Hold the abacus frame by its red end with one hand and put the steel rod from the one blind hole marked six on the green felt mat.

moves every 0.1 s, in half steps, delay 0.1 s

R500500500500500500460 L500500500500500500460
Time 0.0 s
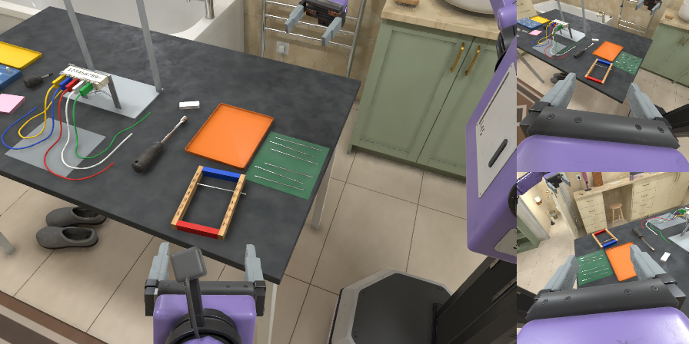C549 R532617467444529422419500558094e641578491 L487605310491543590599511504094e570601238

R498502494496502498460 L500502504504498498460
R497504484490504496460 L500506510508496496467
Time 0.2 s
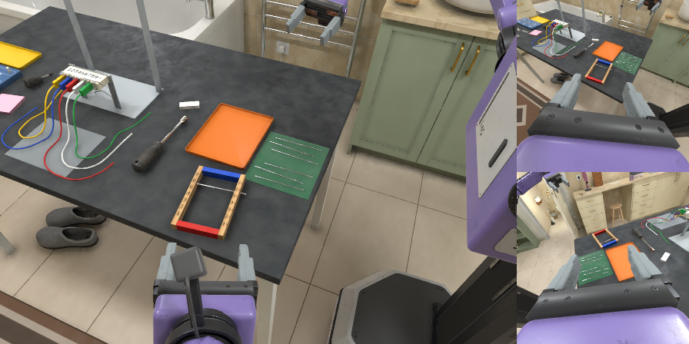C549 R532617467444529422419500558056e641578491 L487605310491543590599511504054e570601238

R491508468482508491462 L501512522516490493500
R486514451473512487500 L501518532524486489500
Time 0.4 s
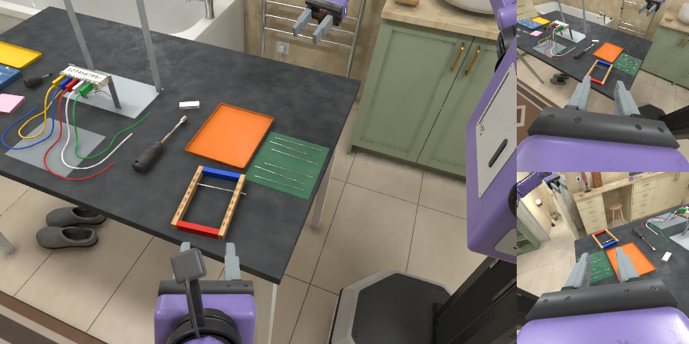C549 R532618466444528422419502559032e641578491 L487606311491541591599510505044e571601238

R481518437467516483500 L500524544531480487500
R479522425463518478500 L500530550535476483500
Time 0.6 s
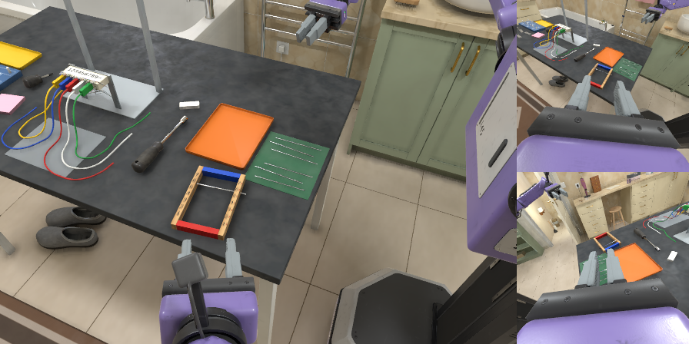C549 R531619462442524422421509561018e641578492 L487607313488536593599507510044e572603237

R477524419461520474500 L500534556537472482500
R476528415461520470500 L500536558535470479500
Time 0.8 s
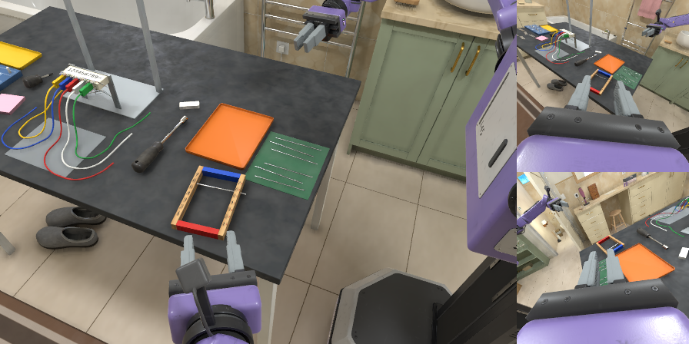C549 R529620456440520423425520563018e640579492 L487609317484528595599501516044e574605237

R476532413463520466500 L499540562533466479500
R476534409467518465500 L497546564529464477500
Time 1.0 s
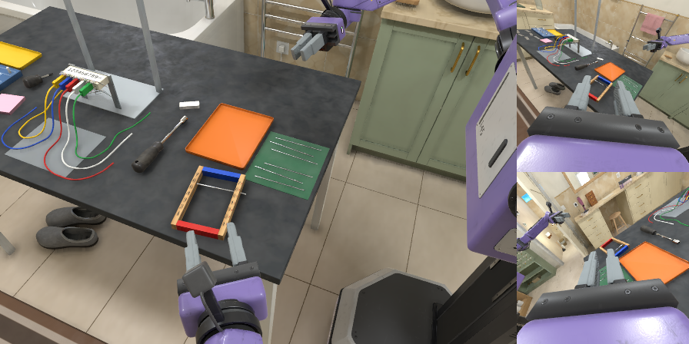C549 R527622450437516424431532564018e639579492 L487612322478520595597494524044e576608237

R474536405470518461500 L497550568523462475500
R474536403474518459500 L497554570517460473500
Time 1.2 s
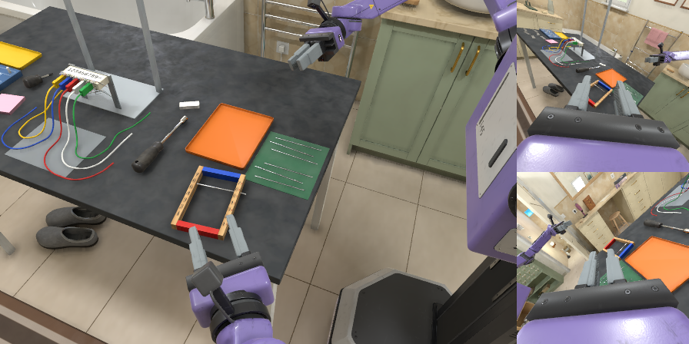C549 R525625443435516426437544564018e636579492 L487616327470514594594486532044e578610236

R472540399476518457500 L499560574509460472500
R472542397480516455500 L499566576503458472500
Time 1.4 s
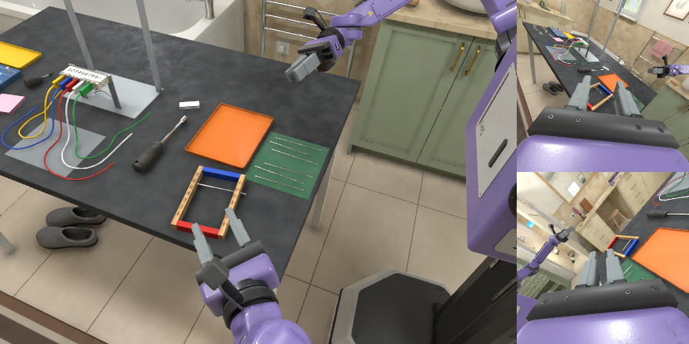C549 R522628433433518428448558563018e631578491 L486621334459513590587475543044e578610236

R478538409484514459500 L499560566497462476500
R483530429489510468500 L500548550495472482500
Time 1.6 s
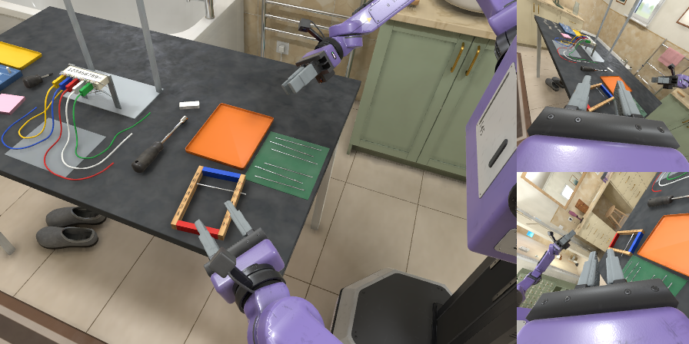C549 R521631427433521429456565562018e628578491 L486625338452515587582470550044e577608236

R490520452493508478500 L500530536494482490500
R494514462497504484500 L501518526496488494500
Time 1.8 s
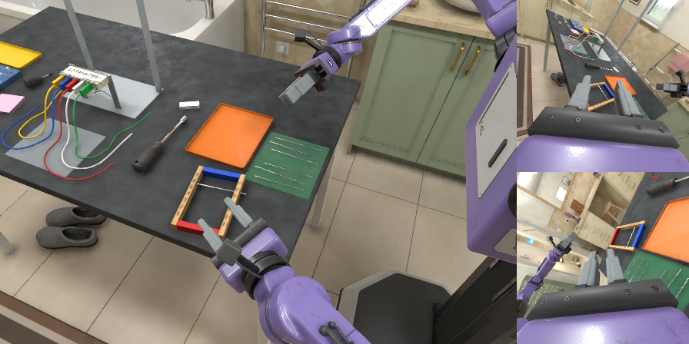C549 R519634421433526430465571561018e622578490 L486629342446519582575467557044e572603237

R493512468497504486500 L501518524494490496500
R493512470497504488500e476502493 L501520524494490494500e472480511
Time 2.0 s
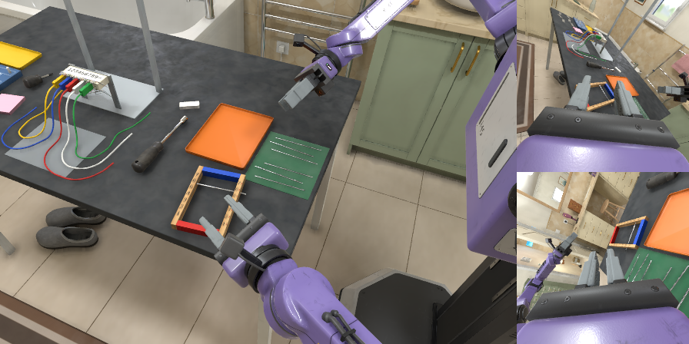C549 R519635418433528431468573560018e620577489 L486630344444521580573467560044e570601238

R491512472497504488500e480502495 L501522524492490494500
R491516468497504486500e478510493 L501528526492488492500
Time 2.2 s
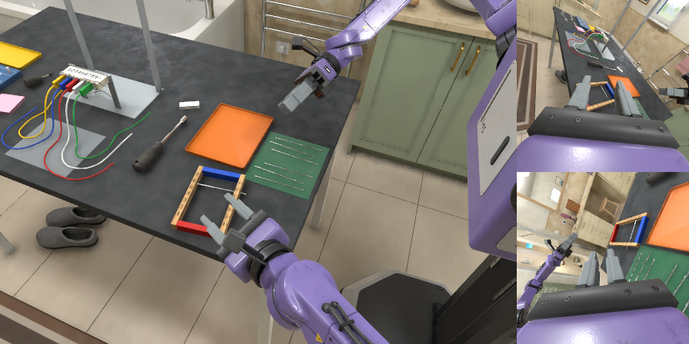C549 R518636416433529431471575560018e618577489 L486632346442522578571467562044e568599239

R486522445497508476500 L498540538484482489500e451498524
R479534421495510466500 L498558550475476485500
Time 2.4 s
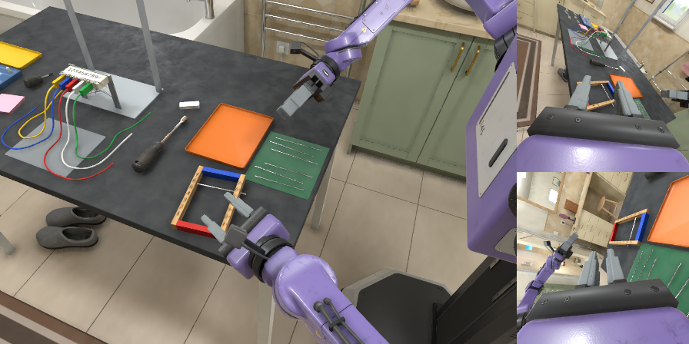C549 R517637413434532432475576560018e616578488 L486634348440526576568467565044e565599240

R476548405494514456500 L494572556467472485500
R472556401494516452500 L490578556463470484500
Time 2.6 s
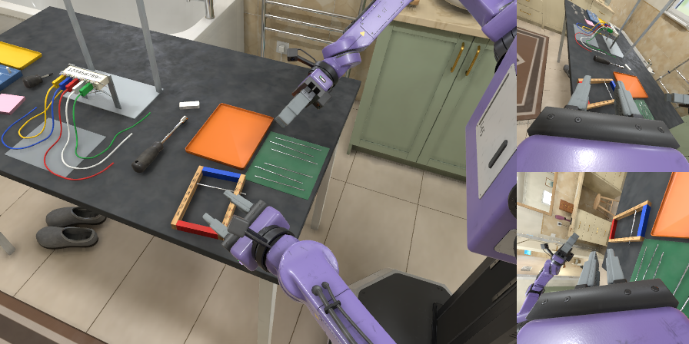C549 R516639408435536433483579559018e614579487 L486638352437532571563468571044e562599241

R472560405494518450500 L488578550461470486500
R474562411494520450500 L484574543461468486500
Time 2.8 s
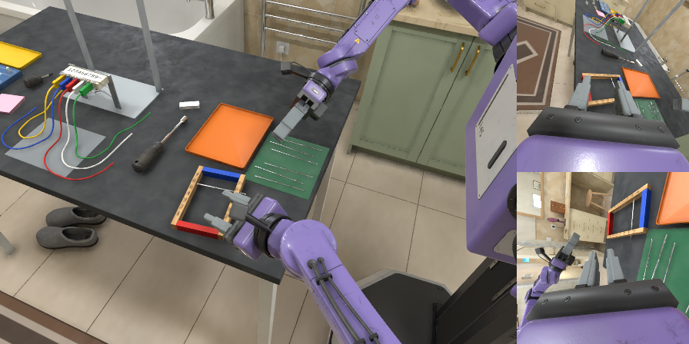C549 R514644400437543435496581559018e607582485 L485644356433541562556473578044e554596246

R475564421494522452500 L481570533461468486500
R473566431494522454500 L477568525462466488500
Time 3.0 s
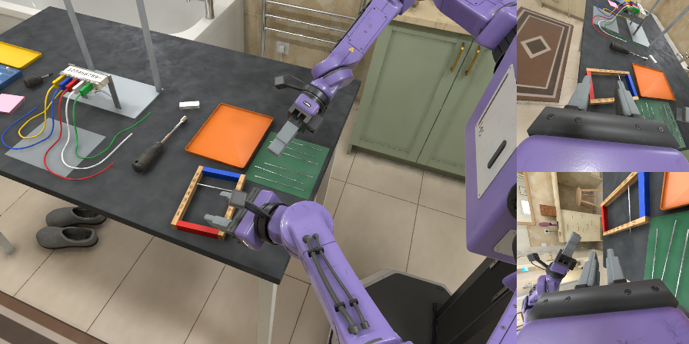C549 R511650392442552438513581557018e598589481 L483651360430552549547482586044e542593257

R474566443496524456500 L475562517464466489500
R476562453496522460500 L478556511468468491500
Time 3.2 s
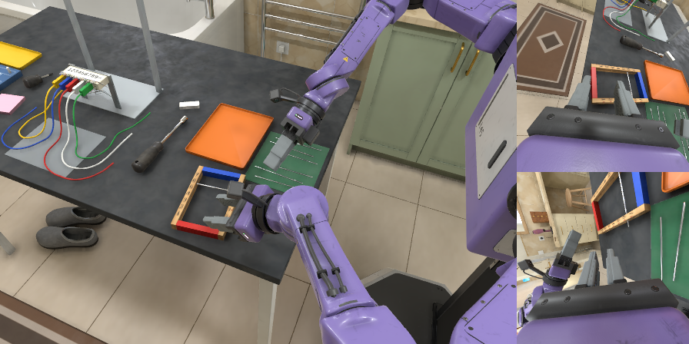C549 R509655387445559441526580554018e592592477 L481656362428558537538489592044e536591266

R481550465497520466500e459514466 L482544507474474491500e472590545
R487538475497514474500e463506464 L488532503480480493500
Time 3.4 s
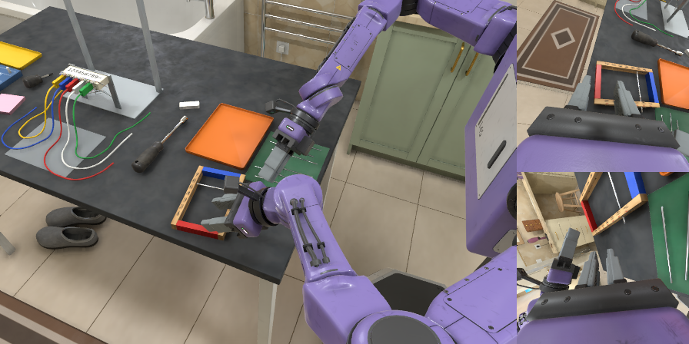C549 R507660384448564443538577552018e588593473 L480660363426562527531495595044e532591273

R493522486499510484500e479504479 L492520498
R496512492
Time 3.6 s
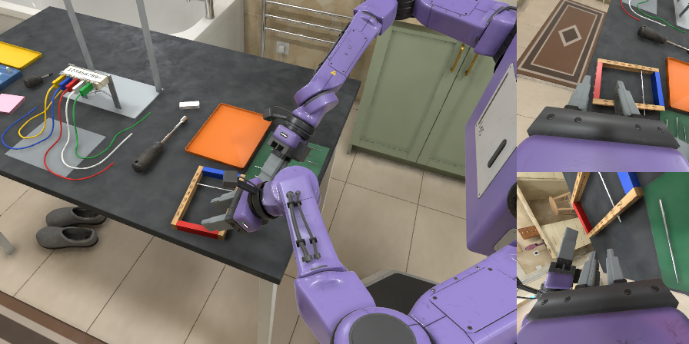C549 R507662383449566444543575550018e586594472 L479662363427564522528498596044e532596273

hold
hold
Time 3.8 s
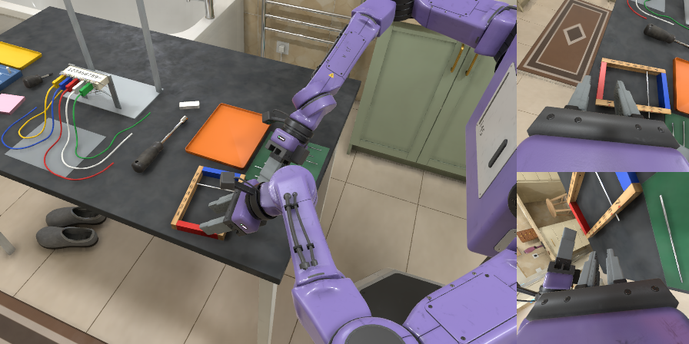C549 R506663382450567445545574549018e585594471 L478663362427565520526500597044e532601273

hold
hold
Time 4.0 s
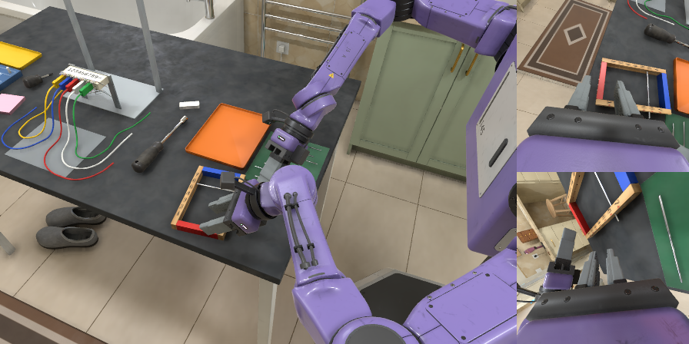C549 R506663382450567445545574549018e585594470 L479663362427565519526500597044e532602273

hold
L492516504
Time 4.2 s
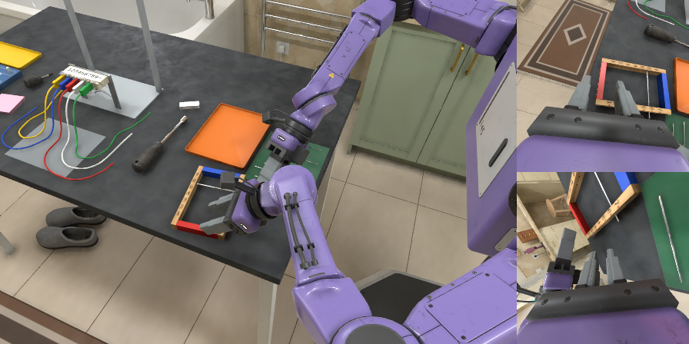C549 R506663382450567445545574549018e585594470 L478663362427565520526500597044e532602273

L482534507
R500500500 L472556511
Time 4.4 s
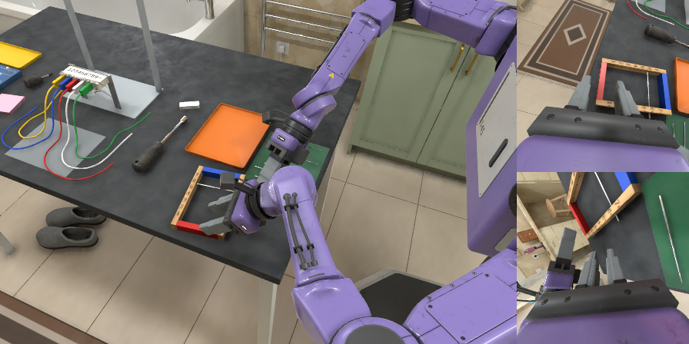C549 R506663382450567445545574549018e585594470 L478664363427565520526500597044e532602274

L468566511
L472560509
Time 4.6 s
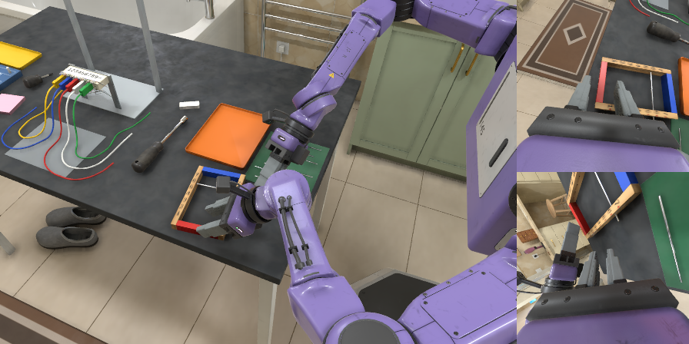C549 R506663382450567445545574549018e585594470 L476668364427565520526500597044e531603275

L478546507
L488528503
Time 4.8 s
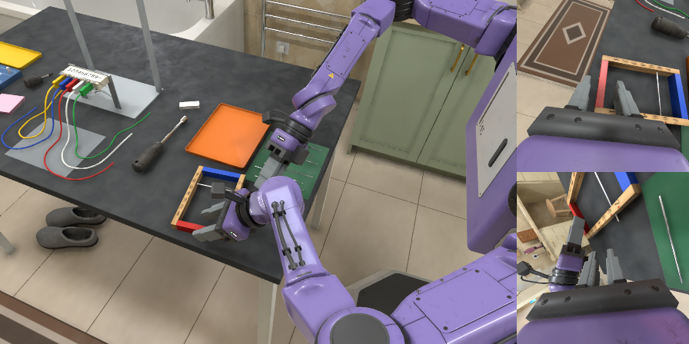C549 R506663382450567445545574549018e585594470 L473674364427565520526500597044e530606278

hold
hold
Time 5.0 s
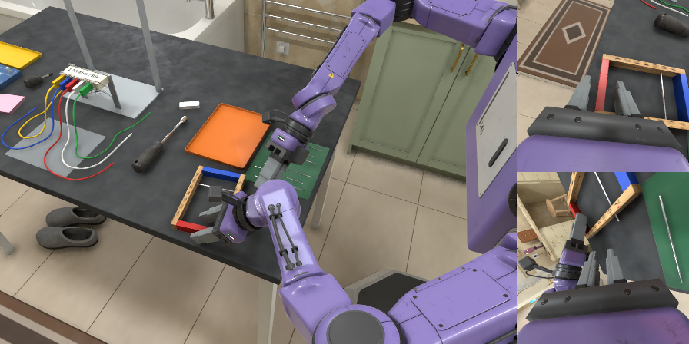C549 R506663382450567445545574549018e585594470 L472675365427565520526500597044e530607278

hold
hold
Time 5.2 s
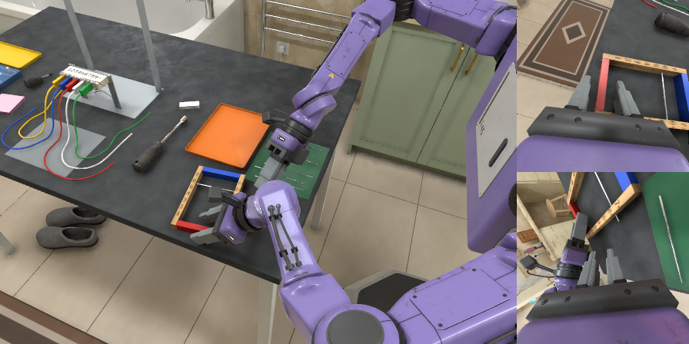C549 R506663382450567445545574549018e585594470 L472676365427565520526500597044e530607278

L500500500500500500460
L500500500500500500460
L500500500500500500464
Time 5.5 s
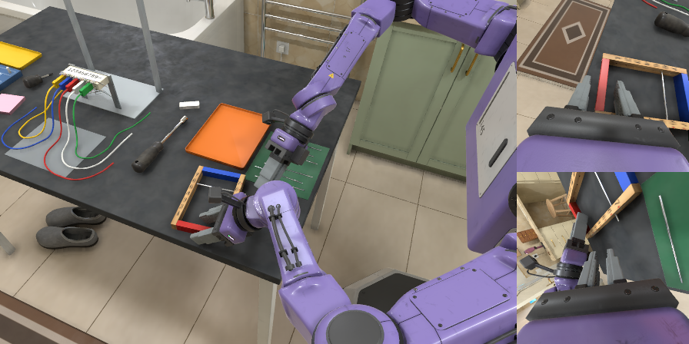C549 R506663382450567445545574549018e585594470 L472676365427565520526500597036e530607278

hold
hold
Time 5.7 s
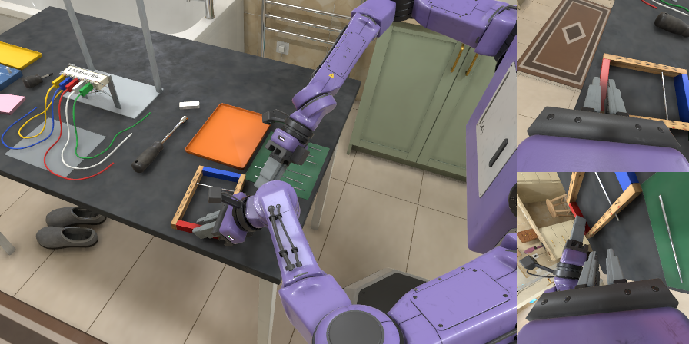C549 R506663382450567445545574549018e585594470 L472675364426565520526500597013e530607278

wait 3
L498486502500502500500
L496472504500508500500
L488464505500518500500
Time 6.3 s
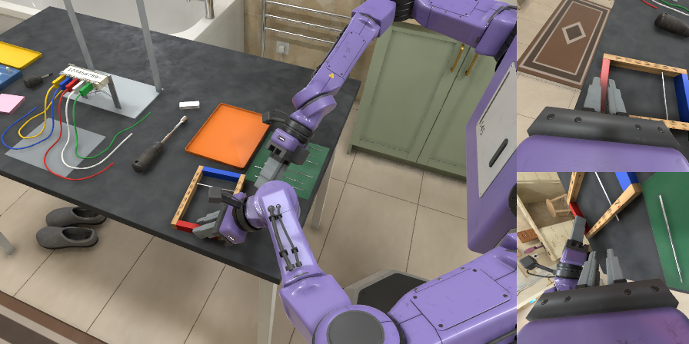C549 R506663382450567445545574549018e585594470 L472675365427565520526500597013e530607278

L482468509500528500500
L476478509500538500500
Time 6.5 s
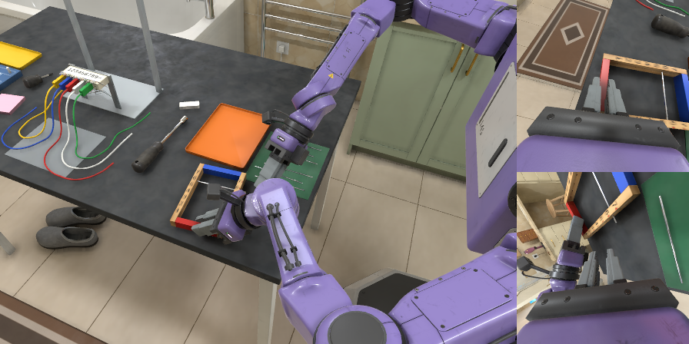C549 R506663382450567445545574549018e585594470 L471673365427565522529500596013e530606277

L474486511500544500500
L474490511502546500500
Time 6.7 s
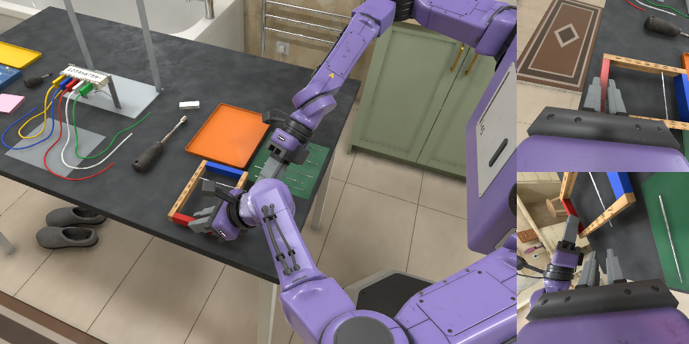C549 R506663382450567445545574549018e585594470 L470671366430565528537501593013e531605275

L474492511502544500500
L478492511502538500500
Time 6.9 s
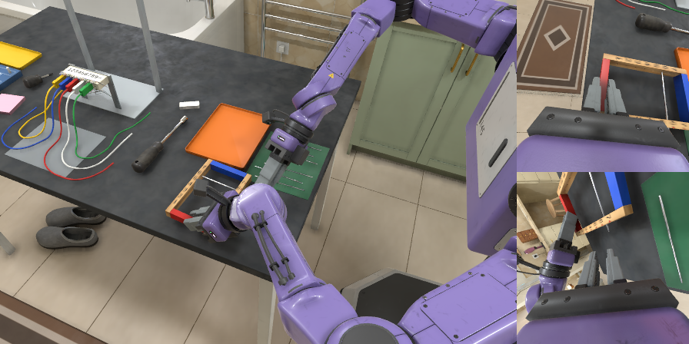C549 R506663382450567445545574549018e585594470 L468670367434565536549501587013e532604273

L480492509502532500500
L486494505502524500500
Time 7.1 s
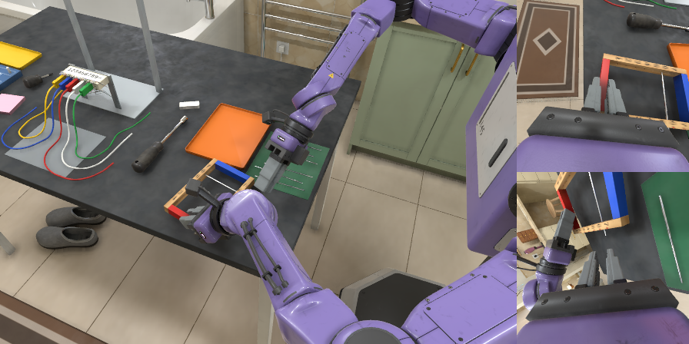C549 R506663382450567445545574549018e585594470 L466670367438565544558500581013e532603272

L490494504502516500500
hold
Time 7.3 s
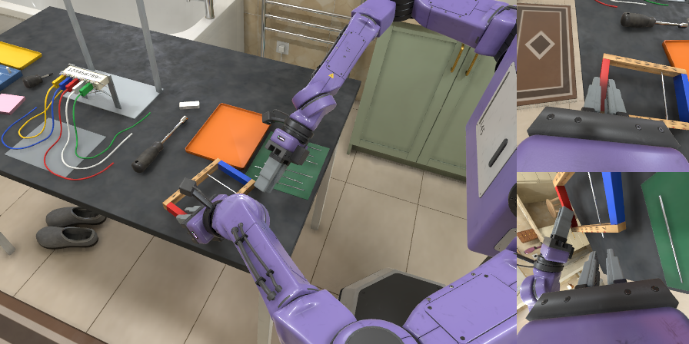C549 R506663382450567445545574549018e585594470 L464669368442565550565500576013e532601272

hold
hold
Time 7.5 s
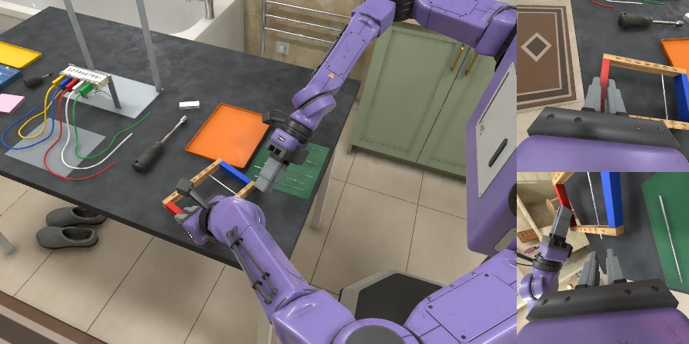C549 R506663382450567445545574549018e585594470 L464669368444565551567500574013e532601272

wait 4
R490508498
R480518493
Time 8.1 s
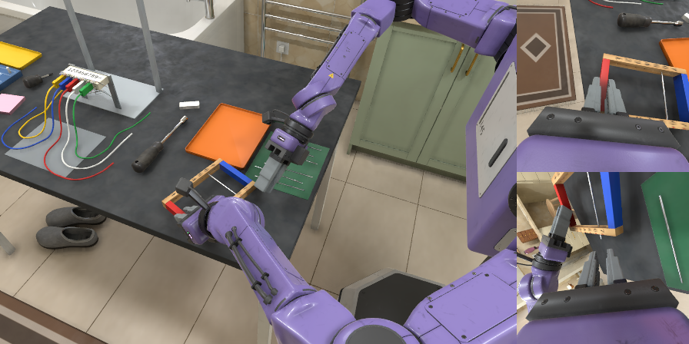C549 R506663382450567445545574549018e585594470 L464669368444565551567500574013e532601272

R468528489
R463534486
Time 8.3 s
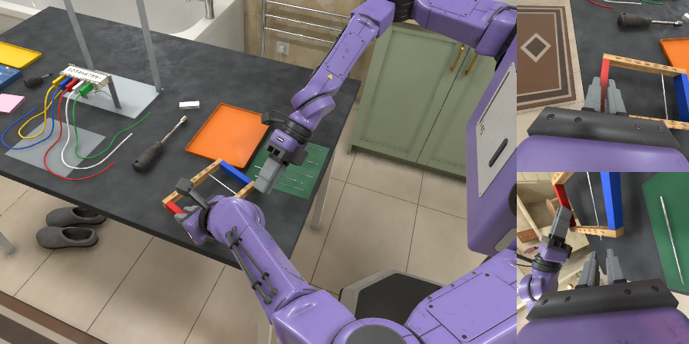C549 R504664381450567445545574549018e583595469 L464669368444565551567500574013e532601272

R463532484
R469528487500500502500
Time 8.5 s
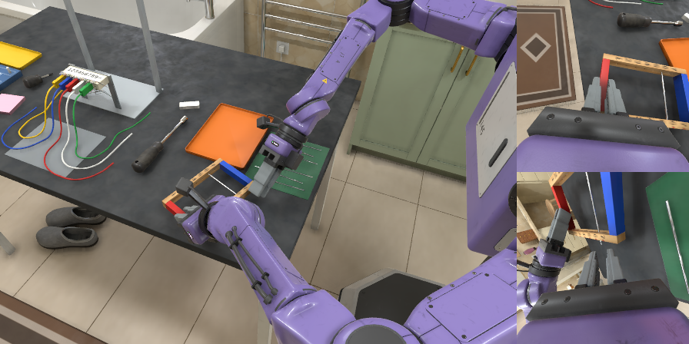C549 R502667380450567445545574549018e581597466 L464669368444565551567500574013e532601272

R474522491
R482516493
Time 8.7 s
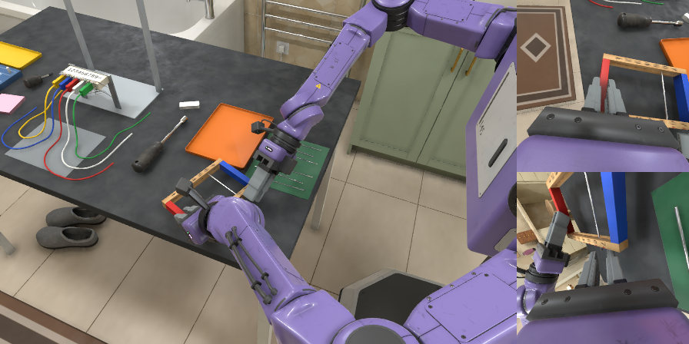C549 R499669379450567445545574549018e580599464 L464669368444565551567500574013e532601272

hold
R494504498
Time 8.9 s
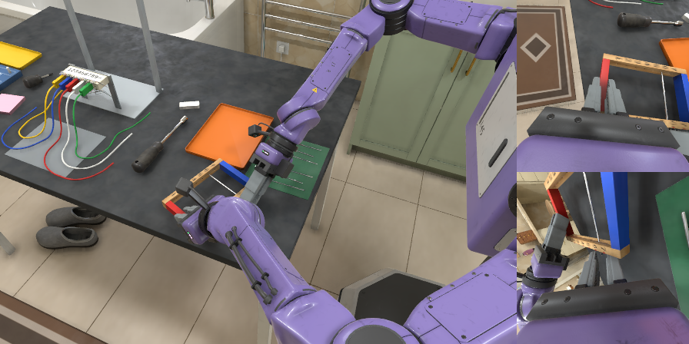C549 R498670379450567445545575549018e579599463 L464669368444565551567500574013e532601272

hold
hold
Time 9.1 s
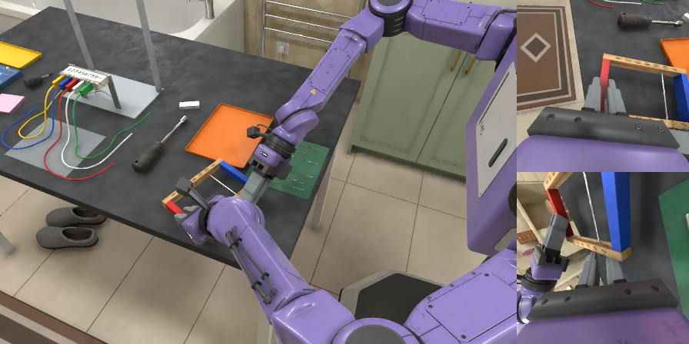C549 R497671378450567445545575549018e579600463 L464669368444565551567500574013e532601272

hold
R500500500500500500482
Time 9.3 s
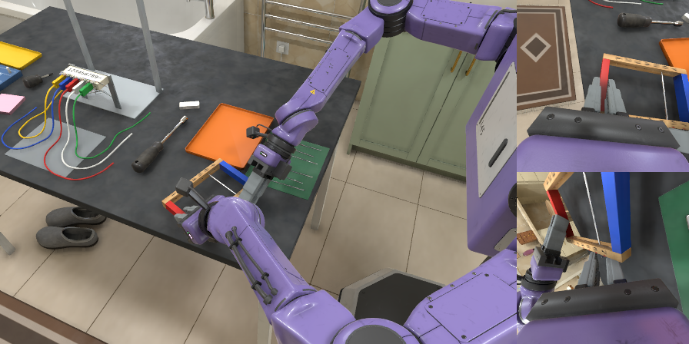C549 R497671378450567445545575549018e579600463 L464669368444565551567500574013e532601272

hold
hold
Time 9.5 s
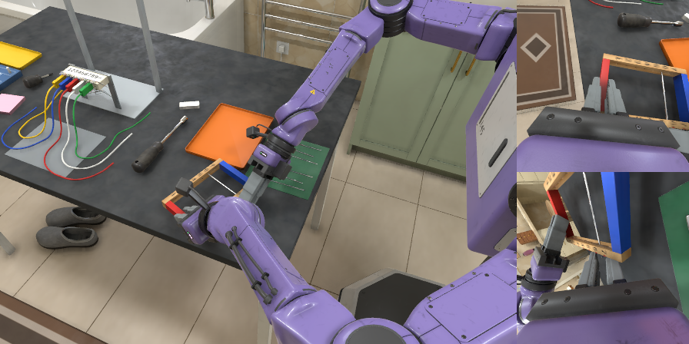C549 R497671378450567445545575549004e579600463 L464669368444565551567500574013e532601272

hold
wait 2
R506500494500502500500
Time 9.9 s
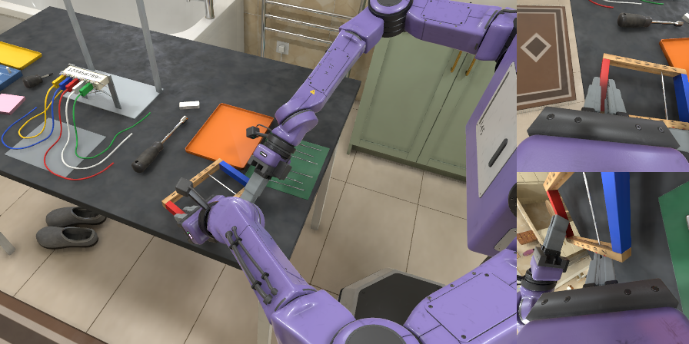C549 R497671378450567445545575549002e579600463 L464669368444565551567500574013e532601272

R510500490500506500500e498494498
R513500485500508500500e498494498
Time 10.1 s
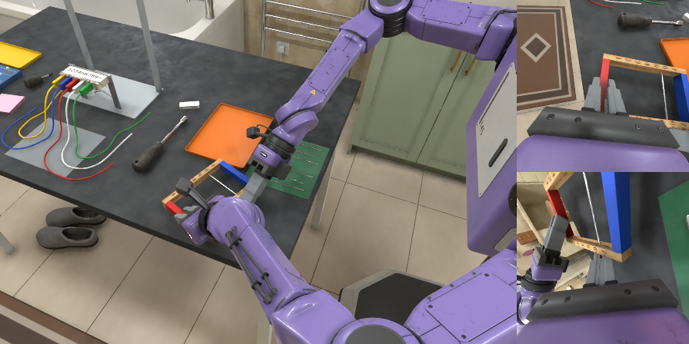C549 R497671378449567445545575549002e579600463 L464669368444565551567500574013e532601272

R515498483
R517498481
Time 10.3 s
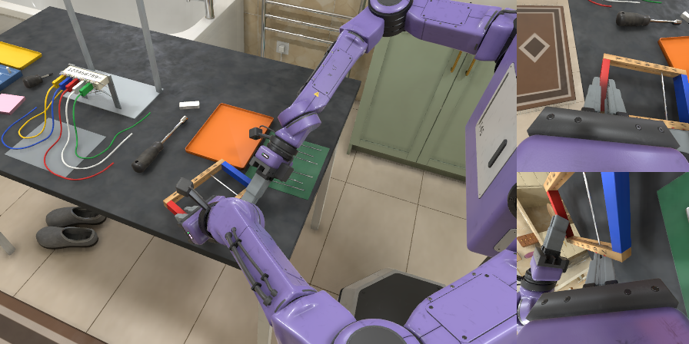C549 R498671377447567447546575548002e579599462 L464669368445565552568500573014e532601272

R519498481
R525498477
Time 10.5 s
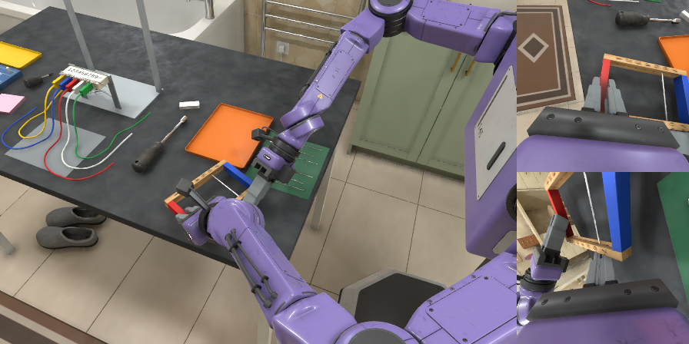C549 R499671376447567448547574548002e579599463 L465669368445565552569500573014e533601272

R529500471
R540500460
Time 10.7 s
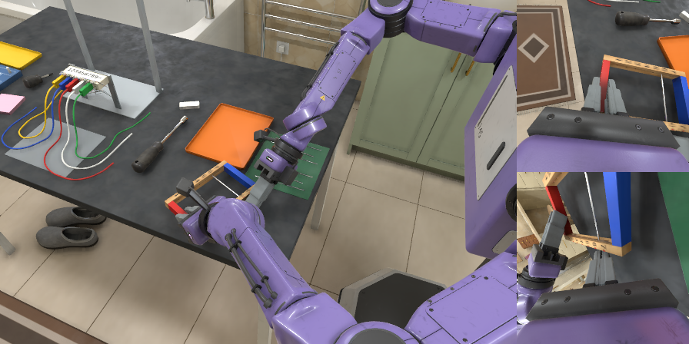C549 R501671374448567447547575548002e579600463 L464669368444565551568500574014e532602272

R546500454
R561500440
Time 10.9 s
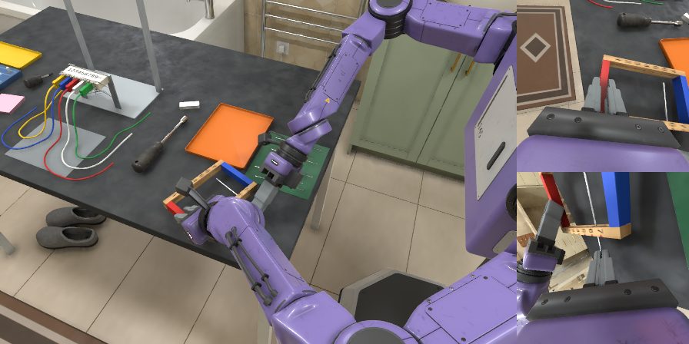C549 R503671372448567447547574548002e579601463 L464669368444565551567500574014e532602272

R569498431
R571500431
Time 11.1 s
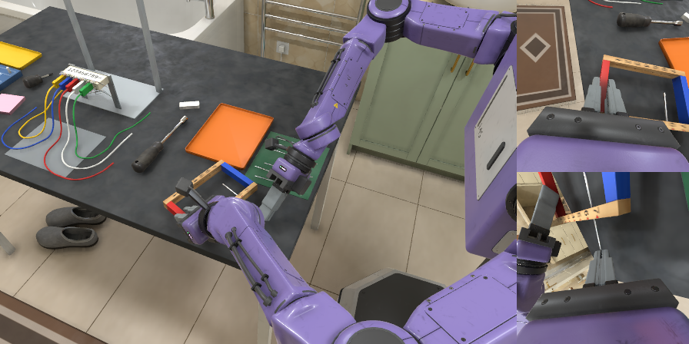C549 R508671368448567447547574548002e579603463 L464669368444565551567500574014e532602272

R565498435
R554500444
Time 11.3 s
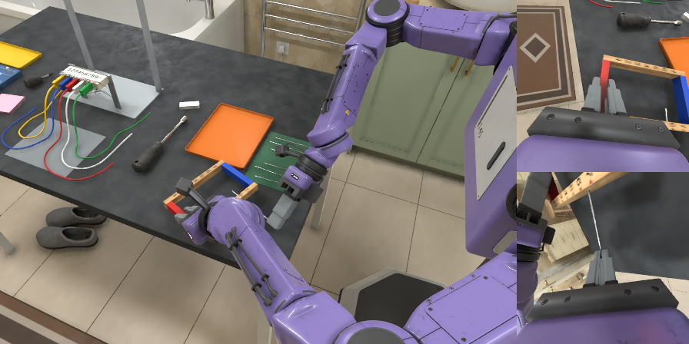C549 R513671362448567447547574548002e579606462 L464669368444565551567500574014e532602272

R542500458
R527500473
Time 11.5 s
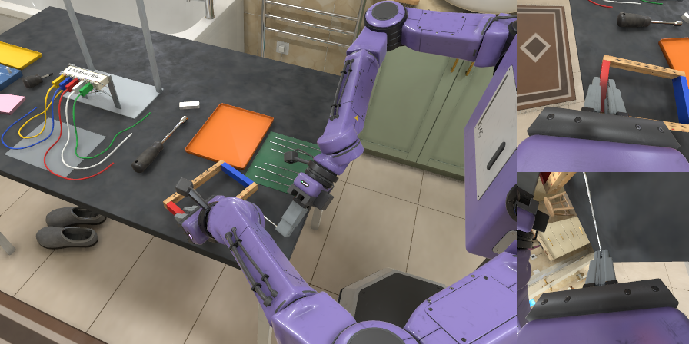C549 R518671357448567447546575548002e578609460 L464669368444565551567500574014e532602272

hold
hold
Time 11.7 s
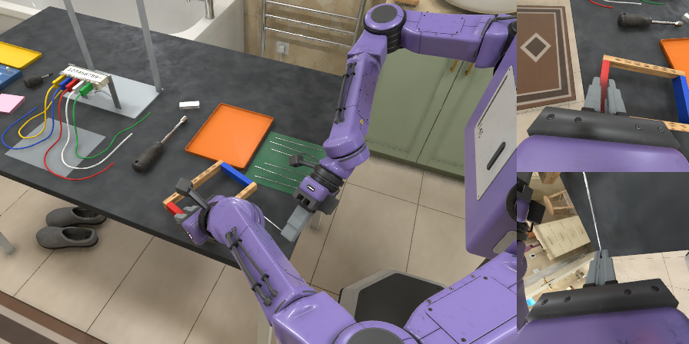C549 R520671356448567447546575548002e578609460 L464669368444565551567500574013e532602272

hold
hold
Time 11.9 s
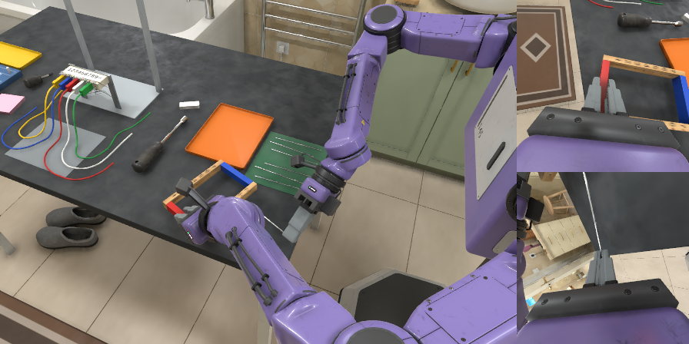C549 R520671355448567447547575548002e578609459 L464669368444565551567500574013e532602272

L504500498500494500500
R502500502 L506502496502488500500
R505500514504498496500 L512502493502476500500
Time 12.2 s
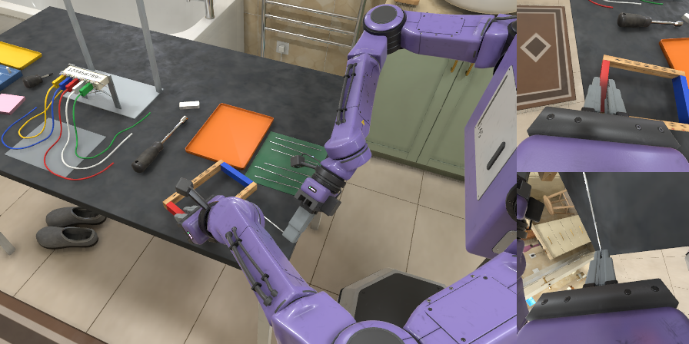C549 R520671355448567447546575548002e577609459 L464669368443565550566500575013e532602272

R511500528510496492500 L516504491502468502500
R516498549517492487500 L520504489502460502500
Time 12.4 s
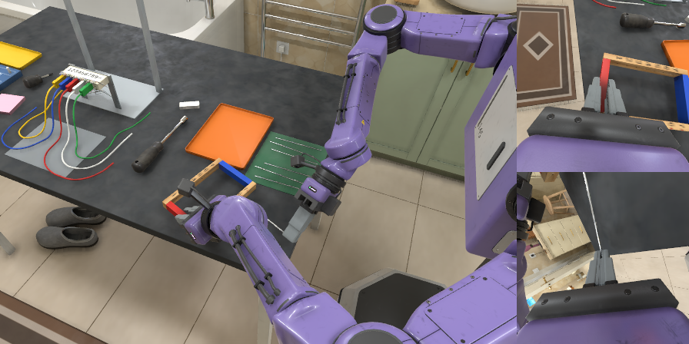C549 R520671356448567447547574549002e578608460 L465669368440565547562499579013e533604272

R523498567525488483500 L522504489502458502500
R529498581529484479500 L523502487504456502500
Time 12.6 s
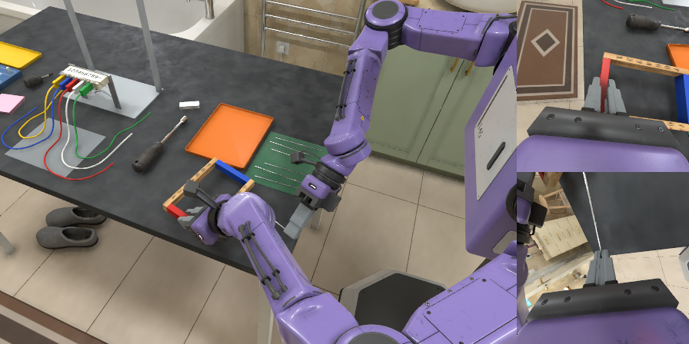C549 R522671360452571449548570553002e578603462 L466670367435564540553500585013e532605272

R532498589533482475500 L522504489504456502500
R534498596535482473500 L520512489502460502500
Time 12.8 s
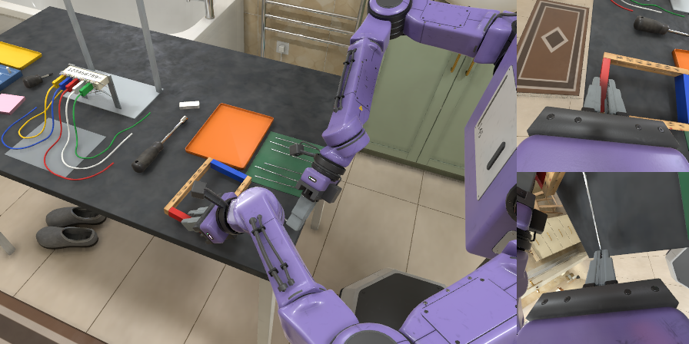C549 R523671364456576452549565558002e579599463 L468670366432564535545499589013e532605273

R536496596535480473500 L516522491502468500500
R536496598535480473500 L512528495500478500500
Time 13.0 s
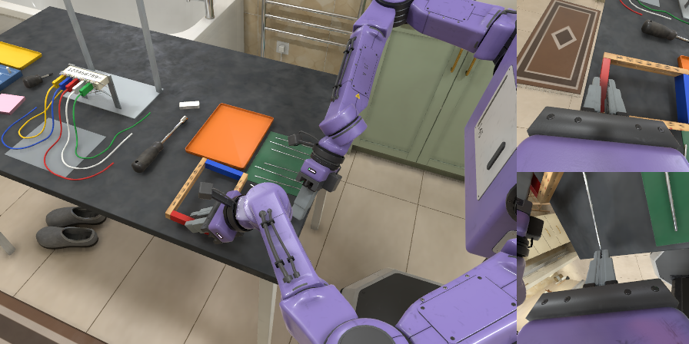C549 R526671371463582457550556566002e580593464 L469671365427563527534499594013e531606275

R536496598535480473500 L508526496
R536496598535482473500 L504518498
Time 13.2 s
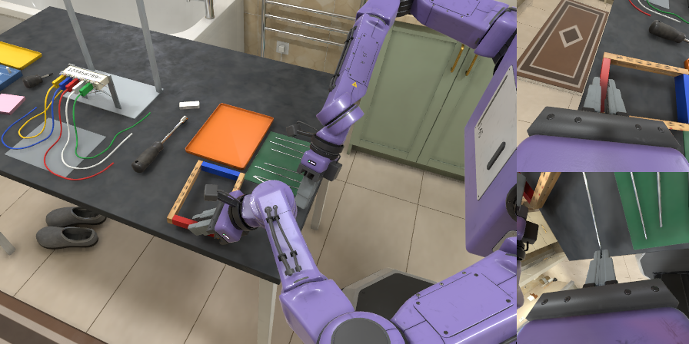C549 R528670379471588464550547573002e582588466 L470673364426563522527499596013e531607277

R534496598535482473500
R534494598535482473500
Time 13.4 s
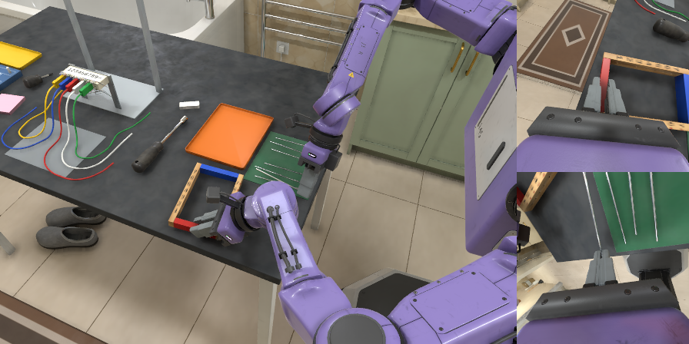C549 R532670388480594472548534581002e585582468 L471674364425563520525499597013e530608278

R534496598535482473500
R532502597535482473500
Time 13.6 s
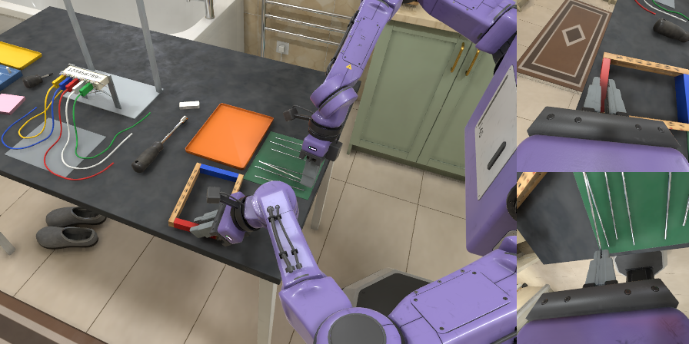C549 R534670396488597480546523586002e586579468 L471674364425563520525499597013e530608278

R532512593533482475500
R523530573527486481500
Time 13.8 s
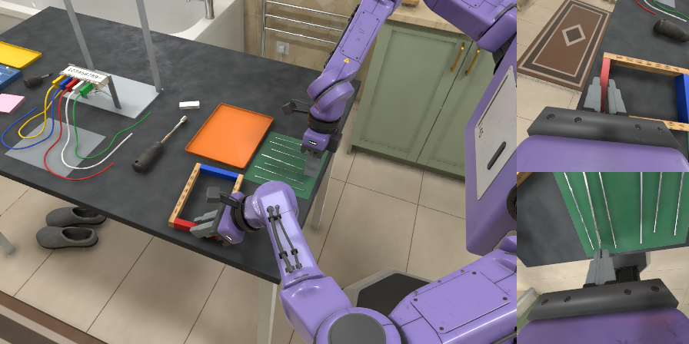C549 R536670401493599487544515588002e586578468 L471674364425563520525499597013e530608278

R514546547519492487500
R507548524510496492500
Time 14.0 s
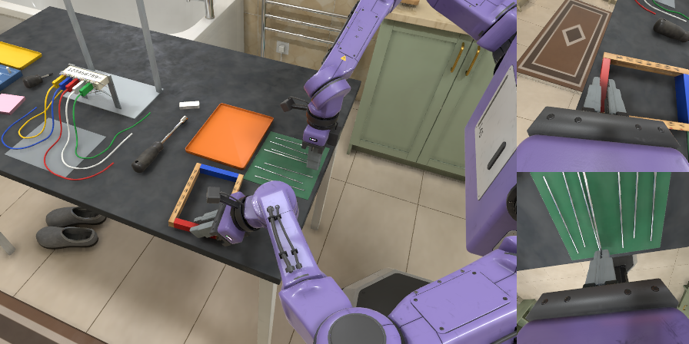C549 R539672409500600496540504592002e586577467 L471674364425563520525499597013e530608278

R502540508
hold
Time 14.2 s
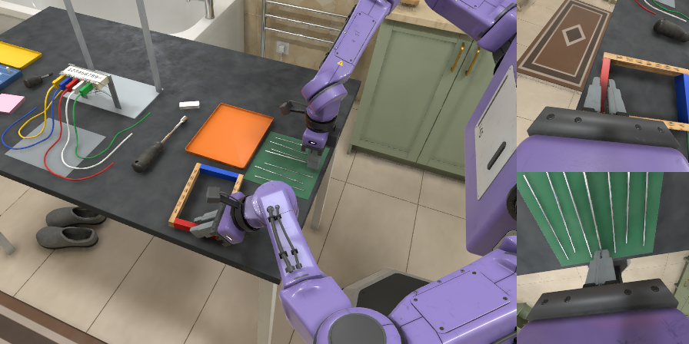C549 R539676411503600499539500592002e585579466 L471674364425563520525499597013e530608278

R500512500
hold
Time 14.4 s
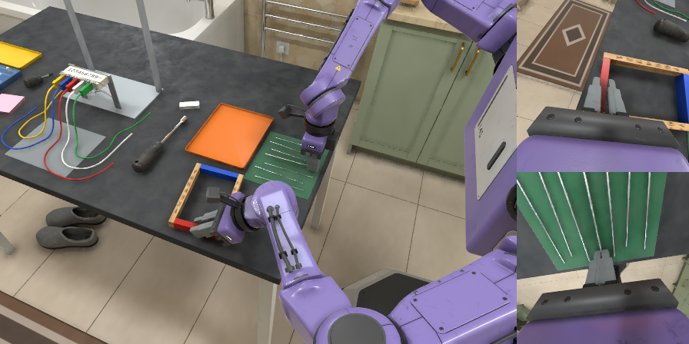C549 R539678411503600499539500592002e584579466 L471674364425563520525499597013e530608278

hold
hold
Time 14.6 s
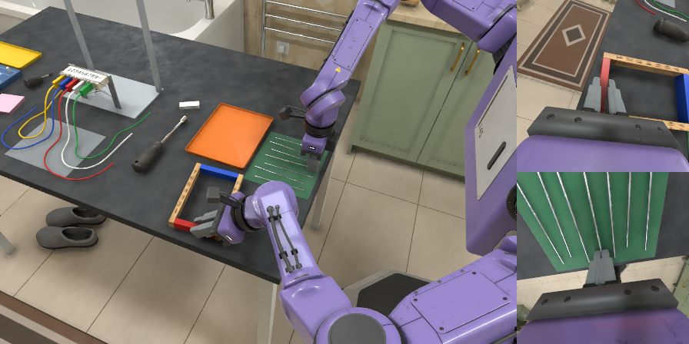C549 R539678411503600499539500592002e584579466 L471674364425563520525499597013e530608278

L498508500498500494500
L498508500496500490500
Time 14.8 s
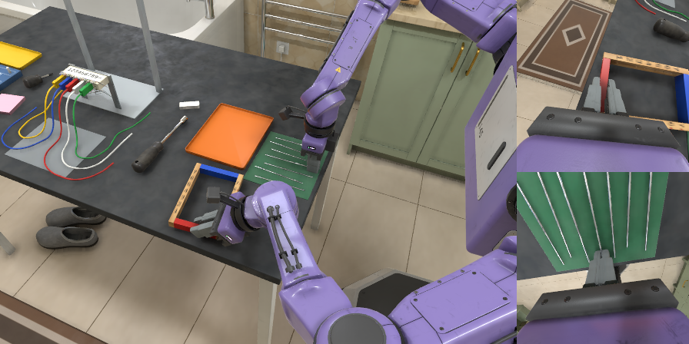C549 R539678411503600499539500592002e584579466 L471674364426564520525499597013e530608278

L498506500497500486500
L496504502495500486500
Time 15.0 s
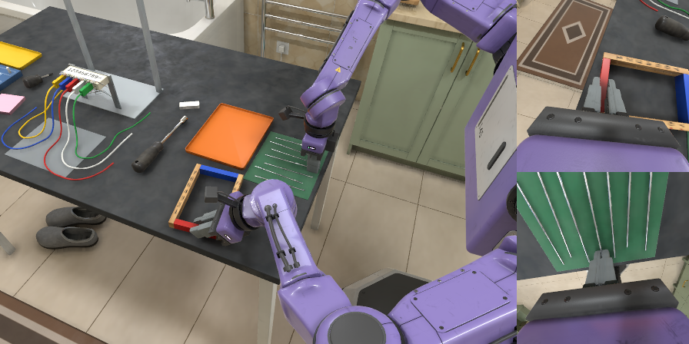C549 R539678411503600499539500592002e584579466 L471675364427566519525499597013e530607278

hold
L498500502498500494500
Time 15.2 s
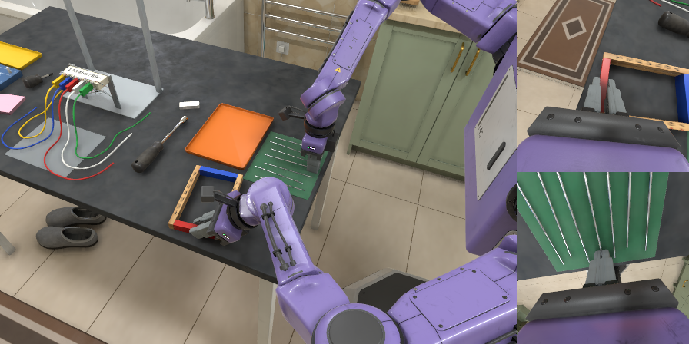C549 R539678411503600499539500592002e584579466 L470675364430569518525499597013e530607278

hold
hold
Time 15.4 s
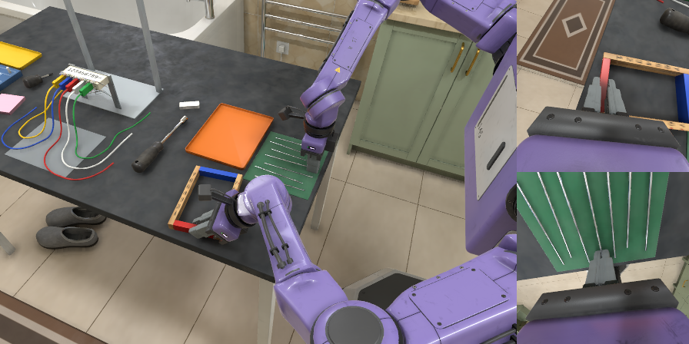C549 R539678411503600499539500592002e584579466 L470675364431570518525500597013e529606279

hold
R500500500500500500512
hold
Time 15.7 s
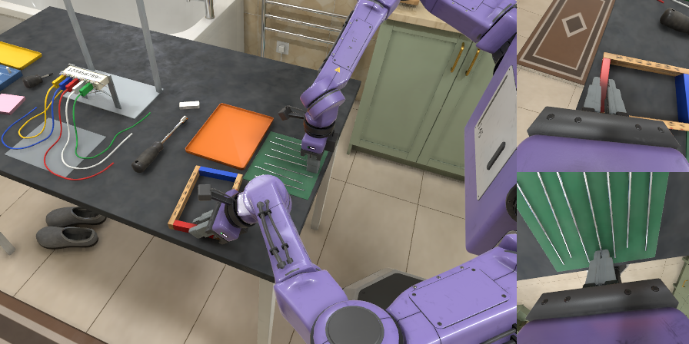C549 R539678411503600499539500592002e584579466 L470675364431570518525499597013e529606279

hold
hold
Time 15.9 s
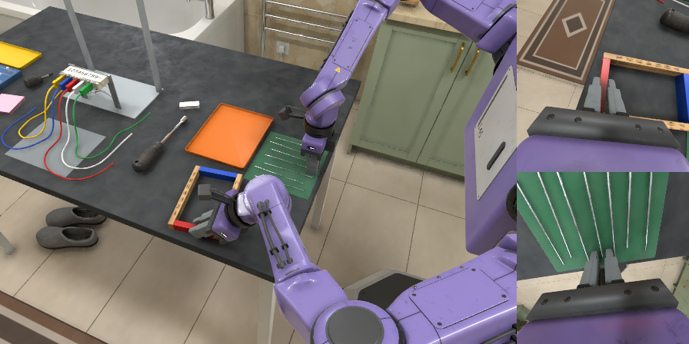C549 R539678411503600499539500592014e584579466 L470675364431570518525499597013e529606279

L500500500500500500527
hold
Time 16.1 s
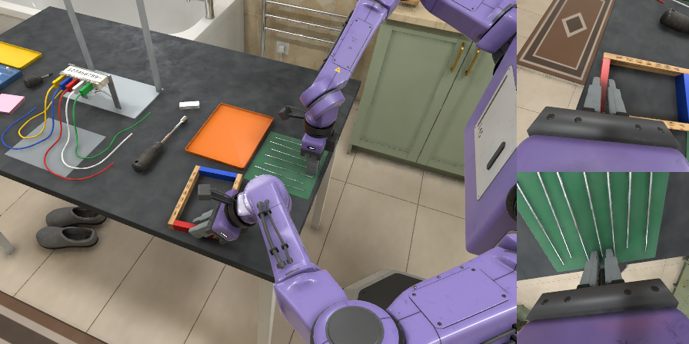C549 R539678411503600499539500592014e584579466 L470675364431570518525499597013e529606279

hold
hold
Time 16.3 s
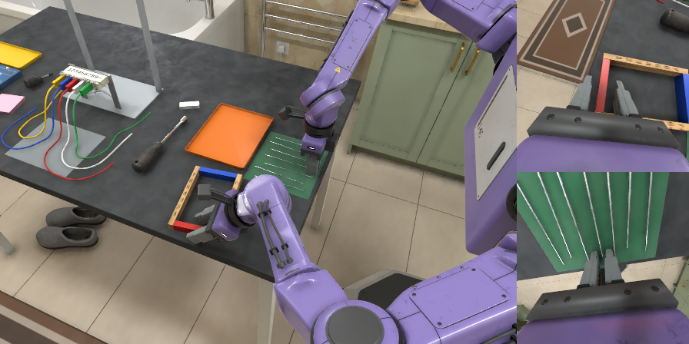C549 R539678411503600499539500592014e584579466 L470675364431570518525499597040e529606279

R502498500 L502498500
R506486498502500504500 L508488498
R514472495504500510500 L516472495500500502500
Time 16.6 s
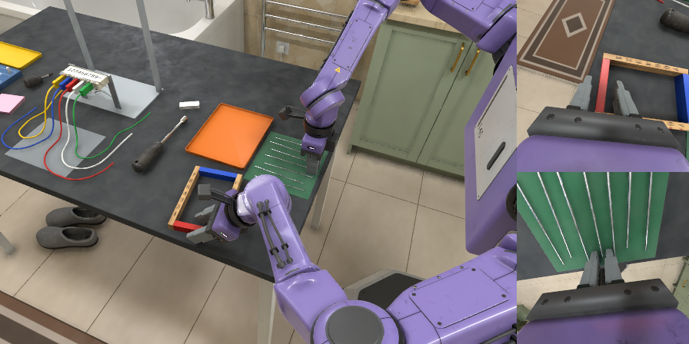C549 R539678411503600499539500592014e584579466 L470675365431570518525499597040e529606279

R524448489509500520500 L530446491502500506500
R537426486511500528540 L542424490502500508540
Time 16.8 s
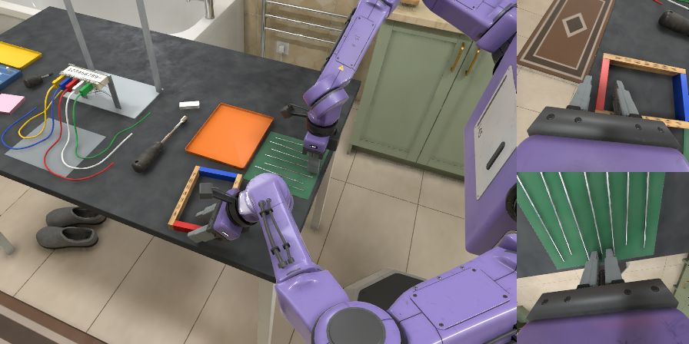C549 R540676411500600500539500592014e585578466 L471673364431570518525499597040e530606278

R545408482515500533540 L553406486504500510540
R547402480515500535540 L557400486502500510536
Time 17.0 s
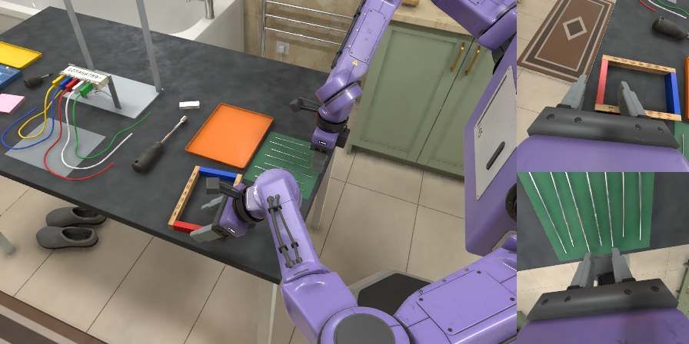C549 R543670410492600503539500592049e587574467 L475667363429568519525499597073e530604276

R541412484515500531540 L551412486502500510500
R533432487511500524500e535440487 L538432490
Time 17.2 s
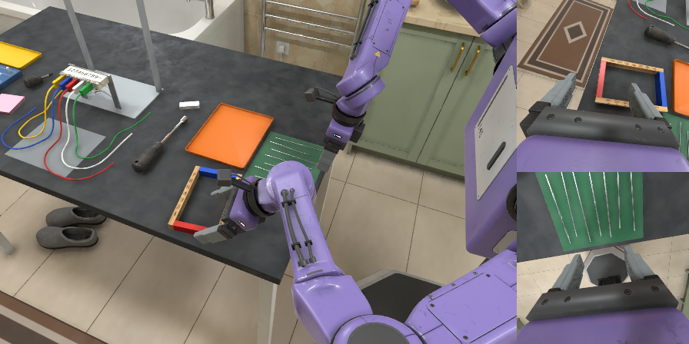C549 R547660408481598508539500592094e593565467 L480657362427566519525499597094e533599271

R520458493507500514500 L524460495
L510480498
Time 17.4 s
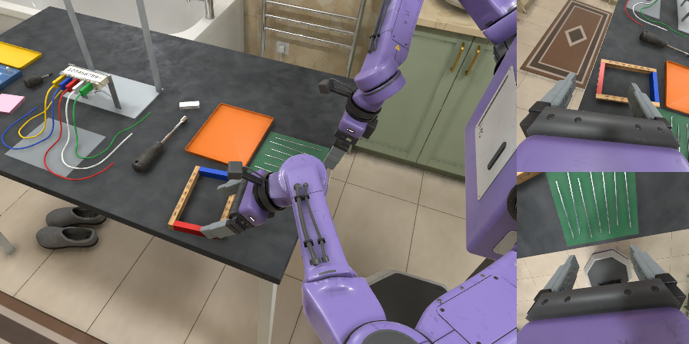C549 R549657407476597510539500592094e594562467 L482654361426565519525499597094e533598270

hold
L500498500
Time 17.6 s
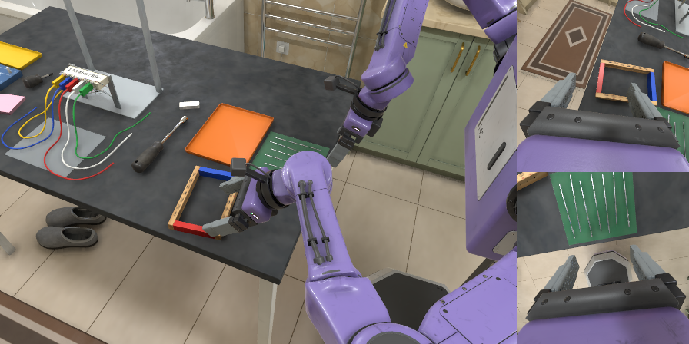C549 R550655407474596511539500592094e596560466 L483652361426564519525500597094e533597270

hold
hold
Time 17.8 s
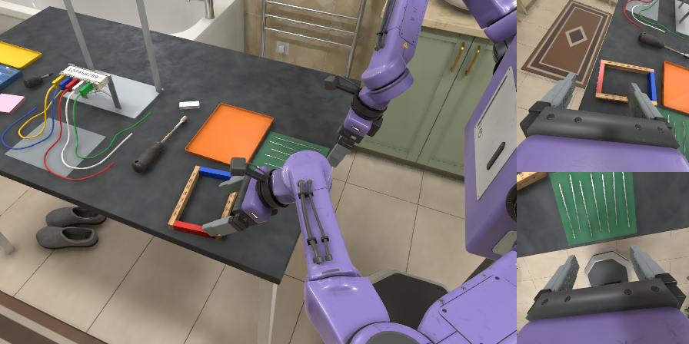C549 R550655407474596511539500592094e596560466 L483652361426565519525500597094e533597270

hold
hold
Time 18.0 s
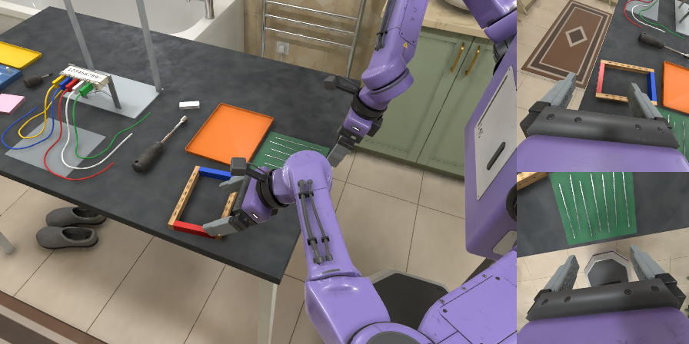C549 R550655407474596511539500592094e596560465 L483652361426564519525500597094e533597270

hold
hold
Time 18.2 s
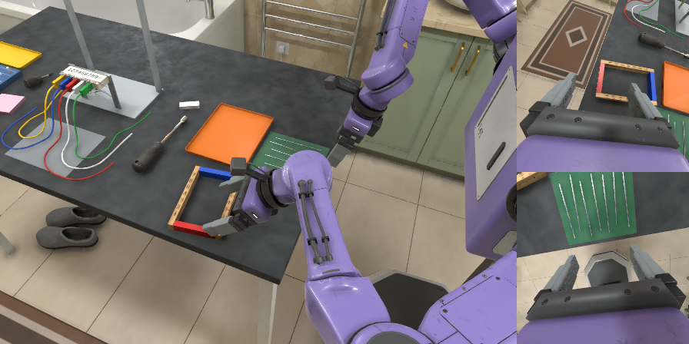C549 R550655407474596511539500592094e596560466 L483652361426565519525500597094e534597270

hold
hold
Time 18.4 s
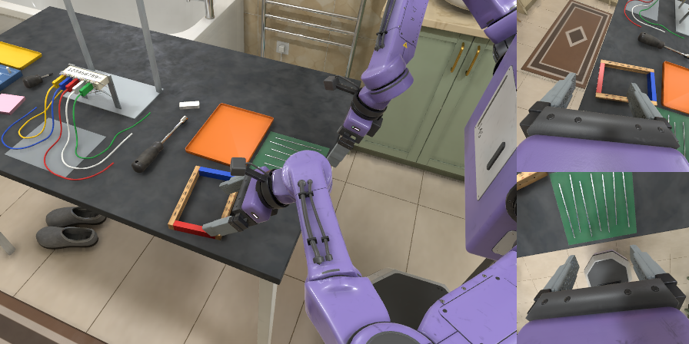C549 R550655407474596511539500592094e596560466 L483652361426565519525500597094e534597270

done
